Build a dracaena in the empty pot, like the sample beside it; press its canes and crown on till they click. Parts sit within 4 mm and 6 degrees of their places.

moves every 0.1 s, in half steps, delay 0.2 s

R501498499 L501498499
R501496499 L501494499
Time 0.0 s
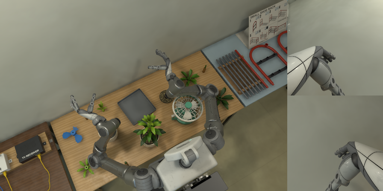C565 R504822461409497542542496591104t509490633i525612635m507613635r489613631e602883430 L403809391485485598598509516104t509510633i525388635m507387635r489387631e412899319

R503488497e500492500 L501488499e500492500
R503476497e500480500 L501476496e501480499
R503464497e499468499 L501464496e503470497
R501456496e499460499 L503456497e503460500
R500448497e497454500 L501448499e500454503
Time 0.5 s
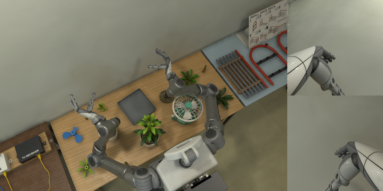C565 R504817461409497542542496591104t509490633i525612635m507613635r489613631e602878430 L403805391485485598598509516104t509510633i525388635m507387635r489387631e412894319

R501440499e494448503 L501440499e498446507
R501446499e499452501 L501446499e499450504
R501454499e500456500 L503454497e501458501
R501456499e500460500 L503458497e503462500
R503454497e499458499 L503454497e501458501
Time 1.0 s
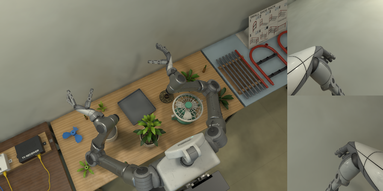C565 R504805461409497542542496591104t509490633i525612635m507613635r489613631e601868430 L403793391485485598598509517104t509510633i525388635m507387635r489387631e412883320

R503454497e499458499 L501452499e500456500
R503454497e499458499 L501452499e500458500
R500456497e499460499 L501456499e501460499
R500454497e497456500 L501454496e501458501
R501456499e500458500 L501456496e501460501
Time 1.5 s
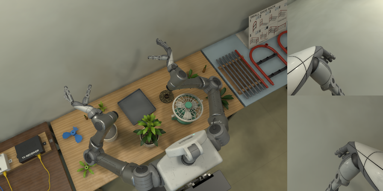C565 R504792461409497542542496591104t509490633i525612635m507613635r489613631e601854430 L403780391485485598598509517104t509510633i525388635m507387635r489387631e412869320

R503460497e501462499 L503460497e501464499
R503458497e499462499 L501458499e501462499
R501456499e499460499 L501456499e503460500
R501452499e499456499 L503454497e501458501
R503454497e500458500 L503454497e501458501
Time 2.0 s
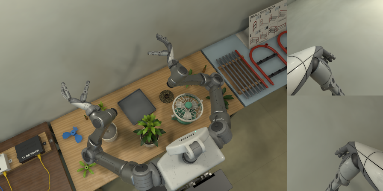C565 R504781461409497542542496591104t509490633i525612635m507613635r489613631e601843430 L402769391485485598598509517104t509510633i525388635m507387635r489387631e412858320

R503454497e500458500 L503454497e501458501
R501458499e500460500 L501458499e501462499
R501464499e501464499 L501464499e503466494
R503474497e503474497 L500474497e504476493
R501486496e501488499 L503486497e504488496
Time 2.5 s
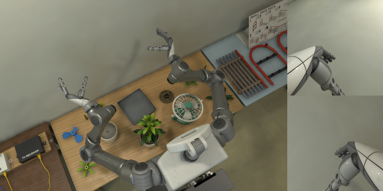C565 R504771462409497542542496591104t509490633i525612635m507613635r489613631e601834430 L403759391485485598598509516104t509510633i525388635m507387635r489387631e412849320

L503494497
hold
hold
hold
hold
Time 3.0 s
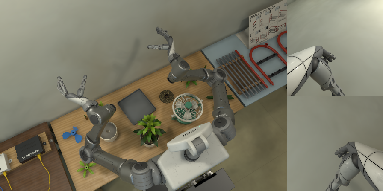C565 R504769462409497542542496591104t509490633i525612635m507613635r489613631e602830430 L403756391485485598598509516104t509510633i525388635m507387635r489387631e412846319

Li499500500m500502500
Li497500500m499521498r499511501
Li494500500m498547484r499545493
Li493500500m500558458r500563468
Lm501542454r501554444
Li497500500m502518467r502525449
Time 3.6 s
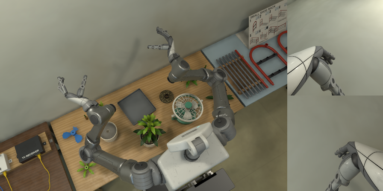C565 R504769461409497542542496591104t509490633i525612635m507613635r489613631e602830430 L403756391485485598598509517088t509510633i520388635m505423627r487417630e412846319

Lm501504487
Lm500502493
Lm500500495r500500498
Ri499500500m500498500 Lm500500496
Ri497500500m499479498r499489501
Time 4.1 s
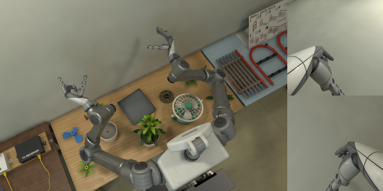C565 R504769461409497542542496591104t509490633i525612635m507613635r489613631e602830430 L403756391485485598598509516073t509510633i516388634m507453583r489457572e412846319

Ri494500500m498453484r499455493
Ri493500499m500441458r500437468
Rm501458454r501446443
Rm502482466r502475449
Rr501495472
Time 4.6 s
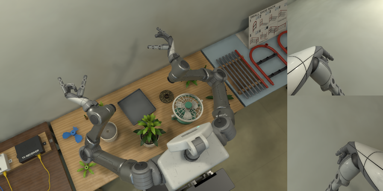C565 R504769461409497542542496591082t509490633i519612635m505565618r487568623e602830430 L403756391485485598598509516074t509510633i516388634m507453580r489457572e412846319

Rm500499493
Rm500500495r500500498
Rr500500499
hold
B497499508
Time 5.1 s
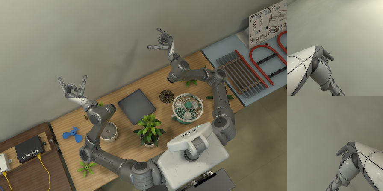C565 R504769461409497542542496591073t509490633i517612634m506547581r489543572e602830430 L403756391485485598598509516074t509510633i516388634m507453580r489457572e412846319

B491496524
B484492542
B479489554
R506494492 B477489558
B479490553
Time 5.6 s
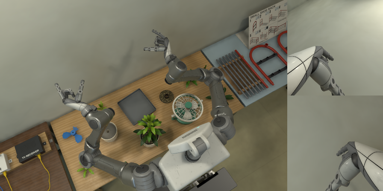C565 R494769454406497534534496594074t509490633i517612634m507547580r489543572e592830431 L398757376477485596596509525074t509510633i516388634m507453580r489457572e415846300

B485493541
B492496522
hold
hold
hold
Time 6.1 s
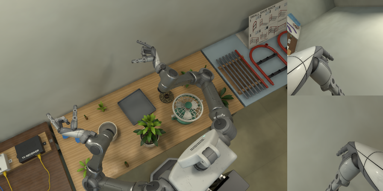C565 R479769439402497521521495598074t509490633i517612634m507547580r489543572e581830431 L396756347463485592592509538074t509510633i516388634m507453580r489457572e421846279

hold
hold
L503498497
hold
hold
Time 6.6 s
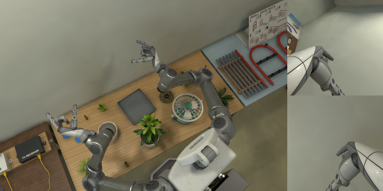C565 R479769439402497521521496598074t509490633i517612634m507547580r489543572e581830431 L396756348463485592592509538074t509510633i516388634m507453580r489457572e421846280

R500500500
hold
hold
hold
hold
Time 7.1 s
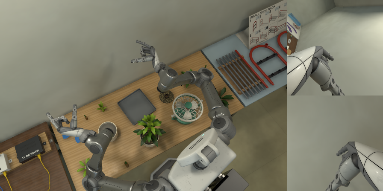C565 R479769440402497521521496598074t509490633i517612634m507547580r489543572e581830431 L396757348463485592592509538074t509510633i516388634m507453580r489457572e421846280

hold
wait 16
R511516500503496497500t501505501i500492502
R520538503507490493500t501508501i499488502
R532564508512482489500t502510500i500486501e596534493
R542584512514476486500t502510500i500488500e628534485
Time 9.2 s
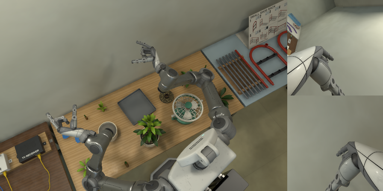C565 R480773440402499518518493598065t509494634i517605636m507547580r489543572e586833430 L395757348463485592592509538074t509510633i516388634m507453580r489457572e421846280

R548594512517472483500t502510500i500490500e639528477
R548592512519470482500t502510500i500496500e633518471
R544588511519470482500t501505500i500496500e621504470
R539584512519470482500t501504500i500497500e605492471
R537582512519472482500t500501500i499500500e588484473
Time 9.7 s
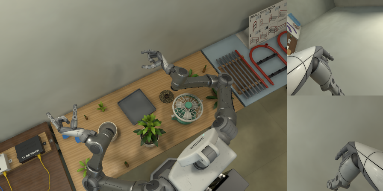C565 R490794442401511497494479598045t512509634i516592636m507547580r489543572e614838426 L396756348464485592592509538074t509510633i516388634m507453580r489457572e421846280

R535582511519472482500t500511500i500491500m500500499r500500499e575478477
R534578509519470482500t500499500i500499500m500499500r501500500
R534576509519470482500t500501500m500500501r501500500
R532574508519472482500m500500501r500500501
R531574506519472482500r499500500
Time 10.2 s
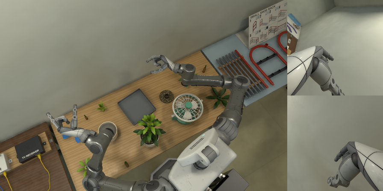C565 R500819444409531473463465586038t512512634i516587636m507547580r490543571e639832418 L396756348464485592592509538074t509510633i516388634m507453580r489457572e421846280

R530574508519470482500
R530574508519470482500
R530574508517472481500
R528572506517472481500 L501498496
R528572506520472481500e483472517
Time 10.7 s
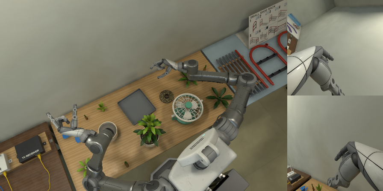C565 R509840446425551458437461567039t512513634i516589636m507547581r489543571e643822419 L396756349463485592592509538074t509510633i516388634m507453580r489457572e421846280

R527574505520470481500e477484517
R527574505517470481500
R527574505517472481500
R527576505520472481500
R527578505520472481500
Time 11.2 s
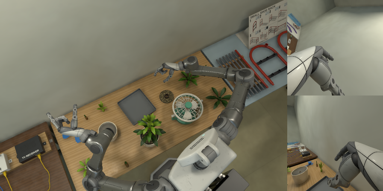C565 R517861448447569451416464541039t512513634i516589636m507547581r489543571e639818422 L396756349463485592592509538074t509510633i516388634m507453580r489457572e421846280

R525578503519472482500
R527582502519472482500
R528586503520470481500
R528588503520470481500
R527592502517472481500
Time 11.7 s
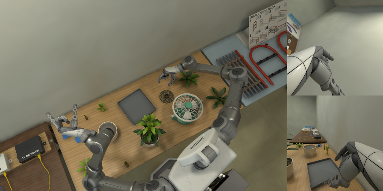C565 R525884450472584454404474512039t512513634i516589636m507547581r489543571e630821426 L396756348463485592592509538074t509510633i516388634m507453580r489457572e421846280

R525594500519472482500
R523594498519474482500
R519590493517476483500
R511574492513482487500
R506554492510488490500
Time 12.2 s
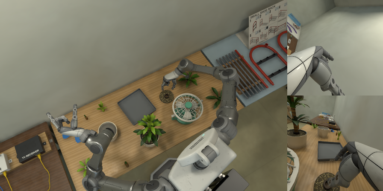C565 R533910450496593464402490485039t512513634i516589636m507547581r489543571e619828428 L396756348463485592592509538074t509510633i516388634m507453580r489457572e421846280

R503534494507492493500
R501520496504494496500
R500508494
hold
hold
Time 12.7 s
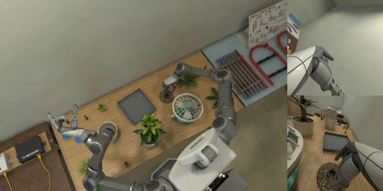C565 R534919450504595468403496477039t512513634i516589636m507547581r489543571e615832428 L396756348463485592592509538074t509510633i516388634m507453580r489457572e421846280

hold
hold
hold
R500496497
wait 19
R496508501i500499500
R491518503t501503500i500495500
R487532504
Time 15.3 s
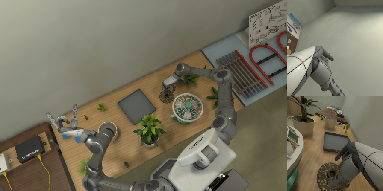C565 R534919449504595469403496477039t512513634i516589636m507547581r489543571e614833428 L396756348463485592592509538074t509510633i516388634m507453580r489457572e421846280

R487540504503500500500i500495500
R490544501t500502500i500495500
R494540500t500502500i500494500
R497530497i500494500
R500520494t501503500i500494500
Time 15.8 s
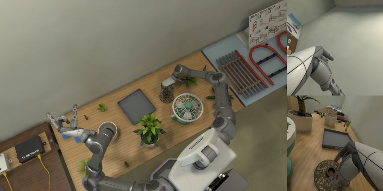C565 R531928451504595469403496477033t513516634i516583636m507547581r489543571e608839427 L396756348463485592592509538074t509510633i516388634m507453580r489457572e421846280

R501512496t501504500i500494500
Rt501504500i500494500
R500500497t501504500i500494499
Rt501504500i500494499
Rt501504500i500494500
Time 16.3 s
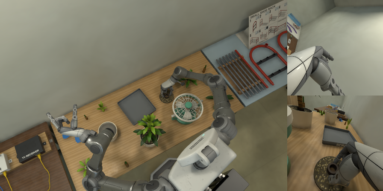C565 R531934451504595469403497477023t514521634i517573636m507547581r489543571e606843425 L396756348463485592592509538074t509510633i516388634m507453580r489457572e421846280

Rt500501500i499500500
Rt501508499i501493498m500500499r500500499
Rt501515497i502486495m500500496r500500497
Rt501514497i502487496
Rt500509499i501492498m500500496r500500497
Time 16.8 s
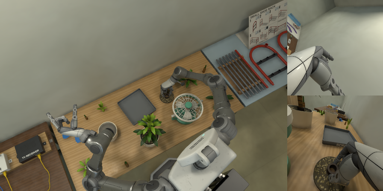C565 R531934451504595470403497477019t514523634i517570635m507547579r489543570e606843425 L396756348463485592592509538074t509510633i516388634m507453580r489457572e421846280

Rt500509499m500500497r500500497
Rt500509499m500500497r500500497
Rt500509499m500500497r500501497
Rt500509498m500500497r500501497
Rt500509498m500500497r500501497
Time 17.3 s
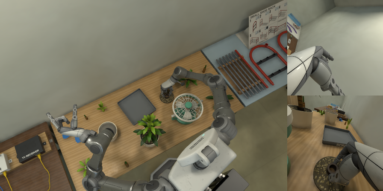C565 R531934451504595470403497477019t514523634i517570635m507547574r489544565e606843425 L396756348463485592592509538074t509510633i516388634m507453580r489457572e421846280

Rt500509498m500500497r500501497
Rt500509499m500500497r500501497
R500496497t500509499m500501497r500501498
R500494497t500509499r500501499
R501488499t500509498
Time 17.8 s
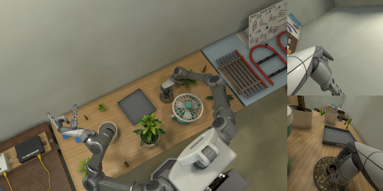C565 R531934451504595470403497477019t514523634i517570635m507548569r489545561e606843425 L396756348463485592592509538074t509510633i516388634m507453580r489457572e421846280

R501478499t500509498
R499466496t500509498
R490446490500502500500t500509499
R473432481t500510498i501490497
R450432468499504501500t500513497i502488496
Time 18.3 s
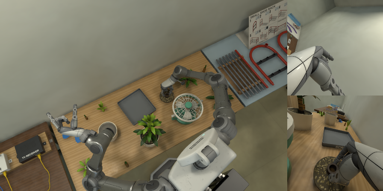C565 R530927450504595470403497478020t514523634i517570635m507548568r489546561e609838427 L396756348463485592592509538074t509510633i516388634m507453580r489457572e421846280

R430442454499504501500t500515497i502486496
R416454445500506500500t501518496i503484495
R411462442500506500500t501520495i503482494
R411468442500506500500t501521495i503481494
R411470442499506501500t501520495
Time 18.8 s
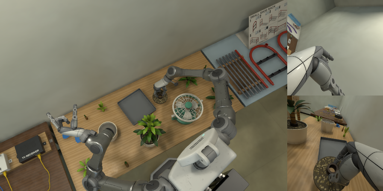C565 R514914440503595470402497481019t514524634i517569635m507548568r489546561e607831430 L396756348463485592592509538074t509510633i516388634m507453580r489457572e421846280

R412470443500506500500t501520495
R412472440500506500500t501520495
R411474442501506501500t501520495
R409476440501506501500t501520495
R409476440500506500500t501520495
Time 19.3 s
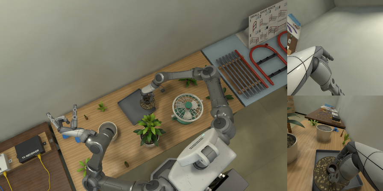C565 R490907426501595469401497487018t514524634i517569635m507548568r489546561e592826432 L396756348463485592592509538074t509510633i516388634m507453580r489457572e421846280

R411480442500508500500t501520495
R411482442501508501500t501520495
R411482442501506501500t501520495
R411482439500506500500t501520495
R411484442500506500500t501520495
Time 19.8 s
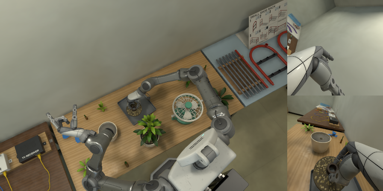C565 R465903410500595469400497493018t514524634i517569635m507548568r489546561e571822431 L396756348463485592592509538074t509510633i516388634m507453580r489457572e421846280

R411486442501506501500t501520495
R412488440501506501500t501520495
R411490439501506501500t501520495
R412494440501506501500t501520495
R419500439501506501500t501520495
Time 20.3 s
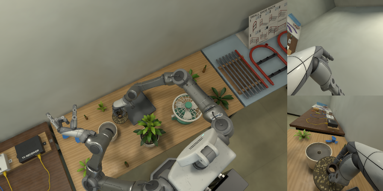C565 R438900394498595469400498498018t514524634i517569635m507548568r489546561e543818420 L396756348463485592592509538074t509510633i516388634m507453580r489457572e421846280

R435506441501506501500t501520495
R454510450t501520495
R475512463t501520495
R492512474500502503500t501520495
R500510483t501520495
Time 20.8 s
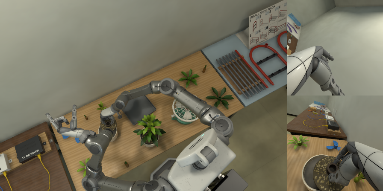C565 R422902380497595470400498501018t514524634i517569635m507548568r489546561e527820408 L395757348463485592592508538074t509510633i516388634m507453580r489457572e421846280

R503504492t501520495
Rt501520495
Rt501520495
Rt501520495
Rt501520495
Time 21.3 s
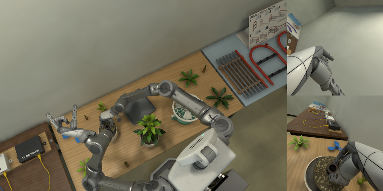C565 R421904378496595470400497502018t514524634i517569635m507548568r489546561e526821407 L396757348463485592592509538074t509510633i516388634m507453580r489457572e421846280

Rt501520495
R506496500t501520495
Rt501520495
R506496500t501520495
Rt501520495
Rt501520495
Rt501520495
Rt501520495
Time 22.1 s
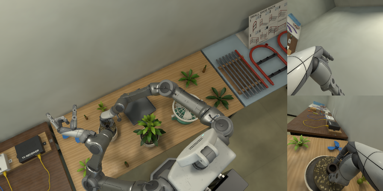C565 R422904378496595469400497502018t514524634i517569635m507548568r489546561e527821407 L396756348463485592592509538074t509510633i516388634m507453580r489457572e421846280

Rt501520495
Rt501520495
Rt501520495
Rt501520495
Rt501520495
Rt501520495
Rt501520495
Rt501520495
R503498497t501520495
R502498490t501520495
R500502480499500499500t501520495
R499504476t501520495
R499508476t501520495
R502512484t501520495
R503516494t501520495
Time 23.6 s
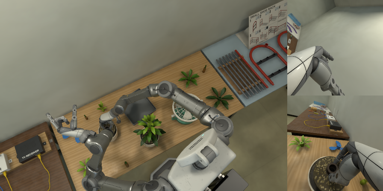C565 R421905374497595469400497502018t514524634i517569635m507548568r489546561e525821406 L396757348463485592592509538074t509510633i516388634m507453580r489457572e421846280

R504518501t501520495
R504518501t501520495
R504514499t501520495
R503510497t501520495
R501506499t501520495
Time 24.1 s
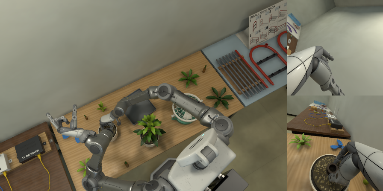C565 R421910373497595469400497502018t514524634i517569635m507548568r489546561e525825404 L396757348463485592592509538074t509510633i516388634m507453580r489457572e421846280

R503504500t501520495
Rt501520495
Rt501520495
Rt501520495
Rt501520495
Rt501520495
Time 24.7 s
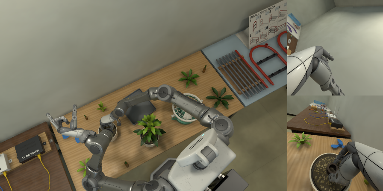C565 R421912373497595469400497502018t514524634i517569635m507548568r489546561e525827403 L396756348463485592592509538074t509510633i516388634m507453580r489457572e421846280

Rt501520495
Rt501520495
Rt501520495
Rt501520495
Rt501520495
Rt501520495
Rt501520495
Rt501520495
Rt501520495
Rt501520495
Rt501520495
Rt501520495
Rt501520495
Rt501520495
Rt501520495
Rt501520495
Rt501520495
Rt501520495
Rt501520495
Rt501520495
Rt501520495
Rt501520495
Rt501520495
Rt501520495
Rt501520495
Rt500510498i501490497 L509506497499502501500t501495501i500507501
Rt500501500i500499500 L514524492494508506500t501491501i500511501
R503494497t500499500i500501500 L521546485490514510500t502489501i500513501
R503494497 L532564478484522512500t502490500i500511500e523556403
R503494497t500499500i500501500 L537576475480526517500t502491500i500510500e529556380
R503494500 L537578472478528518500t502491500i500510500e536550373
R504490501t499496500i500505500m500500501 L537576475478528518500t502490500i500511500e540540375
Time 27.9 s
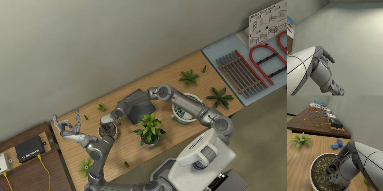C565 R421912373497595469400497502021t514522634i517571635m507548568r489546561e524827403 L400766346473490596595516528055t511498634i516402636m507453580r489457572e424854268

R504482504t499493500i500511500m500499506r500498505 L537570478480528517500t502490500i500511500e542526376
R506468506t499490500i500514500r500497507 L536568479480528517500t502491500i500505500e542510376
R506450509t498490500i499514500m500500507r501497507 L533568479478528518500t502492500i500505500
R519440520t499491500i500511500m500500506r500499506 L532566478478528518500t500498499i501506499m500500499r500500499
R540442539t499495500m500500505e525436543 L530564479480528517500t501483497i502522496m500500497r500500497
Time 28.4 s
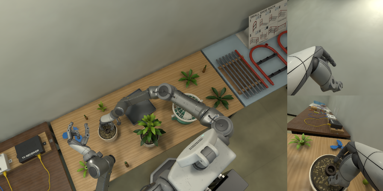C565 R421907374497595469400497502035t513514634i517584636m507547573r489544566e525821405 L410788339500508600593536497031t513483634i516418636m507453580r489457572e436862229

R561454555t500499500i500503500m500500504e546438553 L530562482480530517500t500502500i499500500m500500501r501500500
R574470565t500501500m500500502e556456555 L530562485478528518500t500501501m500500501r500500501
R575488564r500500501 L530562485478528518500t499505501i499489502
R573502558499500499500t500501500 L527562485478528518500
R560506551 L526562483478528518500i500499500
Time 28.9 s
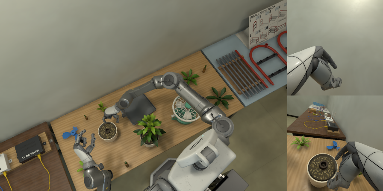C565 R434895386496595469400497503045t512508634i516593636m507547580r489543571e537807419 L418807334522528593582547467025t514479634i516422635m507453580r489457571e443848202

R545506538 L527562485480528517500
R532504525 L529562486480528517500
R522500517 L527562485478528518500
R514498512 L529562486478528518500
L529562486478528518500
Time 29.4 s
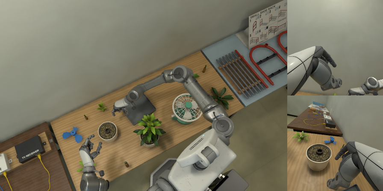C565 R446897397497595469400497503045t512509634i516593636m507547580r489543571e548808425 L426825329538549579562550439025t514478634i516420635m507453580r489456572e441820189

R504498499 L530562488478528518500
L530562488478528518500
L530564488478528518500
L529564486477528517500
L530564485477528517500
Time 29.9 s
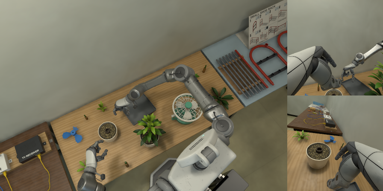C565 R447897397497595469400498503045t512509634i516593636m507547580r489543571e549808426 L432841326545567559539545420025t514478634i516420635m507453580r489456572e436799193

L531566484478528518500
L533570482478528518500
L536574482478528518500
L538578485478528518500
L538582488478528518500
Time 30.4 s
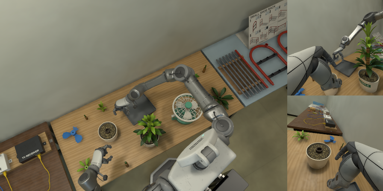C565 R447897397497595469400498503045t512509634i516593636m507547580r489543571e549808426 L440862321544584531508531405025t514478634i516420635m507453580r489456572e427791205

L537584489477528517500
L536586491479526515500
L533576494483522514500
L527560496487518513500
L520540498491512508500
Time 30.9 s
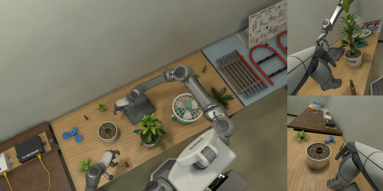C565 R447897397497595469400498503045t512509634i516593636m507547580r489543571e549808426 L447883316536593507484514402025t514478634i516420635m507453580r489456572e420797215

L514526500494508506500
L510514502
L506506500499502501500
L503500500
hold
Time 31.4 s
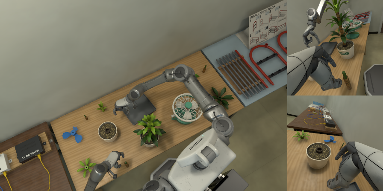C565 R447897397497595469400498503045t512509634i516593636m507547580r489543571e549808426 L451894315530595497473506404025t514478634i516420635m507453580r489456572e416801223

hold
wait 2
L506496500
hold
R503498500
hold
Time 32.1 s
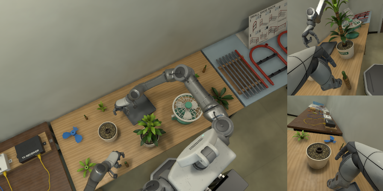C565 R447897398497595469400498503045t512509634i516593636m507547580r489543571e549808426 L452894315529596497473505404025t514478634i516420635m507453580r489456572e416801223

hold
L510510499t500499500i500502500
L516522499t501496500i500505500
L521538499
L521550499t501496500i500505500
L520554498t501497500i500505500
L516548499i500505500
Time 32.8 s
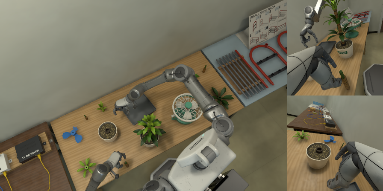C565 R447897397497595469400498503045t512509634i516593636m507547580r489543571e549808426 L455900315530595497473505404020t514475634i517424635m507453580r489456572e415806225

L510538499t501497500i500505500
L504526499i500505500
L503514500t500497501i500505500
L501506501t500497501i500505500
Lt500496500i500506500
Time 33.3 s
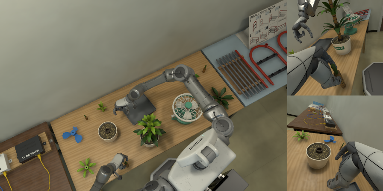C565 R447897397497595469400498503045t512509634i516593636m507547580r489543571e549808426 L457911315530595497473505404012t515471634i517432636m507453580r489456572e415814227

Lt500498500i500502500
Lt501486496i502512496m500500499r500500498
Lt503474491i505524490m500500496r500500497
Lt504465486i506532484r500500497
L503494500t504467486m500500496r500500497
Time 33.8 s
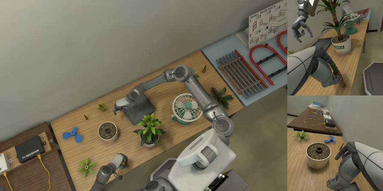C565 R447897398497595469400498503045t512509634i516593636m507547580r489543571e549808426 L457911315529596497473505404008t515468634i517436636m507453580r489456571e415814227

L503488500t504467486i500533483m500500497r500500497
L501480499t504467486m500500497r500500497
L501472499t504467486i505532484m500500497r500499497
L500450506500496500500t504466486m500500497r500499497
L495430515499492499500t505467486m500500497r500499497
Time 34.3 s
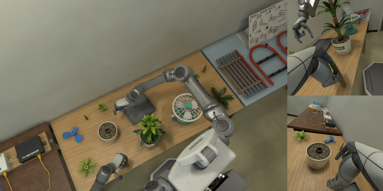C565 R447897397497595469400498503045t512509634i516593636m507547580r489543571e549808426 L457909315529596497473505404006t516467634i518436636m507453574r489456566e415812227

L480422536499488499500t504467486m500500497r500499497
L466424557500484500500t504466486m500500497
L456432573500482500500t504466486m500499498r500499498e487462541
L452440580500480500500t504466486m500499498r500499498e486472549
L452448583500478500500t504466486m500499499r500499499
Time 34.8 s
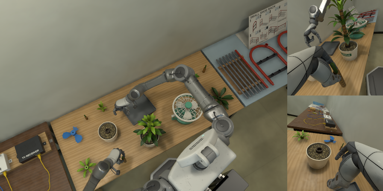C565 R447897397497595469400498503045t512509634i516593636m507547580r489543571e549808426 L452893322530595499481505402006t516467634i517436635m507453570r489455562e413799229

L450452584501478501500t504467486
L449456585501478501500t504467486
L449460585501478501500t504466486
L449464588501478501500t504466486e492466578
L447470590499478501500t504466486e494464586
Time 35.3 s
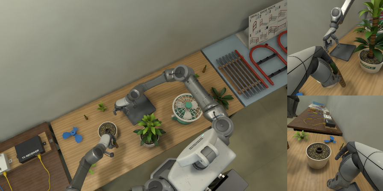C565 R447897397497595469400498503045t512509634i516593636m507547580r489543571e549808426 L439880344530595505500505400007t516467634i517436635m507452568r489454560e410791243

L448480587500480503500t504467486e497478586
L453492578500482503500t504467486e499492576
L466512557501486501500t504467486e499508562
L481524535501490501500t504466486
L493530513t504466486
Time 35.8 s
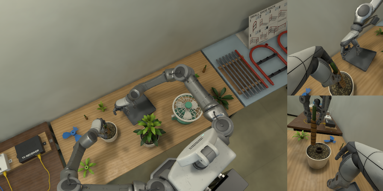C565 R447897398497595469400498503045t512509634i516593636m507547580r489543571e549808426 L424874369528595510519505402007t516467634i517436635m507452568r489454560e409784266

L499524501t504467486
L504512499501498501500t504467486
Lt504467486
Lt504466486
Lt504466486
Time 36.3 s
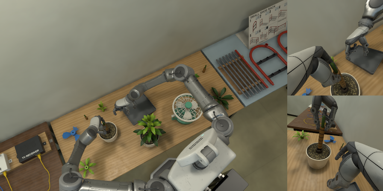C565 R447897397497595469400498503045t512509634i516593636m507547580r489543571e549808426 L421880372528595512523505403007t516467634i517436635m507452568r489454560e409787268

Lt504467486
L503500497t504467486
L501502496499500501500t504467486
L501504496t504467486
L501506496t504467486
L503510497t504467486
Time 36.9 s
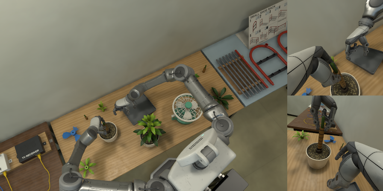C565 R447897398497595469400498503045t512509634i516593636m507547580r489543571e549808426 L421880372527596512523505403007t516467634i517436635m507452568r489454560e409787268

L503510497t504467486
L503510500t504467486
L503510500t504467486
L503514500t504467486
L503518500t504467486
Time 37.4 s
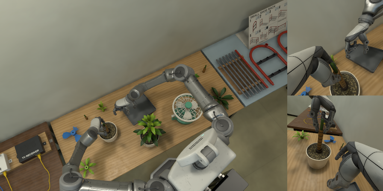C565 R447897398497595469400498503045t512509634i516593636m507547580r489543571e549808426 L421883372527596511523505403007t516467634i517436635m507452568r489454560e409790269

L501518501t504467486
L501516501t504467486
L503516500t504467486
L504512501t504467486
L504506499t504467486
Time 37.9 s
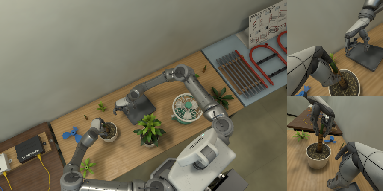C565 R447897398497595469400498503045t512509634i516593636m507547580r489543571e549808426 L421888372527596511523505403007t516467634i517436635m507452568r489454560e408795269

Lt504467486
Lt504467486
L503498500t504467486
L503500500t504467486
L503508500t504467486
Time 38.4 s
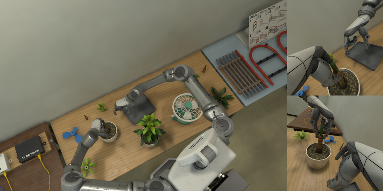C565 R447897398497595469400498503045t512509634i516593636m507547580r489543571e549808426 L421890372527596511523505403007t516467634i517436635m507452568r489454560e408796269

L503518500t504467486
L503526500t504467486
L504528499t504467486
L504524499t504467486
L504522499t504467486
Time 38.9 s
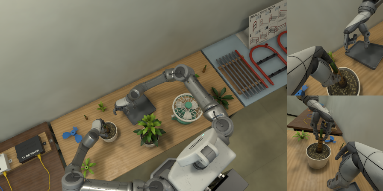C565 R447897398497595469400498503045t512509634i516593636m507547580r489543571e549808426 L421895372527596511523505403007t516467634i517436635m507452568r489454560e408800270

L504518501t504467486
L506520500t504467486
L506524497499500501500t504467487
L503526497t504467486
L503526497t504467486
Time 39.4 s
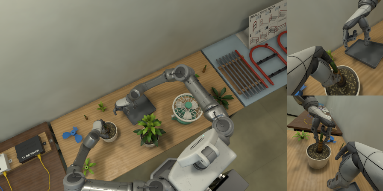C565 R448896397497595469400497503045t512509634i516593636m507547580r489543571e549808425 L421898372527596512523506403006t516466634i517436635m507452568r489454560e408803270

L504522496t504467486
L504514496t504467486
L503506497t504467486
L503498497t504467486
L504494496t504467486
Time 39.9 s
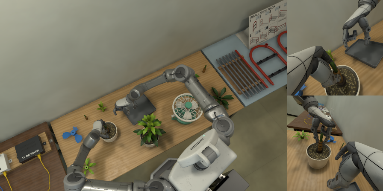C565 R447897397497595469400498503045t512509634i516593636m507547580r489543571e549808425 L421898372526596512524505403007t516467634i517436635m507452568r489454560e408803271

L503492497t504466486
L503490497t504466486
Lt504466486
Lt504467486
Lt504467486
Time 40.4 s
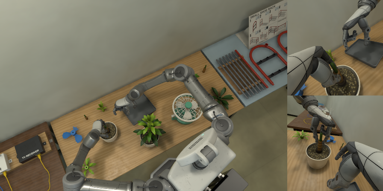C565 R447897398497595469400498503045t512509634i516593636m507547580r489543571e549808426 L421897372527596511523505403007t516467634i517436636m507452568r489454560e408801270

Lt504467486
R506498500 Lt503474491i505525489
R521498507500504500500 Lt501491498i502509497
R541500519503508500500 L503492497t500501500i501500500
R561500544503512500500 L503494497i501500500
R574500565504514499500 L503496500t500501500i500500499
R575500581503516497500 Lt500501500i500501499
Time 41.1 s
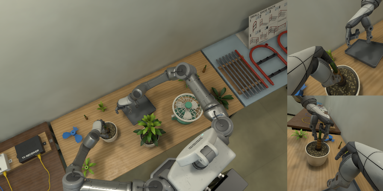C565 R454897402495595470400498508045t512509634i516593636m507547580r489543571e555804428 L421897372527596511523505403009t516468634i517433636m507452568r489454560e408801270

R569500586503516497500 L503494500t499503500i499499499
R566500589503518497500 L500490497t499506500i499494500m500501503r500501503
R565496590504518499500 L499486499t499508500i499489500m500503505r500501506
R562494590504518499500 L497478497t499509500i500489500m500501507
R562496590506520497500 L494468494t499505500i500493500m500500504r500501506
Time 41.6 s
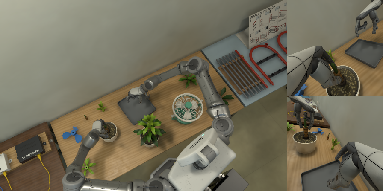C565 R472897425492596474403499523045t512509634i516593636m507547580r489543571e573801434 L421896372527596511523505403018t515474634i516427636m507453571r489455563e408800270

R566498589504520496500 L487446493i500498500m500499506r500501505
R569496586506520497500 L482422487m500500505r500502504
R574496582504522499500 L479408473r500501503
R578496578504524499500 L480408453m500500502
R584498572506524497500 L484432423
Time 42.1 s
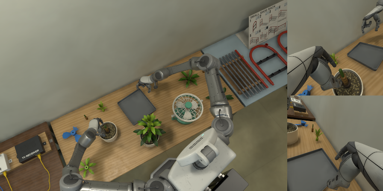C565 R488897446491597479408499539045t512509634i516593636m507547580r489543571e585798436 L417883370526596511523505403026t514479634i516420635m507453579r489456570e408792267

R587500567507522496500 L490458401e512482403
R588500560506524497500 L494482387
R594500554506524497500 L492494382
R600502548506524497500 L495506385
R602502543506524497500 L498512394
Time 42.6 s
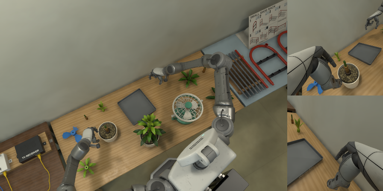C565 R510897465488598485418499558045t512509634i516593636m507547580r489543571e600795435 L414870347526596512524505403026t514479634i516420635m507453580r489456571e411781244

R604504536506524497500 L499514415
R606506529506524497500e555482485 L498512438
R609506520506526497500e561486483 L498506460
R610508513504526496500e568492479 L499502473
R613508505504524496500e573496474
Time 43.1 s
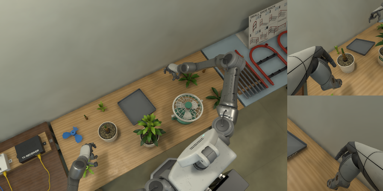C565 R540898475488599494435497576045t512509634i516593636m507547580r489543571e619789431 L412873324526596511523505403026t514479634i516420635m507453580r489456571e419783221

R612508498506524497500e568500473
R610508491506524497500e570502469 L501498499
R608510482506524497500e571502464
R608508474506522497500
R605510468506522497500
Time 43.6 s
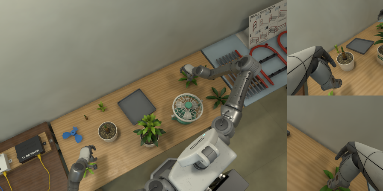C565 R569901475490600501454495588045t512509634i516593636m507547580r489543571e639789423 L412873323527596511523505403026t514479634i516420635m507453580r489456571e419783219

R604510464504522496500
R601510458503522497500
R600510451504520499500
R599512447504520499500
R596512444503520497500
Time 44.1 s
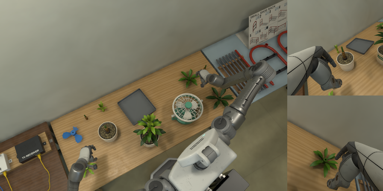C565 R594903466493600506470492595045t512509634i516593636m507547580r489543571e651787414 L412873323527596511523505403026t514479634i516420635m507453580r489456571e419783220

R594514442503518497500
R594518442503518497500
R593522444503518497500
R586532448503516497500
R577540453503516497500
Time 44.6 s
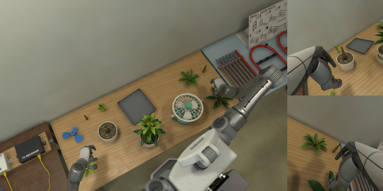C565 R621908450497599511488488599045t512509634i516593636m507547580r489543571e661783405 L412873323527596511523505403026t514479634i516420635m507453580r489456571e419783220

R556540466501512499500
R533538479501510499500
R519532490e497534508
R507522496501504499500
R503510497
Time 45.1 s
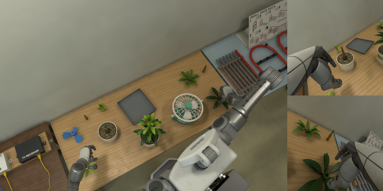C565 R634917443499599513498487599045t512509634i516593636m507547580r489543571e661788406 L412873323526596511523505403026t514479634i516420635m507453580r489456571e419783220

hold
hold
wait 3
R499500499 L500500497
R497500497 L499500496
hold
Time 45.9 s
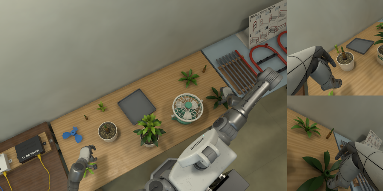C565 R634919442500599514499486599045t512509634i516593636m507547580r489543571e661792407 L412873323526596511523505403026t514479634i516420635m507453580r489456571e419783220

hold
hold
R503510500t500502500i500497500
R504524501500502500500t500503500i500496500
R504538504i500496500e498536507
R503544503t500503500i500496500
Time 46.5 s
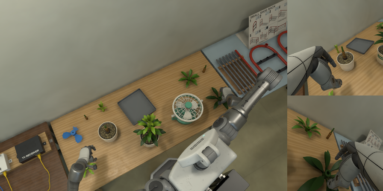C565 R634921442500599514499486599043t512510634i516591636m507547580r489543571e660794408 L412873322527596511523505403026t514479634i516420635m507453580r489456571e419784219

R504542501i500495500
R501534501t500502500i500495500
R501522501t500502500i500495500
R501512499t500502500i500495500
R501504499t500502500i500495500
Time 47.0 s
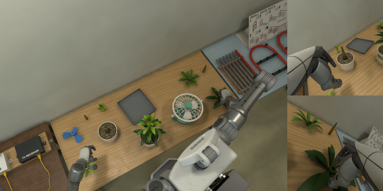C565 R635931444500599514500486599037t512513634i516585636m507547580r489543571e659802409 L412873322526596511523505403026t514479634i516420635m507453580r489456571e419783220

Rt500502500i500494500
Rt501503500i500494500
Rt501504500i500494500
Rt501504500i500494500
Rt501505500i500494500
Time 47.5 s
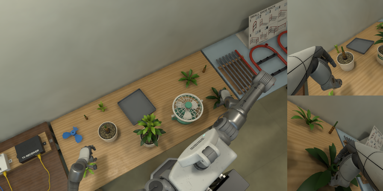C565 R635933444500599514500486599030t513516634i516577636m507547580r489543571e659804410 L412873322526596511523505403026t514479634i516420635m507453580r489456571e419783220

Rt501505500i500494500
Rt501505500i500493500
Rt501505500i501492499
Rt501505500i500496499
Rt501506500i500498499
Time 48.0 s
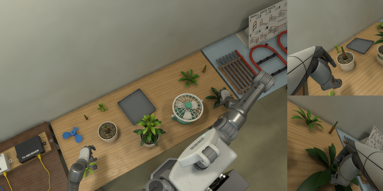C565 R635933444500599514500486599022t514521634i516571636m507547580r489543571e659804410 L412873322526596511523505403026t514479634i516420635m507453580r489456571e419783220

Rt501506500
Rt501506500
Rt500503499i500496499
Rt500506498i501491497m500500497r500501498
R501496499t501508498i502489497r500500497
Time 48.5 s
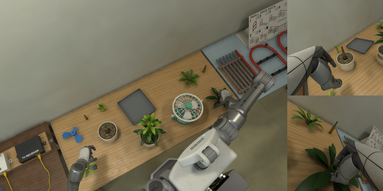C565 R635933444500599514500486599015t515527635i516568636m507547580r489543571e659804410 L412873322526596511523505403026t514479634i516420635m507453580r489456571e419783220

R501490499t501509498m500500496
R501482499t500509498i501492498m500500497r500500497
R500470500t501509498m500500497r500500497
R491450506500494500500t501509498m500500497r500500497
R480430517500486500500t500508499m500500497r500501497
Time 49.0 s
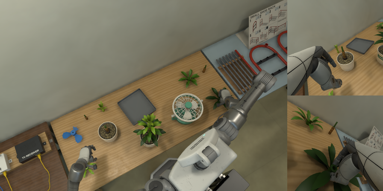C565 R635931444500599514500486599014t515527634i517566635m507548576r489543568e659803409 L412873322526596511523505403026t514479634i516420635m507453580r489456571e419783220

R464420532500482500500
R453418543500480500500m500500497r500501497
R445420553500478503500t501509498i501492498m500500497r500501497
R441422557500476503500
R440426558500476500500t501509498i501491498m500500497r500501498 L501498499
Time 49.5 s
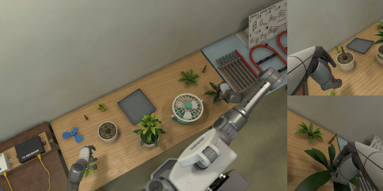C565 R627912451499599513487486598014t515527634i517566635m507548572r489545563e662785405 L412873322526596511523505403026t514479634i516420635m507453580r489456571e419783220

R437430558500476500500
R434432555500476503500
R428434552500476503500
R421438548501474501500
R416440542501474501500
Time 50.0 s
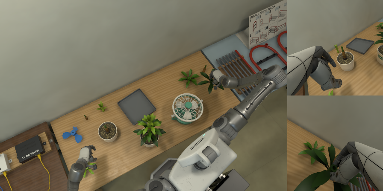C565 R610894467495599512465487593014t515527634i517566636m507548568r489546561e661779403 L412873322526596511523505403026t514479634i516420635m507453580r489456571e419783220

R412446535500474500500
R405450528500472500500
R399456519501472501500
R397460514501472501500
R395466507501472501500
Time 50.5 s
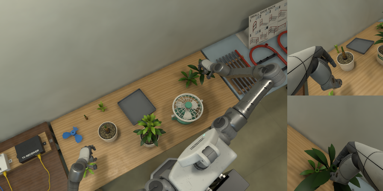C565 R589881477492599510446487583014t515527634i517566636m507548568r489546561e658780406 L412873322526596511523505403026t514479634i516420635m507453580r489456571e419783220

R394470500501472501500e444496543
R394476494501472499500
R391478491501470499500
R391482485500470500500
R396486481501472501500
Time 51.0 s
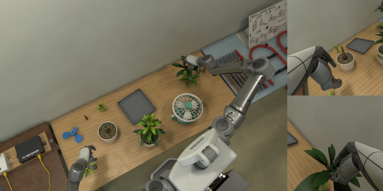C565 R558873478489599507425487564014t515527634i517566636m507548568r489546561e642779419 L412873322526596511523505403026t514479634i516420635m507453580r489456571e419783219

R407490481501476501500
R423494480500478500500
R444494485500484500500
R463496488500490500500
R483498494
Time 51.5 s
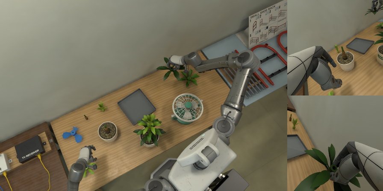C565 R533871474488599505412487545013t515527634i517566636m507548568r489546561e626777427 L412873322526596511523505403026t514479634i516420635m507453580r489456571e419783219

R494498497500498503500
hold
hold
hold
hold
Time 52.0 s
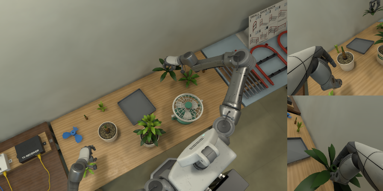C565 R529871473487599504410486542013t515527634i517566636m507548568r489546561e625777427 L412873322526596511523505403026t514479634i516420635m507453580r489456571e420783219

R486498494500496500500
R470498490500492500500
R451498484500486500500
R435498479500482500500
R418496473500478500500
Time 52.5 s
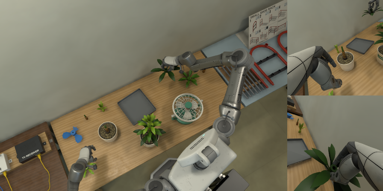C565 R523871471487599503408486537013t515527634i517566636m507548568r489546561e620777429 L412873322526596511523505403026t514479634i516420635m507453580r489456571e419783219

R404496464500474500500
R399498459500472500500
R399498456501470501500
R402498453501472501500
R403496449500472500500
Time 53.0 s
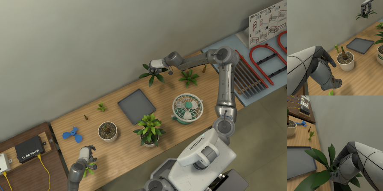C565 R501871464487599500402487517013t515527634i517566636m507548568r489546561e603777433 L412873322526596511523505403026t514479634i516420635m507453580r489456571e419783219

R405496445500472500500
R408498442501472501500
R409500438500472503500
R413498433499472501500
R416498431499474501500
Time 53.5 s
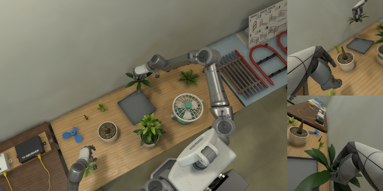C565 R475871450487599497401487492013t515527634i517566636m507548568r489546561e579777433 L412873322527596511523505403026t514479634i516420635m507453580r489456571e420783219

R421498426500474500500t500508499i501492498m500501500r500501500
R425500422500474500500t500507499i501493498m500500501
R428500420500474503500i501492498r500500501
R432500415500476503500
R436500414500476500500
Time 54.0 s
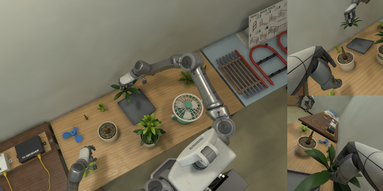C565 R453871431489599493406487468014t515527634i517566636m507548568r489546561e556779427 L412873322527596511523505403026t514479634i516420635m507453580r489456571e420783219

R438498410500476500500t500508498
R441500407499476501500
R444502407499478501500
R445504409500480503500
R448506409500480503500
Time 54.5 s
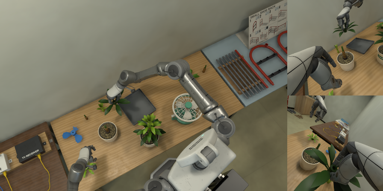C565 R434872405490599490417487446014t515527634i517566636m507548569r489546561e534784416 L412873322527596511523505403026t514479634i516420635m507453580r489456571e420783219

R456508414500480500500
R469508430500484500500
R481506449499488501500t501508498
R492506466499492501500t501508498
R499506479t501508498
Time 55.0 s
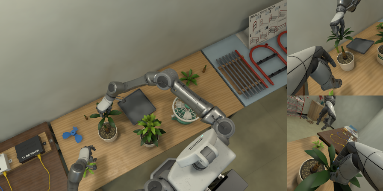C565 R423874386492599489426487434014t515527634i517566636m507548569r489546561e522788406 L412873322527596511523505403026t514479634i516420635m507453580r489456571e420783219

R503502489500498503500t501508499
hold
R504498499500500500500
R503498500
hold
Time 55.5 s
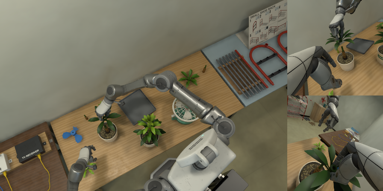C565 R422875382491599488428486432014t515527634i517566636m507548569r489546561e520790404 L412873322527596511523505403026t514479634i516420635m507453580r489456571e420783219

R504498499
R504498490497500500500
R502500479496498499500
R501502466494498497500
R499504459493498498500
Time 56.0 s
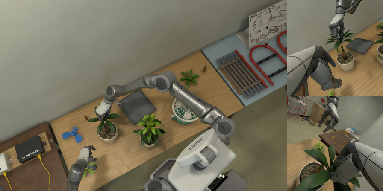C565 R422875380492599487428485432014t515527634i517566636m507548569r489546561e519790403 L412873322527596511523505403026t514479634i516420635m507453580r489456571e420783219

R501504463493500498500
R503508472493500498500
R505508485
R503510494
R503510500
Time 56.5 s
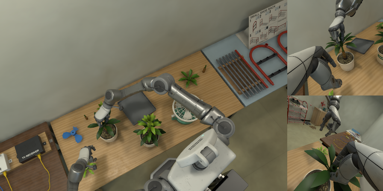C565 R421877372494598481428483432014t515527634i517566636m507548569r489546561e518792401 L412873322527596511523505403026t514479634i516420635m507453580r489456571e420783219

R503512500
R504516501
R506520500
R504526499t500507499i501493498
R503530500t500505499i501495498m500500502r500500501
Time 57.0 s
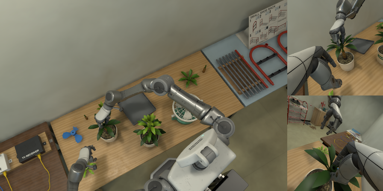C565 R421882372494598481428483432014t515527634i517566636m507548569r489546561e517797401 L412873322527596511523505403026t514479634i516420635m507453580r489456571e420783219

R503530500t500505499m499500503r500499502
R503526500r500499503
R503518500m500500502
R503510500
R503504500
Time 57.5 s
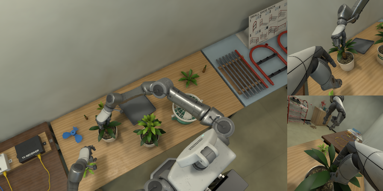C565 R421890372494598481428483432014t515527634i517566635m507548572r489545564e516803400 L412873322527596511523505403026t514479634i516420635m507453580r489456571e420783219

Rm500500501
hold
Rt501506499
Rt500505499
R503498500t500502500i500498500
Rt500499500i500501500
R503496500
Rt500499500i500501500
R503494500t500498500i500502500
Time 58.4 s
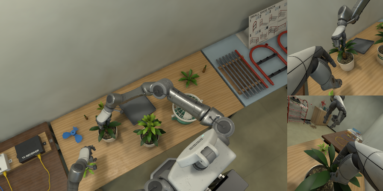C565 R421890372494598481428483432015t515526634i517567636m507548573r489545565e516804400 L412873322527596511523505403026t514479634i516420635m507453580r489456571e420783219

Rt499496500i499504500
R504494499t499493500i499511500m500500502r500499502
R504494499t498489499i499517499r500499504
R504492501t498485499i500520499m500501503r500499505
R504490501t498483499i500514500m499499505r500500504
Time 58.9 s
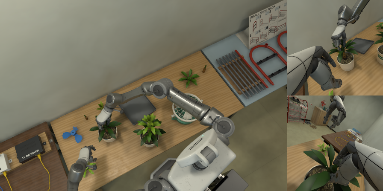C565 R421889372494598481428483432023t514522634i517574635m507548574r489544566e517803400 L412873322527596511523505403026t514479634i516420635m507453580r489456571e420783219

R504484501t498486499i500507500r500500503
R504474501t499494500i500501501m500499503
R506448506t501504500i500499500m500500502
R513426510500502500500t501506501i500498500
R538424528499514501500t501506501
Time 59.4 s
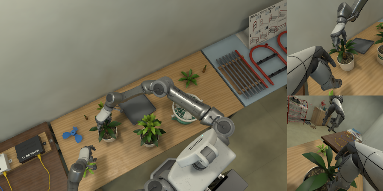C565 R421885372494598481428483432049t511503633i517590635m507547579r489544571e517800401 L412873322527596511523505403026t514479634i516420635m507453580r489456571e420783219

R566440545497524500500t501505500
R587462558494528500500t501504500
R595480564494530500500t500498500
R598494564494530500500t500502500i500495500m500500499r500500499
R596500563496530499500t500500501i499500500r501500500
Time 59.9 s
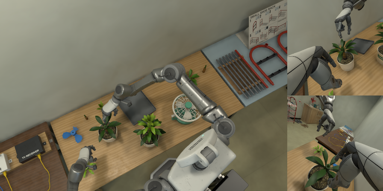C565 R437870384489598481416481449040t512512634i517589635m506547581r489544571e538783418 L412873322527596511523505403026t514479634i516420635m507453580r489456571e420783219

R598504561496530499500t500501500i500499500
R598504561496530499500t500501500i500503500r500500501
R599506563494532500500m500500501
R598508561494532500500
R596510563496532499500
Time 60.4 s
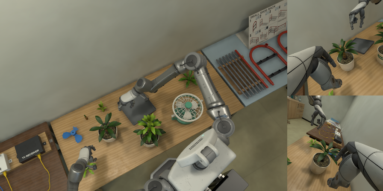C565 R460871399484597481406479472039t512512634i516588635m507547580r489544571e562784430 L412873322527596511523505403026t514479634i516420635m507453580r489456571e420783219

R596508563496534499500
R596508563494536500500
R597510560494536500500
R585510554497532500500
R571508545497526500500
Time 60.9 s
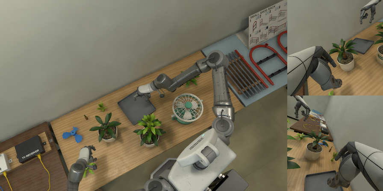C565 R485873416479596483402479504039t512513634i516589635m506547581r489544572e595790436 L412873322527596511523505403026t514479634i516420635m507453580r489456571e420783219

R552506533497520500500
R535504522499514499500
R518502510
hold
hold
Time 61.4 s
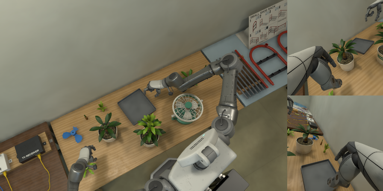C565 R499875425476596485405480524039t512513634i516589635m506547581r489544572e615795433 L412873322527596511523505403026t514479634i516420635m507453580r489456571e419783219

hold
R515500507499506501500
R531502518499512501500
R549504528497518500500
R562506538497522500500
R577510548497530500500
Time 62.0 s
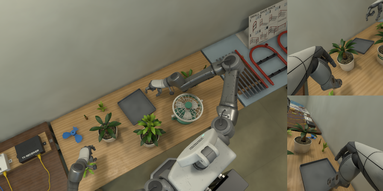C565 R503875428475596486406480529039t512513634i516589635m506547581r489544572e621796431 L412873322527596511523505403026t514479634i516420635m507453580r489456571e420783219

R588512557496536501500e577508470
R595512561496538501500e574500467
R596514563494538500500
R595514561494538500500
R595516561496538499500
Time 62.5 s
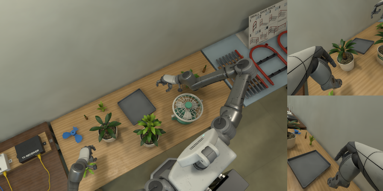C565 R525878442471595490419481556039t512513634i516589635m506547581r489544572e640797423 L412873322527596511523505403026t514479634i516420635m507453580r489456571e419783219

R594514560497538500500
R594514560496538501500
R597516560494538500500
R594516560496536499500
R595516561497536500500e517486483
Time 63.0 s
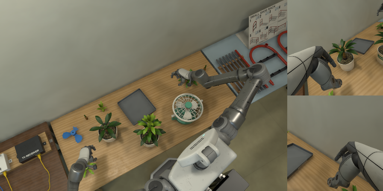C565 R547882457468595496441484579039t512513634i516589635m506547581r489544572e651796416 L412873322527596511523505403026t514479634i516420635m507453580r489456571e419783219

R594516560497536500500e514486486
R594518560496536499500
R594518560496536499500
R594518560497534500500
R594518560497534500500
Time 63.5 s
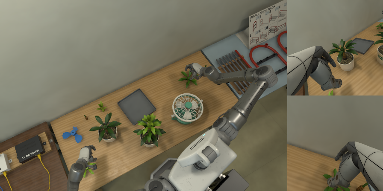C565 R574887475468595503473488595039t512513634i516589635m506547581r489544572e658792410 L412873322527596511523505403026t514479634i516420635m507453580r489456571e419783219

R592520558496532499500
R592522558496530499500
R592526558497530500500
R588530560499530499500
R580538557499530499500e486530514
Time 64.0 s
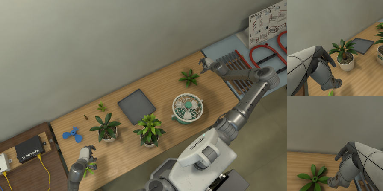C565 R596892489470595507499492600039t512513634i516589635m506547581r489544572e659793409 L412873322526596511523505403026t514479634i516420635m507453580r489456571e419783219

R568544554499528499500
R545544540499522499500
R524538524499516499500
R508532511500512497500
R501522504501508499500
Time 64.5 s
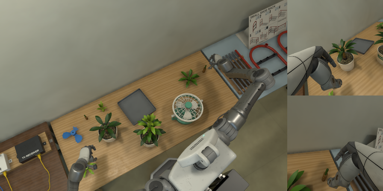C565 R616904505472595512524495597039t512513634i516589635m506547581r489544572e655804413 L412873323526596511523505403026t514479634i516420635m507453580r489456571e420784219

R497512500
hold
hold
hold
hold
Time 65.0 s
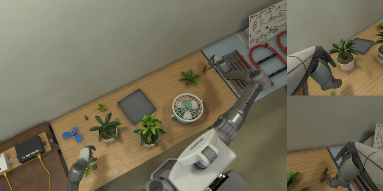C565 R616908506473595513529495596039t512513634i516589635m506547581r489544572e654807413 L412873322526596511523505403026t514479634i516420635m507453580r489456571e420784219

R496504499i500498500
R493512501t501503500i500495500
R490518501
R487522501i500495500
R489526503t500502500i500495500
R489530503
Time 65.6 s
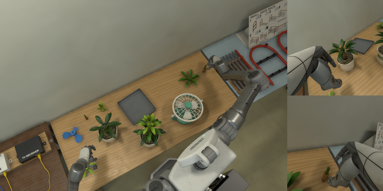C565 R615911507473595513529495596034t513515634i516584635m506547581r489544572e653810414 L412873322526596511523505403026t514479634i516420635m507453580r489456571e420784219

R492532500t500502500i500496500
R493532498t501503500i500496500
R494528500i500496500
R494524500t501504500i500496500
R497518500t501504500i500496500
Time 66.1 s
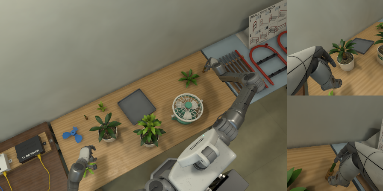C565 R612921508473595513529495596027t513519634i517578635m507547581r489544572e650819415 L412873322526596511523505403026t514479634i516420635m507453580r489456571e420784219

R500514497t501504500i500496500
R501510496t501504500i500496500
R500506497t501504500i500496500
R500502500t501504500i500496500
R500500500t501504500i500496500
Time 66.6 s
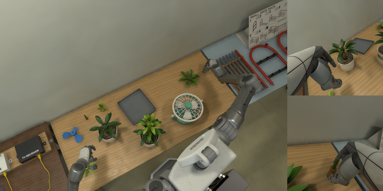C565 R612925508473595513529495596019t514524634i517572635m507547581r489544572e649823415 L412873322526596511523505403026t514479634i516420635m507453580r489456571e420784219

Rt501504500i500496500
Rt501504500i500495500
Rt501504500i500495500
R500498497499500499500t501504500i500495500
Ri500495500
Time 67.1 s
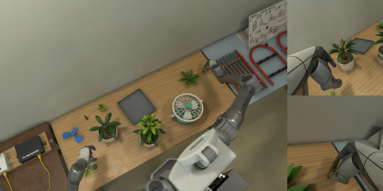C565 R612925508473595513529495596011t515530634i517567636m507547581r489544572e649824415 L412873322526596511523505403026t514479634i516420635m507453580r489456571e420784219

R501498499500500500500t500504499i500494498m500500499
Rt501517495i503483493m500500497r500500497
Rt503530489i505473487m500500496
R500496497t504533486i506471485r500500497
R500494497t503533486i505471485m500500497r500500497
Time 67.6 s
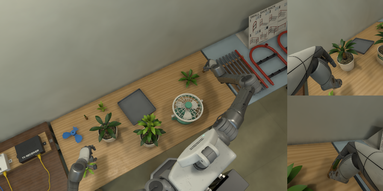C565 R612925508473596513529495596006t515532634i518562635m507547578r489544569e649824415 L412873322526596511523505403026t514479634i516420635m507453580r489456571e420784219

R500488497t502525491i503477490m500500497r500500497
R500478497t501517495i502484494m500500497r500500497
R497468497t501514496i500486495m500500497r500501497
R482450493500492500500t501514496m500500497r500501497
R462434489500484500500t502515496i502486495m500500497r500501497e501440507
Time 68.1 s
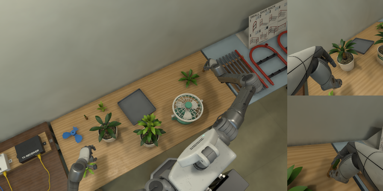C565 R611921508473596513529495596006t516533634i518563635m507547573r489544565e650820415 L412873322526596511523505403026t514479634i516420635m507453580r489456571e420784219

R434434483500480500500t502517495i503484494m500500497r500501497
R411442477500478500500t502520494i503481493m500500497
R399454473499476501500t502518494i503483493m500501497r500501498
R396458473499474501500t501515496i502486495r500501499
R394464471500474500500t502517495i503485494
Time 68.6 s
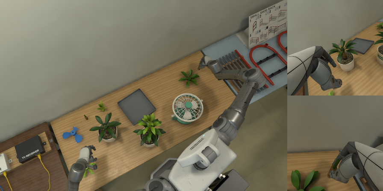C565 R593907504472596508512495599006t516532634i517562635m507548569r489546561e648808418 L412873322526596511523505403026t514479634i516420635m507453580r489456571e420784219

R396466470500474500500t502515496i502486495
R396468467499474501500t501515496e466484522
R395468466499472501500t502515496e461484523
R396468464500472500500t502515496e461490523
R397468460500472500500t502516496e461490521
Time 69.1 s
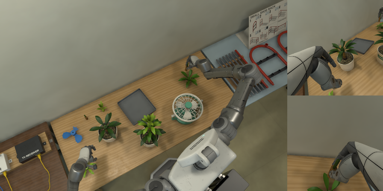C565 R565898496470596501488495599007t516532634i518562635m507548568r489547560e641804423 L412873322526596511523505403026t514479634i516420635m507453580r489456571e420784219

R398470457500470500500t502516495e457488522
R399470456500470500500t502515495e454488522
R400470452499470501500t502515496e453490520
R402470450499470501500e447486520
R402472447500468500500e440484522
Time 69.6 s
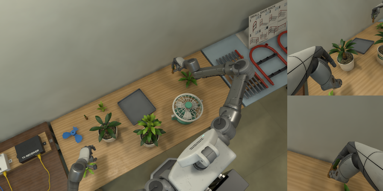C565 R540892486472596494465495593007t516532634i518562635m507548568r489547560e633801427 L412873322526596511523505403026t514479634i516420635m507453580r489456571e420784219

R403472446500468500500e439484520
R405470442500468500500t502515496e437482519
R406472440501468501500t502515495e433480517
R408472439500468503500t502515495
R411474436499468501500t502515496
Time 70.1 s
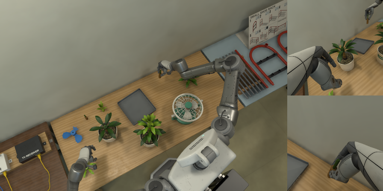C565 R512884470475596486437495577007t516532634i518562635m507548568r489547560e615796433 L412873322526596511523505403026t514479634i516420635m507453580r489456571e420784219

R411472433500468500500t502517495i502485494
R412474432500468500500t502515496i502486495
R414476431500470500500t502515496
R415476429500470500500t502517495i503485494
R415476426500468500500t502515496i502487495
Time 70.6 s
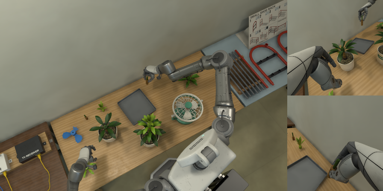C565 R490878455479596479419495558007t516532634i517562635m507548568r489547560e600790435 L412873322526596511523505403026t514479634i516420635m507453580r489456571e420784219

R418474424500468500500t502517495i502485494
R419476422500470500500t502515495i502487495
R422478419500470500500t502515495
R425478417500472500500t502515496
R428478414500472500500t502515496
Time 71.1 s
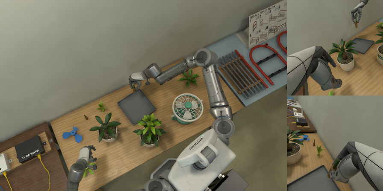C565 R466872433487596474405496531007t516532634i518563635m507548568r489547560e570777431 L412873322527596511523505403026t514479634i516420635m507453580r489456571e420784219

R431480414499472501500e398470452
R432482413499472501500e401476446
R435484410500474500500t502517495i501484494
R435482407501476501500t502515496i501486495
R438484404500476500500t502515496
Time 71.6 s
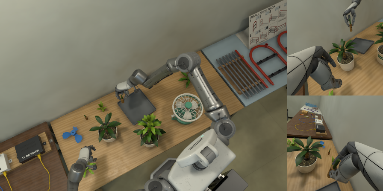C565 R448868412493595471400496508007t516532634i518563635m507548568r489547560e550769421 L412873322527596511523505403026t514479634i516420635m507453580r489456571e420784219

R439488406499476501500t502517495i502485494
R441492410499476501500t502515496i502486495
R445498414500478500500t502515496
R456504431501484501500t502515496
R470506449500488503500
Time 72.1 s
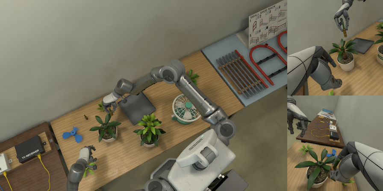C565 R430865386501595470401496484007t516532634i517563635m507548568r489547560e524767401 L412873322527596511523505403026t514479634i516420635m507453580r489456571e420784219

R484508469499492501500t502517495i503485494
R492506480499494501500t502515496i502486495
R496504490t502515496
R501500496t502515496
hold
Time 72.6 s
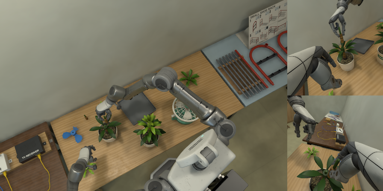C565 R424868377503595470403495477007t516532634i517563635m507548568r489547560e518770396 L412873322527596511523505403026t514479634i516420635m507453580r489456571e420784219

hold
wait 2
R506498500
R507498502
hold
hold
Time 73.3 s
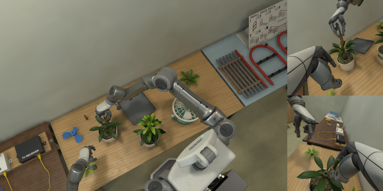C565 R424867378502595470403495477007t516532634i517563635m507548568r489547560e519770396 L412873322527596511523505403026t514479634i516420635m507453580r489456571e420784219

hold
R500500492
R496500487
R493502481
R490504479503500500500t501515495
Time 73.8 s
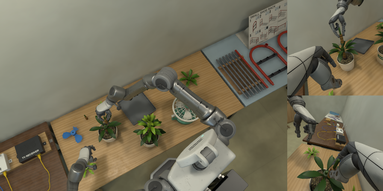C565 R424868376502595470403495477007t516532634i517563635m507548568r489547560e518771396 L412873322527596511523505403026t514479634i516420635m507453580r489456571e420784219

R493506479t501515495
R496508484501500501500t501515495
R499510493t501515496
R501510499t501515496
R504510499t501515496e494520503
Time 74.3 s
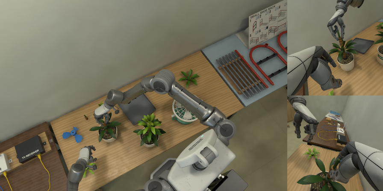C565 R421870372502596471403495477007t516533634i517563635m507548568r489547560e516773394 L412873322527596511523505403026t514479634i516420635m507453580r489456571e420784219

R504510499t501515496e498522507
R503512500t501515496
R504516501t501515496
R504516499t501515495
R504510499t501515495
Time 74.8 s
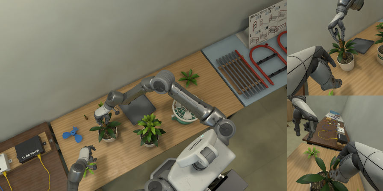C565 R421873372502596471403495477007t516532634i517563635m507548568r489547560e516776395 L412873322527596511523505403026t514479634i516420635m507453580r489456571e420784219

R504504499t501515495
Rt501515496
Rt501515496
Rt501515496
R503500500t501515496
R504504499t501515496
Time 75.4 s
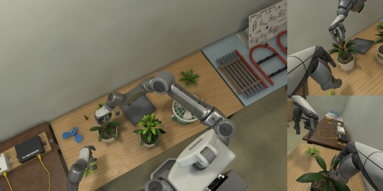C565 R421875372502596471403495477007t516533634i517563635m507548568r489547560e516778396 L412873322527596511523505403026t514479634i516420635m507453580r489456571e420784219

R504510499t501518495i503483494
R504516499t502522493i504480492
R504522496t502525491i504477490
R504524496t502527490i504473488
R504524496t503529489i502470485
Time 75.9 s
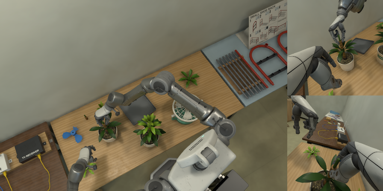C565 R421876372502596471403495477006t516534633i519563635m507548568r489547560e516779396 L412873322526596511523505403026t514479634i516420635m507453580r489456571e420784219

R503522497t503529488i499469484
Rt503529488
R504512499t503530488
R506504500t503530488
R504498501t503530488
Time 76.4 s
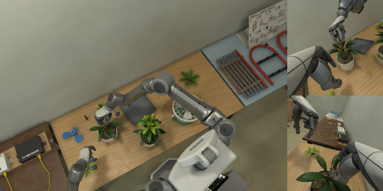C565 R421876372502596471403495476005t516534633i518562635m507548568r489547560e515780396 L412873322526596511523505403026t514479634i516420635m507453580r489456571e420784219

R504492501t503531487
R506490500t503531487
R506488500t503531487
Rt503531487
Rt503531487
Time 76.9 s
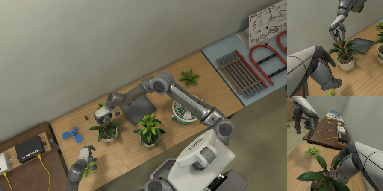C565 R421876372502596471403495476005t516534633i518562635m507548568r489547560e516779396 L412873322527596511523505403026t514479634i516420635m507453580r489456571e420784219

Rt503531487
Rt503531487
Rt502524491i504476489
Rt501508498i501492497
R504492501t500499500i501500500
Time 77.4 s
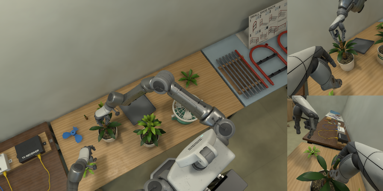C565 R421876372502596471403495477006t516533633i518562635m507548568r489547560e516778396 L412873322527596511523505403026t514479634i516420635m507453580r489456571e420784219

R504494501i501501500
hold
Rt500500499i499500500
R504498499t500497500i499502500
R503494500t499493500i499508499m500499503r500499503
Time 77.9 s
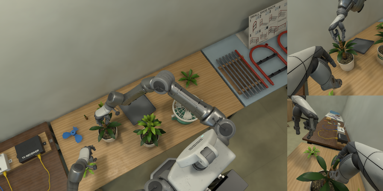C565 R421875372502596471403495477009t515531633i518565636m507548568r489547560e516778396 L412873322527596511523505403026t514479634i516420635m507453580r489456571e420784219

R504488501t499491501i499513499m500500505r500499506
R504480504t498490501i499513500m500497506r500499506
R504468510t498490500i499512500m500499508r500499506
R503444517t499490500i500510501m500500507r500499505
R507424524t498489500i500511500r500498504
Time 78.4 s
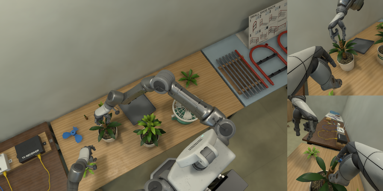C565 R421871373502596471403495477027t513520634i516580635m507546575r489545567e517775395 L412873322527596511523505403026t514479634i516420635m507453580r489456571e420784219

R522418537501506499500i500509500e528446509
R544430552503514500500m500500501e548442526
R570460563503520500500t500499500m500500501e564452544
R587488567504520499500e574470556
R595508567504520499500
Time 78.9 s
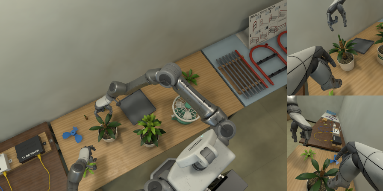C565 R429855385499596473401495485044t512509634i516592635m507547580r489543571e528760401 L412873322527596511523505403026t514479634i516420635m507453580r489456571e420784219

R595518564503522497500
R596524563503522497500
R597524560506522497500
R597526560506524497500
R595524561504524499500
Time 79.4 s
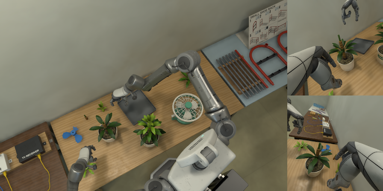C565 R453859402495597477400497505044t512509634i516592635m507547580r489543571e553761419 L412873322527596511523505403026t514479634i516420635m507453580r489456571e420784219

R595526561504524499500
R592528561506524497500
R583526554506522497500
R570522544504520499500
R550514532503514500500
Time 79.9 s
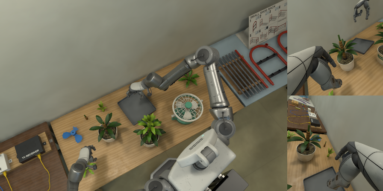C565 R477866418492598483404497527044t512509634i516592635m507547580r489543571e579770430 L412873322527596511523505403026t514479634i516420635m507453580r489456571e420784219

R535510522501510499500
R520504512
hold
hold
hold
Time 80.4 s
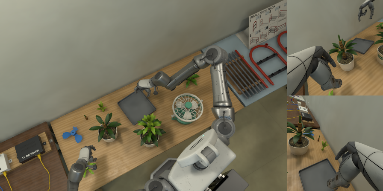C565 R484869423491599485406497535044t512509634i516592635m507547580r489543571e587773432 L412873322527596511523505403026t514479634i516420635m507453580r489456571e420784219

hold
R515504507501504499500
R531508518503508500500
R548514529503514500500
R560518539503518500500
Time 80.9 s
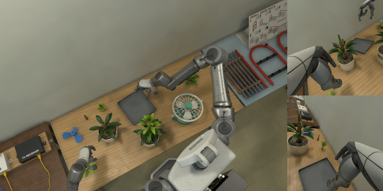C565 R486869424492599486407498536044t512509634i516592635m507547580r489543571e588773432 L412873322527596511523505403026t514479634i516420635m507453580r489456571e420784219

R574524548504520499500e558522502
R587528555506524500500e569524500
R594532560506528500500
R594532560506528497500
R592534561506528497500
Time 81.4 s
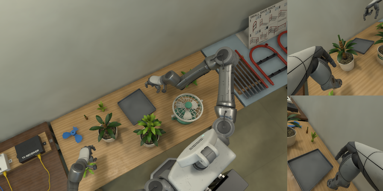C565 R506876438490599492417496555044t512509634i516592635m507547580r489543571e608780432 L412873322527596511523505403026t514479634i516420635m507453580r489456571e420784219

R591534560506526497500
R591536560507526499500e553522488
R591536560507526499500
R591536560506528500500
R589536558504526499500
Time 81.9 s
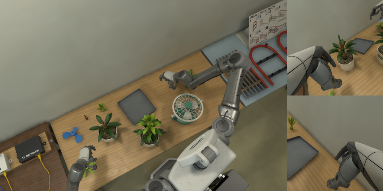C565 R530886454490600500432493573044t512509634i516592635m507547580r489543571e625786429 L412873322527596511523505403026t514479634i516420635m507453580r489456571e420784219

R588536560506526497500
R588538560506524497500e528518489
R589540558506524500500e524516491
R589540558506524500500
R588544557506522497500
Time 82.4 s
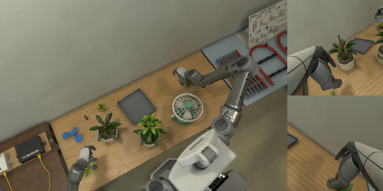C565 R554896470492599506451491587044t512509634i516592635m507547580r489543571e635791425 L412873322527596511523505403026t514479634i516420635m507453580r489456571e420784219

R584548555506522497500
R575556552506520500500
R564560546506518500500
R546556533504516499500
R528546520503512500500e481532510
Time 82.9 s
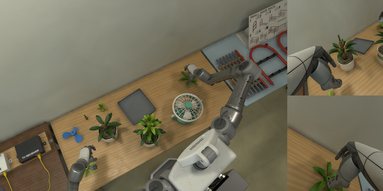C565 R575910485495599512468487594044t512509634i516592635m507547580r489543571e639801424 L412873322526596511523505403026t514479634i516420635m507453580r489456571e420784219

R513534507503508500500e481528510
R503522503
R501512499501502499500
hold
hold
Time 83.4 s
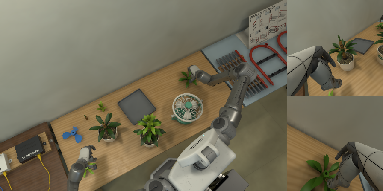C565 R578918488496599513474486596044t512509634i516592635m507547580r489543571e637806425 L412873322526596511523505403026t514479634i516420635m507453580r489456571e420784219

hold
hold
hold
R497498497
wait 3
R501510499i500496500
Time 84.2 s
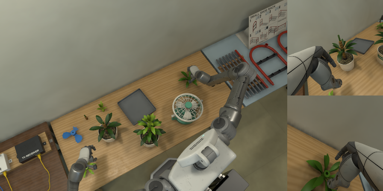C565 R578919488496599514474486596044t512509634i516592635m507547580r489543571e636807425 L412873322526596511523505403026t514479634i516420635m507453580r489456571e420784219

R501524501t500502500i500495500
R501540501i500495500
R501546501t500502500i500495500
R500544500t500502500i500495500
R501536501500502500500i500495500
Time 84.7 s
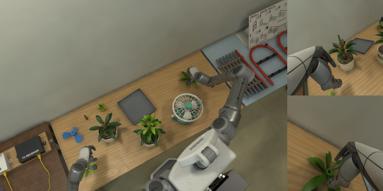C565 R578926488496599513474486596040t512511634i516587635m507547580r489543571e634814426 L412873322526596511523505403026t514479634i516420635m507453580r489456571e420784219

R501522501t500502500i500495500
R501512499i500495500
R501504499t500502500i500495500e490504504
Rt501503500i500495500
Ri500495500
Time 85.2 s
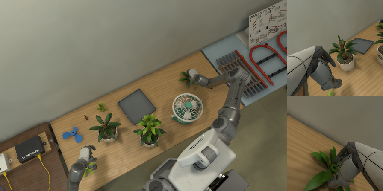C565 R578933489496599513475486596034t512513634i516579635m507547580r489543571e632819426 L412873322526596511523505403026t514479634i516420635m507453580r489456571e420784219

Rt501504500i500495500
Rt501504500i500495500
Rt501505500i500495500
Rt501505500i500495500
Rt501505500i500495500
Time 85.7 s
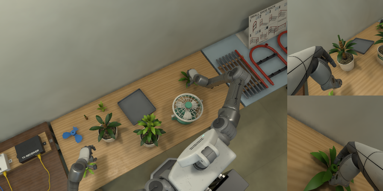C565 R578933489496599513475486596025t513518634i517572636m507547580r489543571e632818426 L412873322526596511523505403026t514479634i516420635m507453580r489456571e420784219

Rt501505500i500494500
Rt501506500i500494500
Rt501506500i501492500
Rt501506500i500497499
Rt501506500
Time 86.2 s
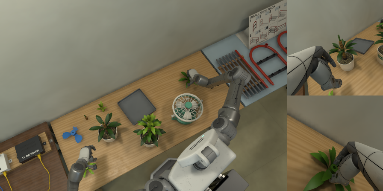C565 R578932489496599513475486596018t514523634i516569637m507547580r489543571e632818426 L412873322526596511523505403026t514479634i516420635m507453580r489456571e420784219

Rt501507500
Rt501507500
Rt500502499i500497499
R500498500t500505499i501491498m500500499
R500494500t501509497i502487496m500500496r500500497
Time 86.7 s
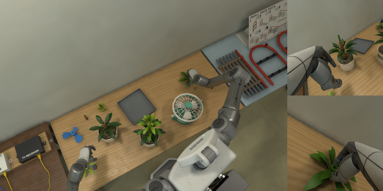C565 R578932489496599513475486596014t515528635i516569636m507547580r489543571e632818426 L412873322526596511523505403026t514479634i516420635m507453580r489456571e420784219

R501484499t501510498i502488497
R501474499t501510498m500500497r500500497
R493458496500496500500t501510498m500500497r500500497
R476438493500490500500
R452426491499484501500t501510498i501491497m500500497r500500497
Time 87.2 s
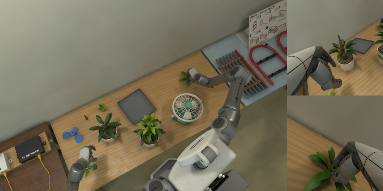C565 R578929489496599513475486596013t515528634i517567636m507547576r489543568e633816426 L412873322526596511523505403026t514479634i516420635m507453580r489456571e420784219

R427428487499480501500t501510498m500500497r500501497e483454511
R410434484499480501500e469460516
R401442481499478501500t501510498m500500497r500501497e461468518
R400448480499478501500e457474516
R398450481500476503500t501510498m500500497r500501498e453476518
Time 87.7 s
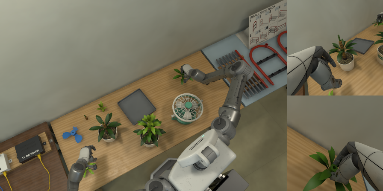C565 R558910485493599512458487590013t515528634i517567636m507548572r489544563e629803428 L412873322527596511523505403026t514479634i516420635m507453580r489456571e420784219

R400452477499476504500
R399452473497476503500t501510498m500501498r500502499
R402452470499476501500
R400452466499474501500
R403454460500472503500e442476512
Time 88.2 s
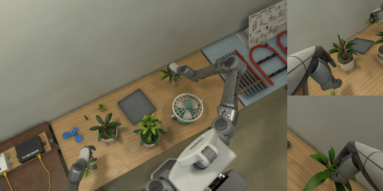C565 R534899480490599509442487580013t515528634i517567636m507548569r489546561e620798432 L412873322526596511523505403026t514479634i516420635m507453580r489456571e420784219

R406454457500472503500
R407454456497472503500
R407454453497472503500
R410456447500472503500
R412456443500472503500
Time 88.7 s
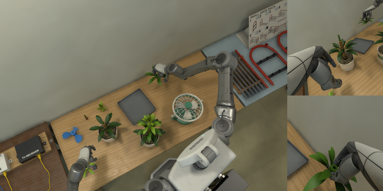C565 R505886469486599504422487562013t515528634i517567636m507549568r489547560e603790435 L412873322527596511523505403026t514479634i516420635m507453580r489456571e420784219

R412456440497472503500
R413456439497472503500e427470496
R416456436499472501500
R419456434500472503500
R423458429497472503500
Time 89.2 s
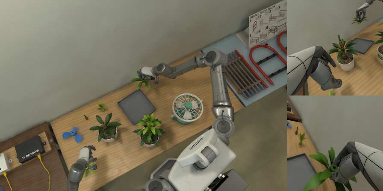C565 R484877455484599500410486542013t515528634i517567636m507549568r489547560e590784435 L412873322526596511523505403026t514479634i516420635m507453580r489456571e420784219

R426460427497472503500
R428460425500474503500
R429462421500474503500
R432464418497474503500
R435464413497474503500
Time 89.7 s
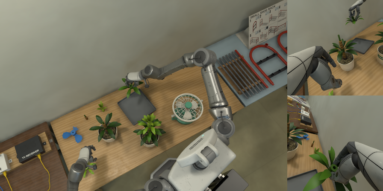C565 R461865434483598494403484516013t515528634i517567636m507549568r489547560e570775430 L412873322527596511523505403026t514479634i516420635m507453580r489456571e420784219

R439464411500474503500
R444466410499476501500
R446468407497478503500
R447470404497478503500
R448474406499478501500
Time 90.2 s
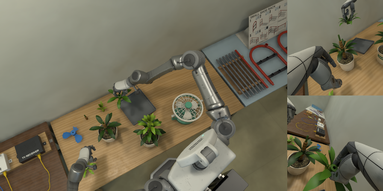C565 R444857410484598489402483494013t515528634i517567636m507549568r489547560e554770423 L412873322527596511523505403026t514479634i516420635m507453580r489456571e420784219

R449478407500480503500
R458486419500482503500
R467492437499486501500
R480498459499492501500
R488502473499494501500
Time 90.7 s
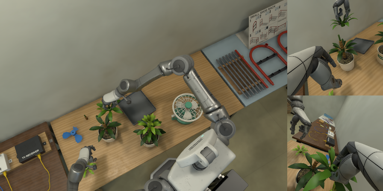C565 R432853389485598486404482479013t515528634i517567636m507549568r489547560e541768416 L412873322527596511523505403026t514479634i516420635m507453580r489456571e420784219

R496502484
hold
R503498497
hold
hold
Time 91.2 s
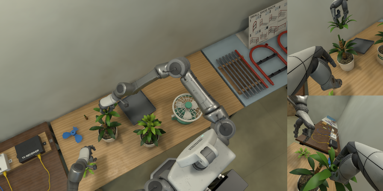C565 R428853384485598485405482475013t515528634i517567636m507549568r489547560e537769413 L412873322527596511523505403026t514479634i516420635m507453580r489456571e420784219

hold
hold
R507498502
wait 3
R499498493
R493498484499500501500
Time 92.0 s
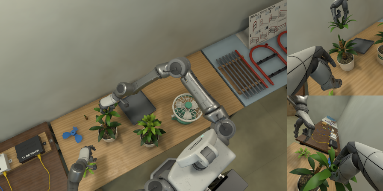C565 R429853384485598485405482475013t515528634i517567636m507549568r489547560e537769413 L412873322527596511523505403026t514479634i516420635m507453580r489456571e420784219

R485500473497500500500
R481502466496498499500
R479502461496498501500
R481504463496500501500
R486506471
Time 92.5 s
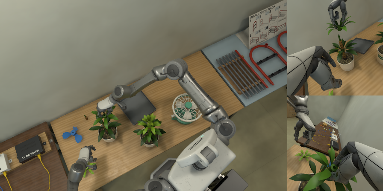C565 R424854377485597482405481475013t515528634i517567636m507549568r489547560e532771410 L412873322527596511523505403026t514479634i516420635m507453580r489456571e420784219

R490506479497500500500
R496506490
R500508497
R503510500
R504512499
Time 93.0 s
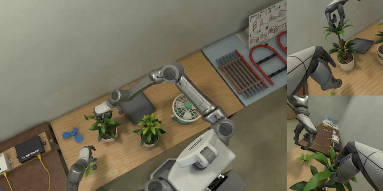C565 R421856372486597480405481475013t515528634i517567636m507549568r489547560e529774408 L412873322527596511523505403026t514479634i516420635m507453580r489456571e420784219

R504516499
R504520499
R503526500
R503532500
R504532501
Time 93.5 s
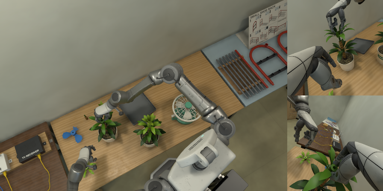C565 R421862372486597480405481475013t515528634i517567636m507549568r489547560e528778409 L412873322527596511523505403026t514479634i516420635m507453580r489456571e420784219

R504526501
R503518500
R503510500
R503504500
hold
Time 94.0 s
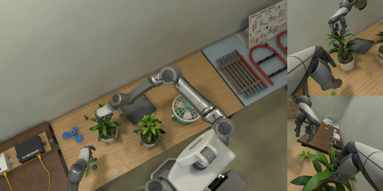C565 R421868372486597480405481475013t515528634i517567636m507549568r489547560e527784410 L412873322527596511523505403026t514479634i516420635m507453580r489456571e420784219

hold
R503498500t501505499i501495499
R503496500t500499500i500499500
Ri500501500
R504496499t500499500
R504494499t500499500i500501500
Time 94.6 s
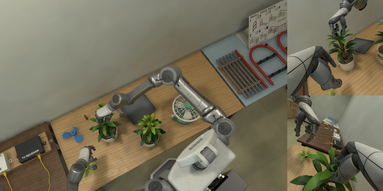C565 R421868372486597480405481475014t515527634i517567636m507549568r489547560e527784410 L412873322527596511523505403026t514479634i516420635m507453580r489456571e420784219

Rt500498500i500502500
R503494500t499495500i499506500m500500501
R503494500t498491500i499513500m500501504r500498505
R504492501t498487499i500518499m500499507r500497507
R504492501t497484499i500518498m500499504r500497507
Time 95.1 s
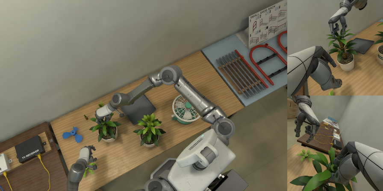C565 R421867372485597480405481475022t514523634i516574636m507549570r489546561e528784410 L412873322527596511523505403026t514479634i516420635m507453580r489456571e420784219

R506486503t497484498i500511499m499498507r500499506
R506476503t499494500i500503500
R507452504t500502501i500499501m500499505r500500503
R511428509e511448495
R525414520m500500501
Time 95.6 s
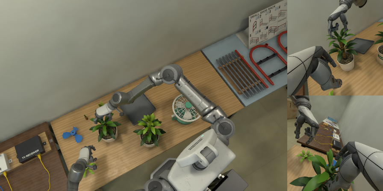C565 R422864373485597480405481475046t511506633i516590635m506547579r489543570e528781410 L412873322527596511523505403026t514479634i516420635m507453580r489456571e420784219

R540414536t500502500
R560434553
R577460565t500501500
R585480574t500502500
R586488575t499500500i500496500
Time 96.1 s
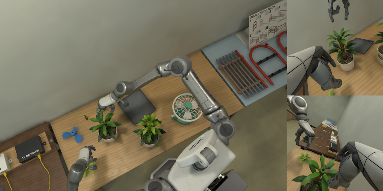C565 R433844383485597480405480476040t512511634i516589635m506547580r489543571e543764415 L412873322527596511523505403026t514479634i516420635m507453580r489456571e420784219

R586498575t500505500i501492500m500500498r500501498
R586502575t500499500i500501500m500501500r500501500
R588510574t500499500i500501500
R586514572t500499500i500505500m500500501r500500501
R581520569i500502500
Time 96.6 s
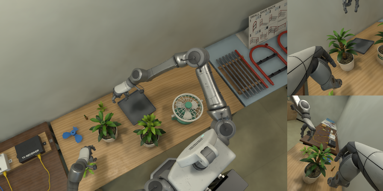C565 R455843403485597480405480476038t512512634i516587635m506547579r489544571e565763425 L412873322527596511523505403026t514479634i516420635m507453580r489456571e420784219

R574522565
R560516551
R545510538
R531504523
R521500516
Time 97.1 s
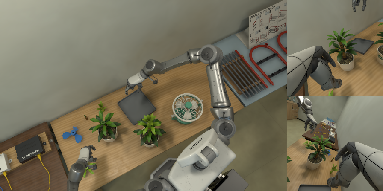C565 R471848417485597480405480476039t512513634i516589635m506547580r489544571e579766429 L412873322527596511523505403026t514479634i516420635m507453580r489456571e420784219

R513498507
hold
hold
hold
B502503499
B508512497
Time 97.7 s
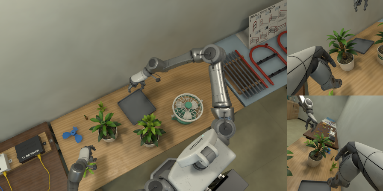C565 R475848420485597480405481475039t512513634i516589635m506547580r489544571e583766430 L412873322527596511523505403026t514479634i516420635m507453580r489456571e420784219

B516525493
B523537490
B528546488
B531550487
B532550487
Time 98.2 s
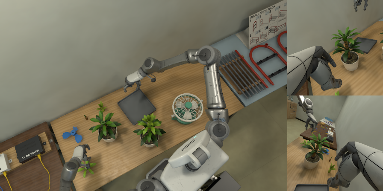C565 R465848420485597480405480478039t512513634i516589635m506547580r489544571e574767428 L400873324526596510521505402026t514479634i516420635m507453580r489456571e408784220

B529546488
B523537490
R510498502 B516525493
B508512496
hold
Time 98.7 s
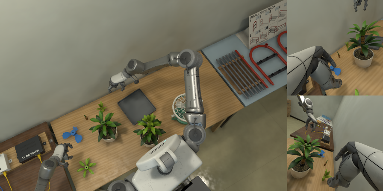C565 R441848419485597481404481482039t512513634i516589635m506547580r489544571e551766422 L372874326528596509517505402026t514479634i516420635m507453580r489456571e374784223

hold
hold
hold
hold
hold
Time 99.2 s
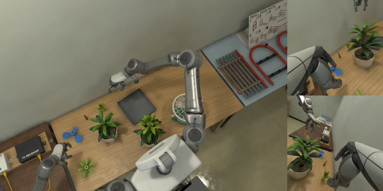C565 R443848420484597481404480482039t512513634i516589635m506547580r489544571e551766422 L373873327527596509516505401026t514479634i516420635m507453580r489456571e373784223

hold
hold
hold
hold
L500506517
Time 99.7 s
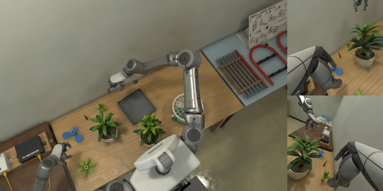C565 R442848420484597481404481482039t512513634i516589635m506547580r489544571e550766422 L372873327527596509517505402026t514479634i516420635m507453580r489456571e373784223

L498512541
L495516569500498497500
L493518590
L493520602501498499500
L491520603501496499500
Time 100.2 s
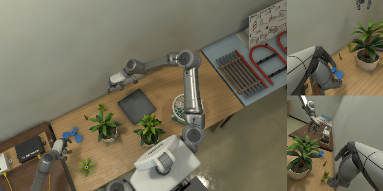C565 R441848420484597481404481482039t512513634i516589635m506547580r489544571e550766422 L371877340529595509517504402026t514479634i516420635m507453580r489456571e368788235

L490526602501496499500
L491530600501496499500
L490534599503496497500
L490538599
L491544597501496499500
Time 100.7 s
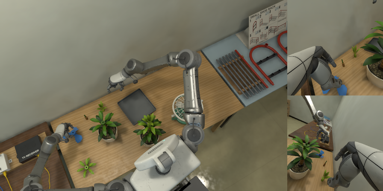C565 R442848420484597481404481482039t512513634i516589635m506547580r489544571e550766422 L368884367532594511520504402026t514479634i516420635m507453580r489456571e364797261

L491546595501496499500
L490550593503496500500
L493556588503496500500
L500562575501496499500
L507566560501496499500
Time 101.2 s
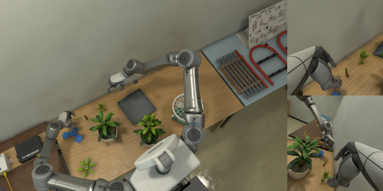C565 R442848420484597481404481482039t512513634i516589635m506547580r489544571e550766422 L365898392534593512522504403026t514479634i516420635m507453580r489456571e368814285

L512558538
L512546519
L511532506
L510520502503498500500
L504510499
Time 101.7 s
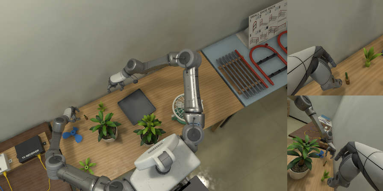C565 R442848420484597481404481482039t512513634i516589635m506547580r489544571e550766422 L368912402535593513524504403026t514479634i516420635m507453580r489456572e374827295

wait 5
L501496499
hold
L503496497
hold
hold
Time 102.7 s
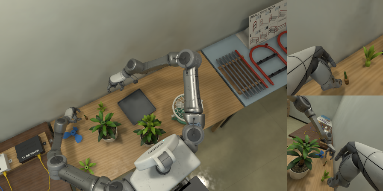C565 R442848420484597481404481482039t512513634i516589635m506547580r489544571e550766422 L368913402535593514525505403026t514479634i516420635m507453580r489456571e375829295

hold
L510508502t501496500i500504500
L520522506t501495500i500505500
L527538508t501495500i500505500
L527546508t501496500i500505500
L523550503499500501500t501496500i500505500
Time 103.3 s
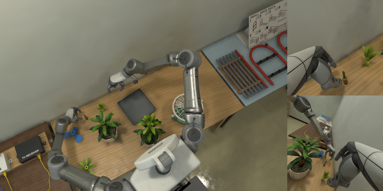C565 R442848420484597481404481482039t512513634i516589635m506547580r489544571e550766422 L370915402535593514525505403021t514476634i516423636m507453580r489456571e376831296

L517546503t501496500i500506500
L508536500t501496500i500506500
L504524499t500496500i500506500
L501514496t501496500i501506500
L503506497t501496500i501506500
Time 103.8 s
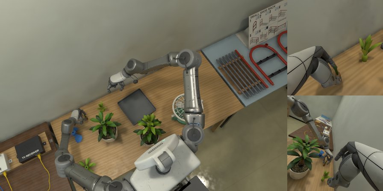C565 R442848420484597481404481482039t512513634i516589635m506547580r489544571e550766422 L374928404535593513524505403011t515469634i517432636m507453580r489456571e382841300

Lt501496500i501506500
L501498499t501494498i501507497
Lt502481494i503519492m500500497r500500497
Lt503470487i505529485
Lt504467486i506530485m500500496r500500497
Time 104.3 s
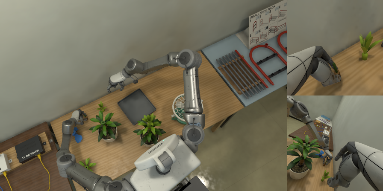C565 R442848420484597481404481482039t512513634i516589635m506547580r489544571e550766422 L374930404535593513524505403005t516467634i517437636m507453580r489456571e383843300

L501492499t504467486i506531484m500500497r500500497
L503488497t504468486m500500497r500500497
L503480497t503468486m500500497r500500497
L503470497t503468486m500500497r500499497
L501446499500502500500t503468486m500500497r500499497
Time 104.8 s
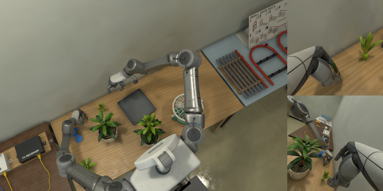C565 R442848420484597481404481482039t512513634i516589635m506547580r489544571e550766422 L374929404535593513524505403003t516465634i517438635m507453575r489456567e382842300

L503424497t503468486m500500497r500499497
L504402496500504500500t503468486m500500497r500499497
L507392493501506499500t503468486m500500497
L509388492501506499500t503468486m500499498r500499498
L509386492499508499500t503468486m500499498r500499499
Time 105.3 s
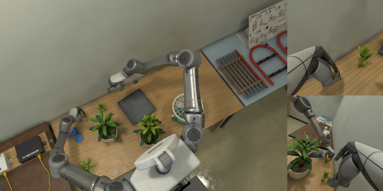C565 R442848420484597481404481482039t512513634i516589635m506547580r489544571e550766422 L375911404534593513523505403003t516465634i517438635m507453570r489455561e373823296

L509386492499508499500t503468486
L510386493499508499500t503468486r500499500e492424491
L513388490500508500500t503468486
L513388487500508500500t503468486
L516388485499508499500t503468486
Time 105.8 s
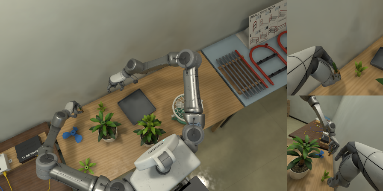C565 R442848420484597481404481482039t512513634i516589635m506547580r489544571e550766422 L377885402536593511517505402004t516465634i517438635m507452568r489454560e369804293

L520388483499508499500t503468486
L530392476499510499500t503468486
L539400468500510500500t503468486
L553426451500510500500t503468486
L569454439499510499500t503468486
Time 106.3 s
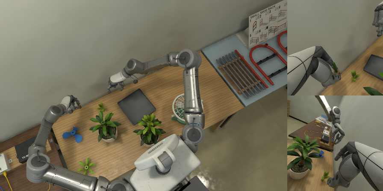C565 R442848420484597481404481482039t512513634i516589635m506547580r489544571e550766422 L383854397536593509510505401004t516465634i517438635m507452568r489453560e369779284

L579478429499510499500t503468486
L582492426499510499500t503468486
L582504429499508499500t503468486
L577510439499508499500t503468486
L564516460t503468486
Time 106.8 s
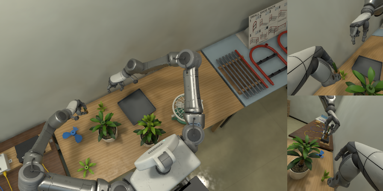C565 R442848420484597481404481482039t512513634i516589635m506547580r489544571e550766422 L399845382537593506503506400004t516465634i517438635m507452568r489453560e370769274

L548520478499506499500t503468486
L536518491t503468486
L524512496500502500500t503468486
L513506499t503468486
Lt503468486
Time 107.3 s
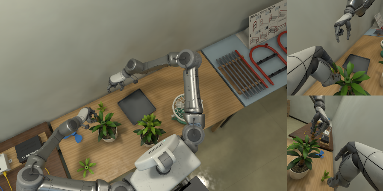C565 R442848420484597481404481482039t512513634i516589635m506547580r489544571e550766422 L414849373537593504498505400004t516465634i517438635m507452568r489453560e371766271

Lt503468486
Lt503468486
Lt503468486
Lt503468486
Lt503468486
Lt503468486
Lt503468486
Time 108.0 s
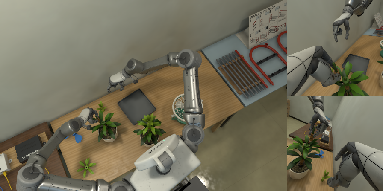C565 R442848420484597481404481482039t512513634i516589635m506547580r489544571e550766422 L415850373537593504498505400004t516465634i517438635m507452568r489453560e371766272

Lt503468486
Lt503468486
Lt503468486
L507500499t503468486
L517502497t503468486
L527504496t503468486
L531506495t503468486
L524508496t503468486
L511510497t503468486
L504512499t503468486
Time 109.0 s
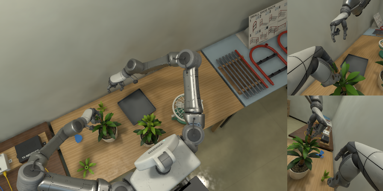C565 R442848420484597481404481482039t512513634i516589635m506547580r489544571e550766422 L420852373537593504498505400004t516465634i517438635m507452568r489453560e372765275

L501512499t503468486
L501514499t503468486
L501516499t503468486
L501514499t503468486
L501512499t503468486
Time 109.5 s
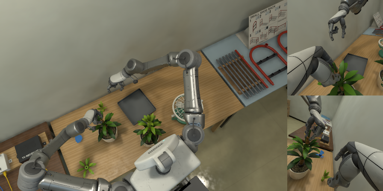C565 R442848420484597481404481482039t512513634i516589635m506547580r489544571e550766422 L421856372537593504498505400004t516465634i517438635m507452568r489453560e371767277

L501508499t503468486
L503504497t503468486
Lt503468486
Lt503468486
Lt503468486
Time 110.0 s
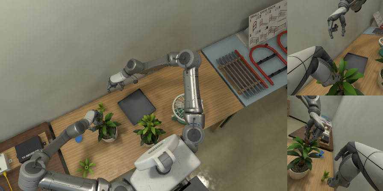C565 R442848420484597481404481482039t512513634i516589635m506547580r489544571e550766422 L421858372537593504498505400004t516465634i517438635m507452568r489453560e371768277

L501504499t503468486
L503508497t503468486
L504514499t503468486
L504520499t503469486
L504524499t503469486
L504526499t503469487
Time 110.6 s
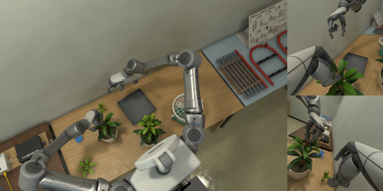C565 R442848420484597481404481482039t512513634i516589635m506547580r489544571e550766422 L421858373537593504498506400004t516464633i517438635m507452568r489453560e371769278

L504526499t503469487
Lt503469487
L503520497t503469487
L503512497t503469487
L500504497t503469487e506496509
L500498497t503468487e504490504
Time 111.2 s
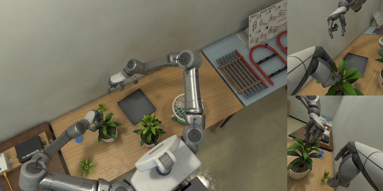C565 R442848420484597481404481482039t512513634i516589635m506547580r489544571e550767422 L421859373537593505498506400004t516465633i517438635m507452568r489453560e371769278

L503494497t503468487e503494503
L503492497t503468487e501498501
Lt504468486e500502503
Lt504468486
Lt503468486
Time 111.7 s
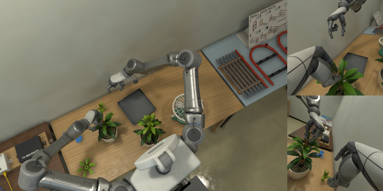C565 R442848420484597481404481482039t512513634i516589635m506547580r489544571e550766422 L421858373537593504498505400004t516465634i517438635m507452568r489453560e372767278

Lt503468486
Lt503468486
Lt502483495i503516494
Lt500499500i500501500
L501496499t500501500i500499500
L501498499
Lt500500499i500500499
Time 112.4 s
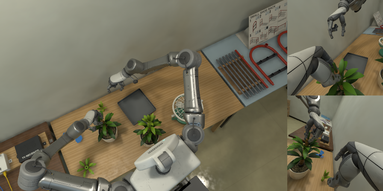C565 R442848420484597481404481482039t512513634i516589635m506547580r489544571e550766422 L421858373537593504498505400007t516467634i517436636m507452568r489453560e371767278

Lt500500499i500500499
L500496497t499504500i499495500m500500501
L500490497t499508500i499489500m500500502r500502505
L497484497t498510500i499487500m500501508
L494478497t498510500i499487500m500501505r500501506
L487464496t498510500i500489500m499500507r500501506
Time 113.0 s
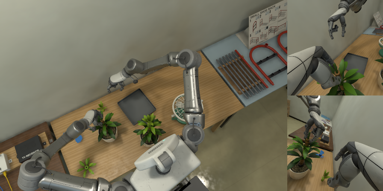C565 R442848420484597481404481482039t512513634i516589635m506547580r489544571e550766422 L421857373537593504498505400017t515473634i516429635m507452569r489454563e371766277

L479444495t498510500i500489500m499500506r500501505e507478479
L468430492499500501500t498511500i500489500r500501504e509468466
L451422489499496504500i500492500e512464461
L432444485500492506500t499504500m500500501e506476458
L417486477500490508500e496502462
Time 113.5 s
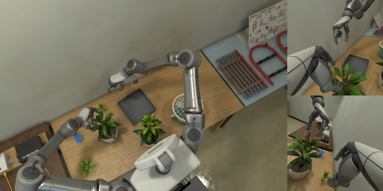C565 R442848420484597481404481482039t512513634i516589635m506547580r489544571e550766422 L413842371536593504499505400043t512490634i516409635m506453580r489456571e374758269

L409524472500490508500e489522469
L409546469500488508500e486532471
L419556465498486510500e486534474
L427564456500486511500e488534473
L439568448500486511500e489530472
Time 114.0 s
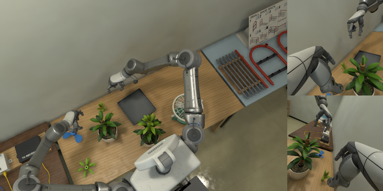C565 R441848420484597481404481482039t512513634i516589635m506547580r489544571e550766422 L390847365529595507509505401045t512491634i516408635m506453580r489456571e372762258

L452572441500484511500e491530470
L462574437500484514500
L471578433500484514500
L481576432500484511500
L494578428500484511500
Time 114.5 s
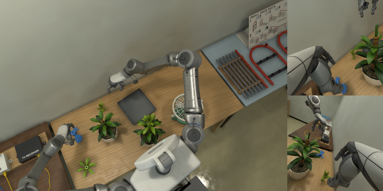C565 R442848420484597481404481482039t512513634i516589635m506547580r489544571e550766422 L376867350517598511522507403045t512491634i516408635m506453580r489456571e370769249

L504576427500486511500e495534474
L514574425500486511500e494546467
L523574423500486511500e495560460
L530572421500486511500e497564456
L535572424498486510500e499574456
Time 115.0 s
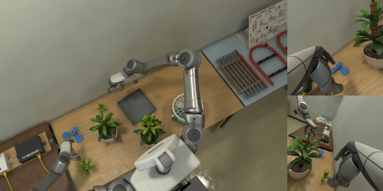C565 R442848420484597481404481482039t512513634i516589635m506547580r489544571e550766422 L376888331506599513534510407045t512491634i516408635m506453580r489456571e369780239

L537572429500486508500e501576460
L535576436500488508500e502582470
L532578447500490508500e499580484
L525572462500492506500e496568504
L515558478500494506500
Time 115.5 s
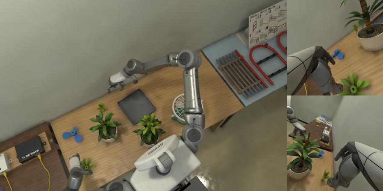C565 R442848420484597481404481482039t512513634i516589635m506547580r489544571e550766422 L383906314497599512543513411045t512491634i516408635m506453580r489456571e369795230

L507544490500496503500
L506528497
L504516499499498501500
hold
hold
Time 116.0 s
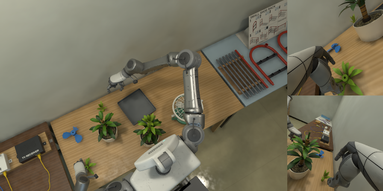C565 R441848420484597481404481482039t512513634i516589635m506547580r489544571e550766422 L386918310494599512547514413045t512491634i516408635m506453580r489456571e368808232

hold
L500510500t500499500i500503500
L501524501t501495500i500506500
L503538503i500506500
L503544503i500506500e498538524
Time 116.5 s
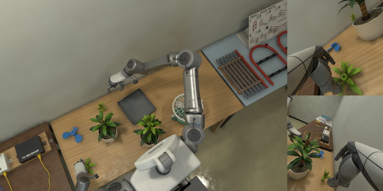C565 R442848420484597481404481482039t512513634i516589635m506547580r489544571e550766422 L386921310493599512547514413042t512490634i516411635m506453580r489456571e368811233

L501544501501500501500t500497500i500505500e497532523
L499534501t500497500i500505500
L500524500i500504500
L503514500t500498500i500504500
Lt500498500i500504500
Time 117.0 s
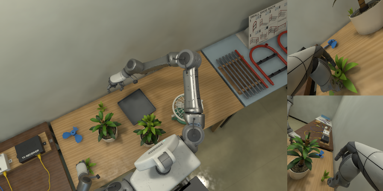C565 R442848420484597481404481482039t512513634i516589635m506547580r489544571e550766422 L385932311493599512547514413033t513485634i516418635m506453580r489456571e368819237

Lt500497500i500504500
Lt501496500i500504500
Lt501496500i500504500
Lt501496500i500504500
Lt501496500i500504500
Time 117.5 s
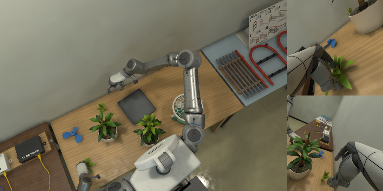C565 R442848420484597481404481482039t512513634i516589635m506547580r489544571e550766422 L385932311493599512547514413026t514480634i516423635m507453580r489456571e368819238

Li500504500
Lt501496500i500504500
Li500505500
Lt501496500i500505500
Li500505500
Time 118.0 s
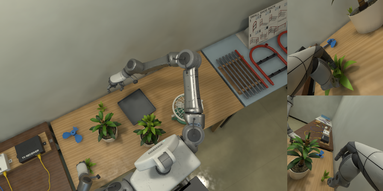C565 R442848420484597481404481482039t512513634i516589635m506547580r489544571e550766422 L385932311493599512547514413019t514476634i517428636m507453580r489456571e368819238

Lt500501500i500506500
Li501506500
Li501507499
Li501508499
L501496499t500498500i500503499
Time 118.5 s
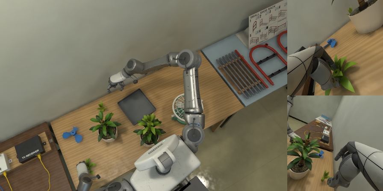C565 R442848420484597481404481482039t512513634i516589635m506547580r489544571e550766422 L385932311493599512547514413018t514477634i517433636m507453580r489456571e368819238

L501490499t501493499i501506498m500500499r500500499
L501480499t501488499i501509497m500500496r500500497
L501468501500502500500t501489498
L497446508501508499500t501490498m500500497r500500497
L493424518501512499500t501490498i502509497m500500497r500500497e497438486
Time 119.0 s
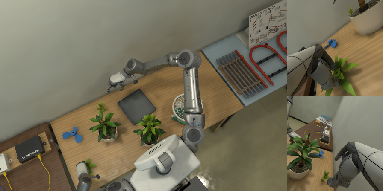C565 R442848420484597481404481482039t512513634i516589635m506547580r489544571e550766422 L385930311493599512547514413015t514476634i517437635m507453578r489456569e368818237

L484412535503518500500t501490498m500500497r500500497e497430491
L474410550503522500500t500491498i501509497m500500497r500499497e500430494
L468412562504526499500t501490498m500500497r500499497e501442501
L466414569504528499500t501490498m500500497r500499497
L469416572504528499500t500490499m500500497r500499497
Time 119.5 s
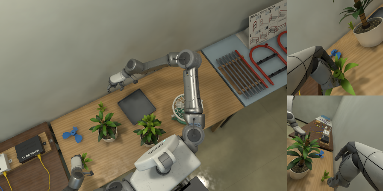C565 R442848420484597481404481482039t512513634i516589635m506547580r489544571e550766422 L380908321496599516531516406015t514476634i517437635m507452573r489455564e368800233

L473416570504528499500t500490499m500500497
L482412570504530499500t500490499m500500497r500499498
L489410569506532500500t500490498m500499498
L499408568506532500500t500490498r500499499
L506408567504532499500t500490498
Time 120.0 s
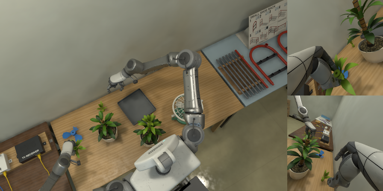C565 R442848420484597481404481482039t512513634i516589635m506547580r489544571e550766422 L374885340501598520505520402015t514476634i517437635m507452568r489454561e368793234

L516406565506532497500t500490498
L527408563506534497500t500490498
L539410557506534500500t500490498
L547410555506532500500t500490498
L559412546504532499500t500490498
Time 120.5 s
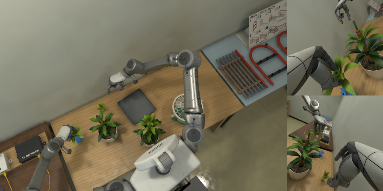C565 R441848420484597481404481482039t512513634i516589635m506547580r489544571e550766422 L379862357509597522476524406015t514476634i517437635m507451568r489453560e366791242

L567418541504532499500t500490498e493494548
L577424534504530499500t500490498
L584430527504528499500t500490498
L589440523504526499500t500490498
L589454520504522499500t500490498
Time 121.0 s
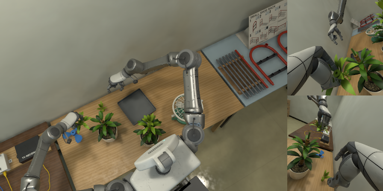C565 R442848420484597481404481482039t512513634i516589635m506547580r489544571e550766422 L397841367515596522451527417015t514476634i517437635m507451568r489453560e365786252

L576474513503518497500t500490498
L558490508501512499500t499490498
L538504505501508499500t499490498
L525508503501506499500t499490498
Lt499490498
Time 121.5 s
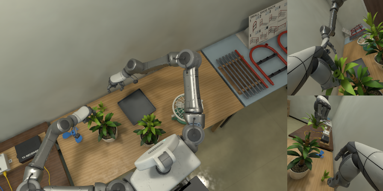C565 R442848420484597481404481482039t512513634i516589635m506547580r489544571e550766422 L414835371519596522440529426015t514476634i517437635m507451568r489453560e365785261

L506500497t499490498
Lt499490498
Lt499490498
L504498499t499490498
L510500502499500501500t499490498
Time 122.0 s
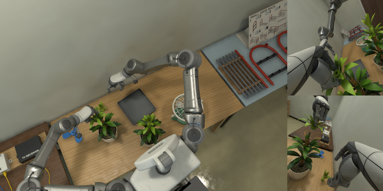C565 R442848420484597481404481482039t512513634i516589635m506547580r489544571e550766422 L416836371520595522439530427015t514476634i517437635m507451568r489453560e365786261

L517500503497500503500t499490498
L524500507494500506500t499490498
L528502509494500506500t499490498
L527504508494500506500t499490498
L521506505496500504500t499490498
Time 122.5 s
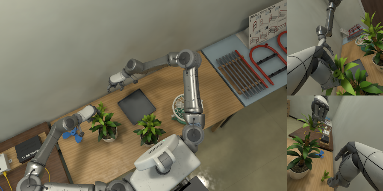C565 R442848420484597481404481482039t512513634i516589635m506547580r489544571e550766422 L420837372518597519438526426015t514476634i517437635m507451568r489453560e366782266

L511508500t499490498
L506510497t499490498
L503512497t499490498
L501512499t499490498
L501516499t498490498
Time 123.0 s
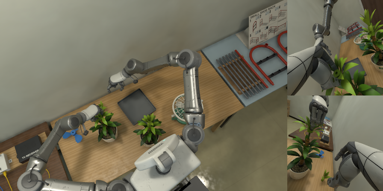C565 R442848420484597481404481482039t512513634i516589635m506547580r489544571e550766422 L422840373516597517438523425015t514476634i517437635m507451568r489453560e366781269

L501520499t498490498
L501528499t498490498
L500532497t498490498
L500530497t498490498
L501526499t498490498
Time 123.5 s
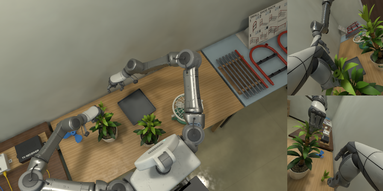C565 R442848420484597481404481482039t512513634i516589635m506547580r489544571e550766422 L422845373516597517438523425015t514476634i517437635m507451568r489453560e366784270

L503518500t498490498
L503510497t498490498
L503504497t498490498
Lt498490498
Lt498490498
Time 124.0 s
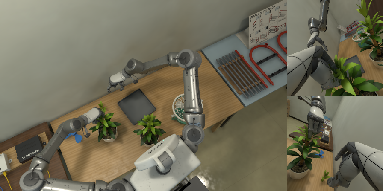C565 R442848420484597481404481482039t512513634i516589635m506547580r489544571e550766422 L422851373516597517438523425015t514475634i517437635m507451568r489453560e365787270

Lt498491498
R500502497i500498500 Lt498493498i501507498
R490514493497504500500t501503500i500495500 Lt499498500i500502500
R478530485492508500500t501506500 L501498499t500500501i500499500
R457544467486514500500t501502500i500495500 L501498499t500501500
R439554451483520500500t500501500i500496500 L501498499i500499500
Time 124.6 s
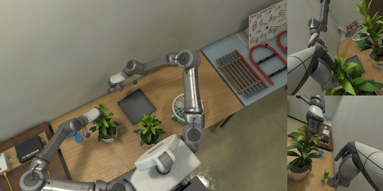C565 R439851418484596479403480485034t513515634i516585635m506547580r489544571e548769423 L422851373516597517438523425016t514476634i517436636m507451568r489453560e365787270

R432562446480524500500t500501500 L501496499t500501500i500499500
R434570452479528501500 Lt499503500i499497500
R444582474476530501500t501503500 L503494497t499507500i499490500m500501503r500501503
R455590499474530502500t500502500i500497500 L504494499t498511499i499481499m500501504r500503506
R468594525474530502500t500506499i500493499m500500498r500500498 L503492500t498514499i500476499m500501508r500503507
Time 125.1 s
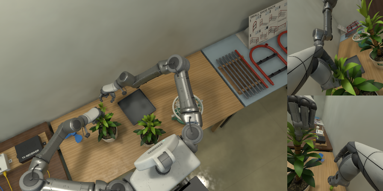C565 R422869407479591465402481510030t513518634i517581635m506547580r489544571e536789426 L422850373516597517438523425020t514479634i517433635m507451569r489454561e365787270

R481594544474530502500t500502500i499500500m500500501r500499500 L501492499t498512499i500484499m500500505r500502507
R493590562476530501500m500500501 L501486496t499505500i500493500m500500506r500500505
R503586572476530501500 L501476496t500500501i500499501m500500505
R510580579477530502500i500502500 L500452494t501497501r500500502
R516578582479528501500 L496428490t501496500
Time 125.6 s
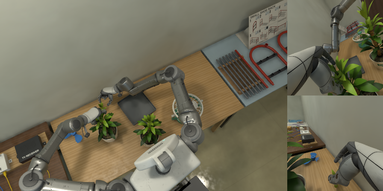C565 R417892419468581451409487539027t514521634i516580635m507547580r489543571e535817425 L422847373516597517438523425045t512493634i516411635m507453578r489456570e366785269

R513580574480524500500 L492418469i500501500
R505580557483522500500 L490420443t501497500
R495568527489518500500 L487442418
R489550503493512501500 L485466398500500500500
R489532491497508500500 L485486387
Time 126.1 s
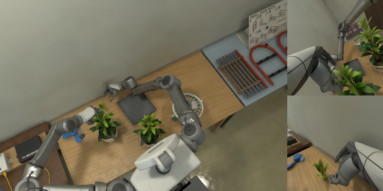C565 R418913435457572445418496558027t514520634i516582635m507547580r489543571e530833419 L419829362515597517438523425040t512488634i516411635m507453580r489457571e367776256

R492522489497506500500 L486496388
L488508392
L489516402
L491516422
L494512442
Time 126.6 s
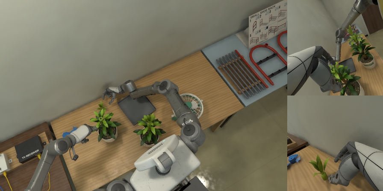C565 R416918433455570445421497561027t514520634i516582635m507547580r489543571e527839416 L415828337515597518438524425039t512487634i516411635m507453580r489457571e372776231

L496506462
L499502476
L500500489
hold
hold
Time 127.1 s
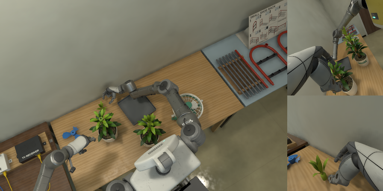C565 R416918434455570445421497561027t514520634i516582635m507547580r489543571e527839416 L413830325516597517438523425039t512487634i516411635m507453580r489457571e379775216

hold
R497508491t501504500i500497500
R489520483t501505500i500495500
R481534471t501505500
R477542464t501505500i500495500
R475546463i500495500
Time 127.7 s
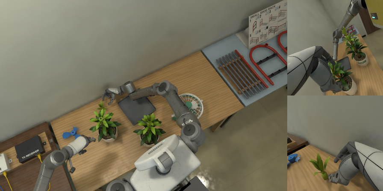C565 R413922431455570445421497561021t514525634i516578635m507547580r489543571e524843414 L413830325516597517438523425039t512487634i516411635m507453580r489457571e379775215

R478542466t501504500i500495500
R482532473t501504500i500495500 L504498499
R488522479t501504500i500495500
R493510487503502500500t501504500i500495500
R499504493t501504500i500495500
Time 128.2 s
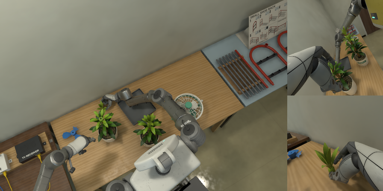C565 R407932423455570445421497561012t515531634i517571636m507547580r489543571e517851406 L413830325516597517438523425039t512487634i516411635m507453580r489457571e379775215

Rt501504500i500495500
Rt500499500i500499500
Rt500506498i501493498m500500499r500501499
Rt501514496i502486495m500500497r500500497
Rt502519494i503482494m500500496
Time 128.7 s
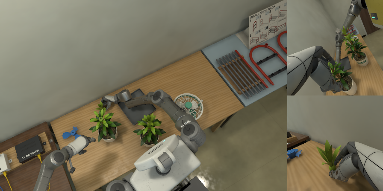C565 R406933422455571446421496562008t516533634i517567636m507547580r489543571e517852405 L413830325516597517438523425039t512487634i516411635m507453580r489457571e379775215

Rt502518494r500500497
Rt502519494i503483494m500500497r500500497
Rt501518494m500500497r500500497
Rt501518494m500500497r500500497
Rt501517494m500500497r500501497
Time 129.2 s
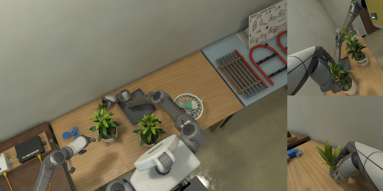C565 R406933422455571446421496562005t516535634i517565635m507547575r489543566e517852405 L413831325516597517438523425039t512487634i516411635m507453580r489457571e379775215

Rt501517494m500500497r500501497
Rt501517495m500500497r500501497
R503494497t501517495m500500497r500501498
R503490497t501517495m500500497
R504484499t501516494m500501498r500502499
R504476499t501516494m500501498
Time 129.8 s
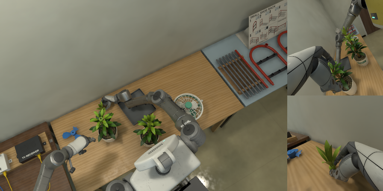C565 R406933422455571446421496562004t516536634i518565635m507547569r489545561e518852405 L413831325516597517438523425039t512487634i516411635m507453580r489457571e379775215

R503456497500498500500t501516494m500501499
R503430494500494500500t501516495
R504408496499492501500t501516495
R503394494499490501500t501516495
R503386492500488500500t501516495
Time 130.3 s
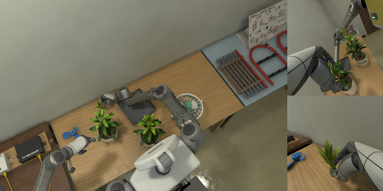C565 R406919422456571445420496559004t516536634i518564635m507548568r489547560e523842413 L413831325516597517438523425039t512487634i516411635m507453580r489457571e379775215

R503382492500486500500t501516495
R503384492497484500500t501516495
R503384492497484500500t501516494
R502384490500484500500t501516494
R503382489500484500500t501516494
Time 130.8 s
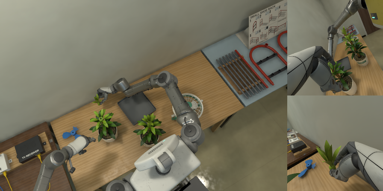C565 R406889420463571440413496550004t516536634i518564635m507548568r489547560e524815422 L413831325516597517438523425039t512487634i516411635m507453580r489457571e379775215

R503382489500484500500t501516495e484398498
R503382486500484500500t501516495
R503384483499484499500t501516495
R503384480497482500500t501516495
R503388472499482501500t501516495
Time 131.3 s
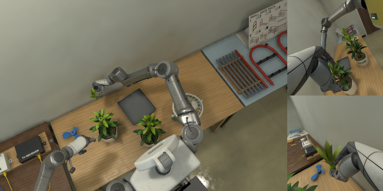C565 R407862417470571436408496539004t516536634i518564635m507548568r489547560e523794423 L413831325516597517438523425039t512487634i516411635m507453580r489457571e379775215

R503390463500482500500t501516494
R505404448500482500500t501516494
R507426427500480500500t501516494
R507454407500480500500t501516495
R508478395500480500500t501516495
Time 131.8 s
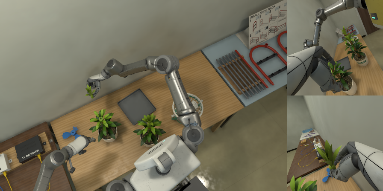C565 R408834404481571432403496522003t516537633i518564635m507548568r489547560e522768417 L413831325516597517438523425039t512487634i516411635m507453580r489457571e379775215

R509496391499480501500t501516495
R513504393499482501500t501516495
R520510414499486501500t501516495
R529516444500490500500t501516494
R533520474500492500500t501516494
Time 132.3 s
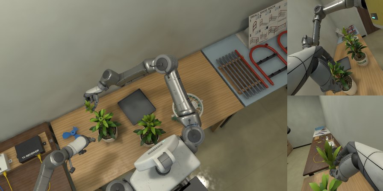C565 R410833377492571430400495506004t516536634i518564635m507548568r489547560e520765416 L413831325516597517438523425039t512487634i516411635m507453580r489457571e379775215

R527516491t501516494
R517510497t501516495
Rt501516495
Rt501516495
Rt502516495
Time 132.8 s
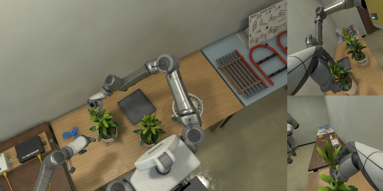C565 R415837374495571430400495503004t516536634i518564635m507548568r489547560e522767417 L413830325516597517438523425039t512487634i516411635m507453580r489457571e379775215

Rt502516494
Rt502516494
Rt502516494
R504500501t502516495
R504500501t502516495
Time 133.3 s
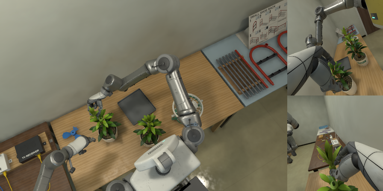C565 R415837374495571430400495503003t516537633i518564635m507548568r489547560e522767417 L413831325516597517438523425039t512487634i516411635m507453580r489457571e379775215

Rt502516495
Rt502516495
Rt502516495
R506498500t502516495
R514500500t502516494
R525502500t502516494
R532504502500498500500t502516494
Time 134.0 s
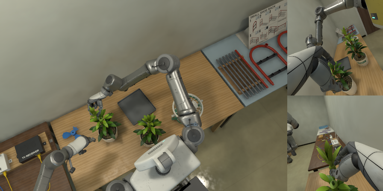C565 R415837374495571430400495503003t516537634i518564635m507548568r489547560e523768417 L413831325516597517438523425039t512487634i516411635m507453580r489457571e379775215

R531506501t502516495
R521508499t502516495
R510510499t502516495
R503512500t502517494
R501514499
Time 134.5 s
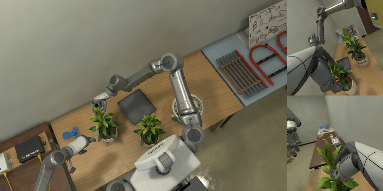C565 R421839374495571430400495502005t516535634i518565635m507548568r489547560e528769419 L413830325516597517438523425039t512487634i516411635m507453580r489457571e379775215

R501514499
R503514500
R503514500
R503512500
hold
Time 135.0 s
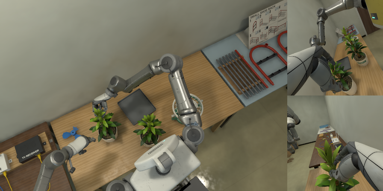C565 R421843374495571429400495502006t516534634i517565635m507548568r489547560e527772420 L413830325516597517438523425039t512487634i516411635m507453580r489457571e379775215

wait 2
R503502497
R503504497
R503508497
R503510497
R503510494
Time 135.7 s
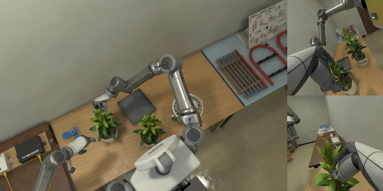C565 R421844374495571429400495502006t516535634i517565635m507548568r489547560e526773420 L413830325516597517438523425039t512487634i516411635m507453580r489457571e379775215

R503512494
hold
R503510497
R501506499
R503502500
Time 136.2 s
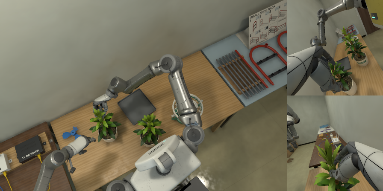C565 R421844374495571429400495502006t516535634i518566635m507548568r489547560e526773420 L413830325516597517438523425039t512487634i516411635m507453580r489457571e379775216

R503498500
R503496500
R503494500
R504492499
hold
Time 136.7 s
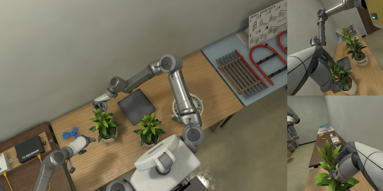C565 R421844374496571429400496502006t516535634i517565635m507548568r489547560e527772420 L413831325516597517438523425039t512487634i516411635m507453580r489457571e379775215

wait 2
Rt501509498i501491498
R503496500t500501500i500499500
R503498500t500499500i500501500
hold
R503496503t500500499i500501499
R503490506t500500499
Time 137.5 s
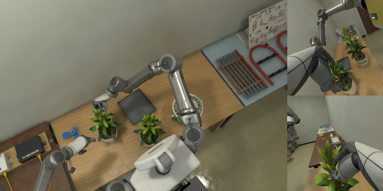C565 R421844374495571430400495502009t516532634i517567636m507548568r489547560e527772420 L413830325516597517438523425039t512487634i516411635m507453580r489457571e379775215

R504486510t499496500i500505500m500500501
R505482514t499492500i500509500m500500502r500498505
R507470527t498490500i499511500m500499508r500497507
R506456541t499493500m500500506r500497507
R506442555m500500507r500499506
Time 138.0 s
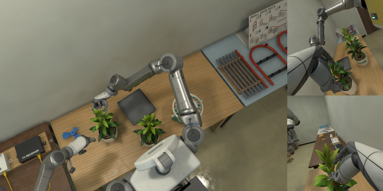C565 R421841377495571429400495502018t515527634i517574635m507548569r489545563e527770420 L413831325516597517438523425039t512487634i516411635m507453580r489457571e379775215

R510432565m500499506
R523428567m500499505
R538432563m500500502r500500501
R553446558m500500501r500500501
R557460551
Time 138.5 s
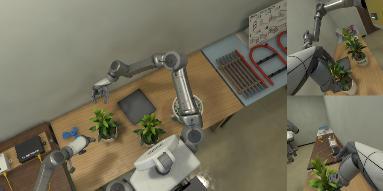C565 R424825392495571429400495502025t514522634i516580635m507547580r489543571e531760417 L413831325516597517438523425039t512487634i516411635m507453580r489457571e379775215

R549476542
R536486532e525510509
R525492520e518514510
R518494513
R511496506
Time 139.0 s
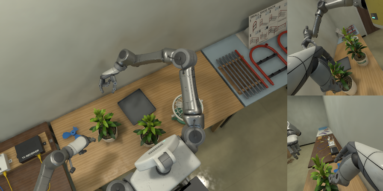C565 R436817404495571430400495502025t514522634i516580635m507547580r489543571e543757417 L413830325516597517438523425039t512487634i516411635m507453580r489457571e379775215

hold
hold
R501498499
hold
hold
hold
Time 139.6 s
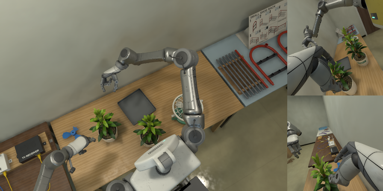C565 R437816405495571430400495502025t514522634i516580635m507547580r489543571e544757418 L413830325516597517438523425039t512487634i516411635m507453580r489457571e379775215

hold
R501498499
hold
hold
R504498499
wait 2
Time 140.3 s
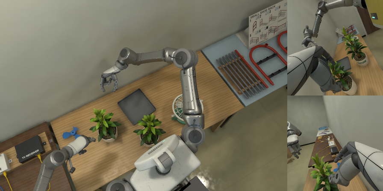C565 R437816405495571430400495502025t514522634i516580635m507547580r489543571e544757417 L413830325516597517438523425039t512487634i516411635m507453580r489457571e379775215

hold
hold
hold
hold
hold
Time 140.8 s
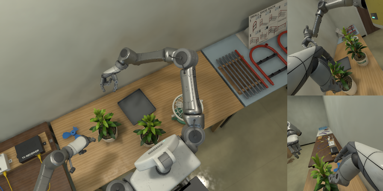C565 R437816405495571430400495502025t514522634i516580635m507547580r489543571e544757418 L413830325516597517438523425039t512487634i516411635m507453580r489457571e379775215

done
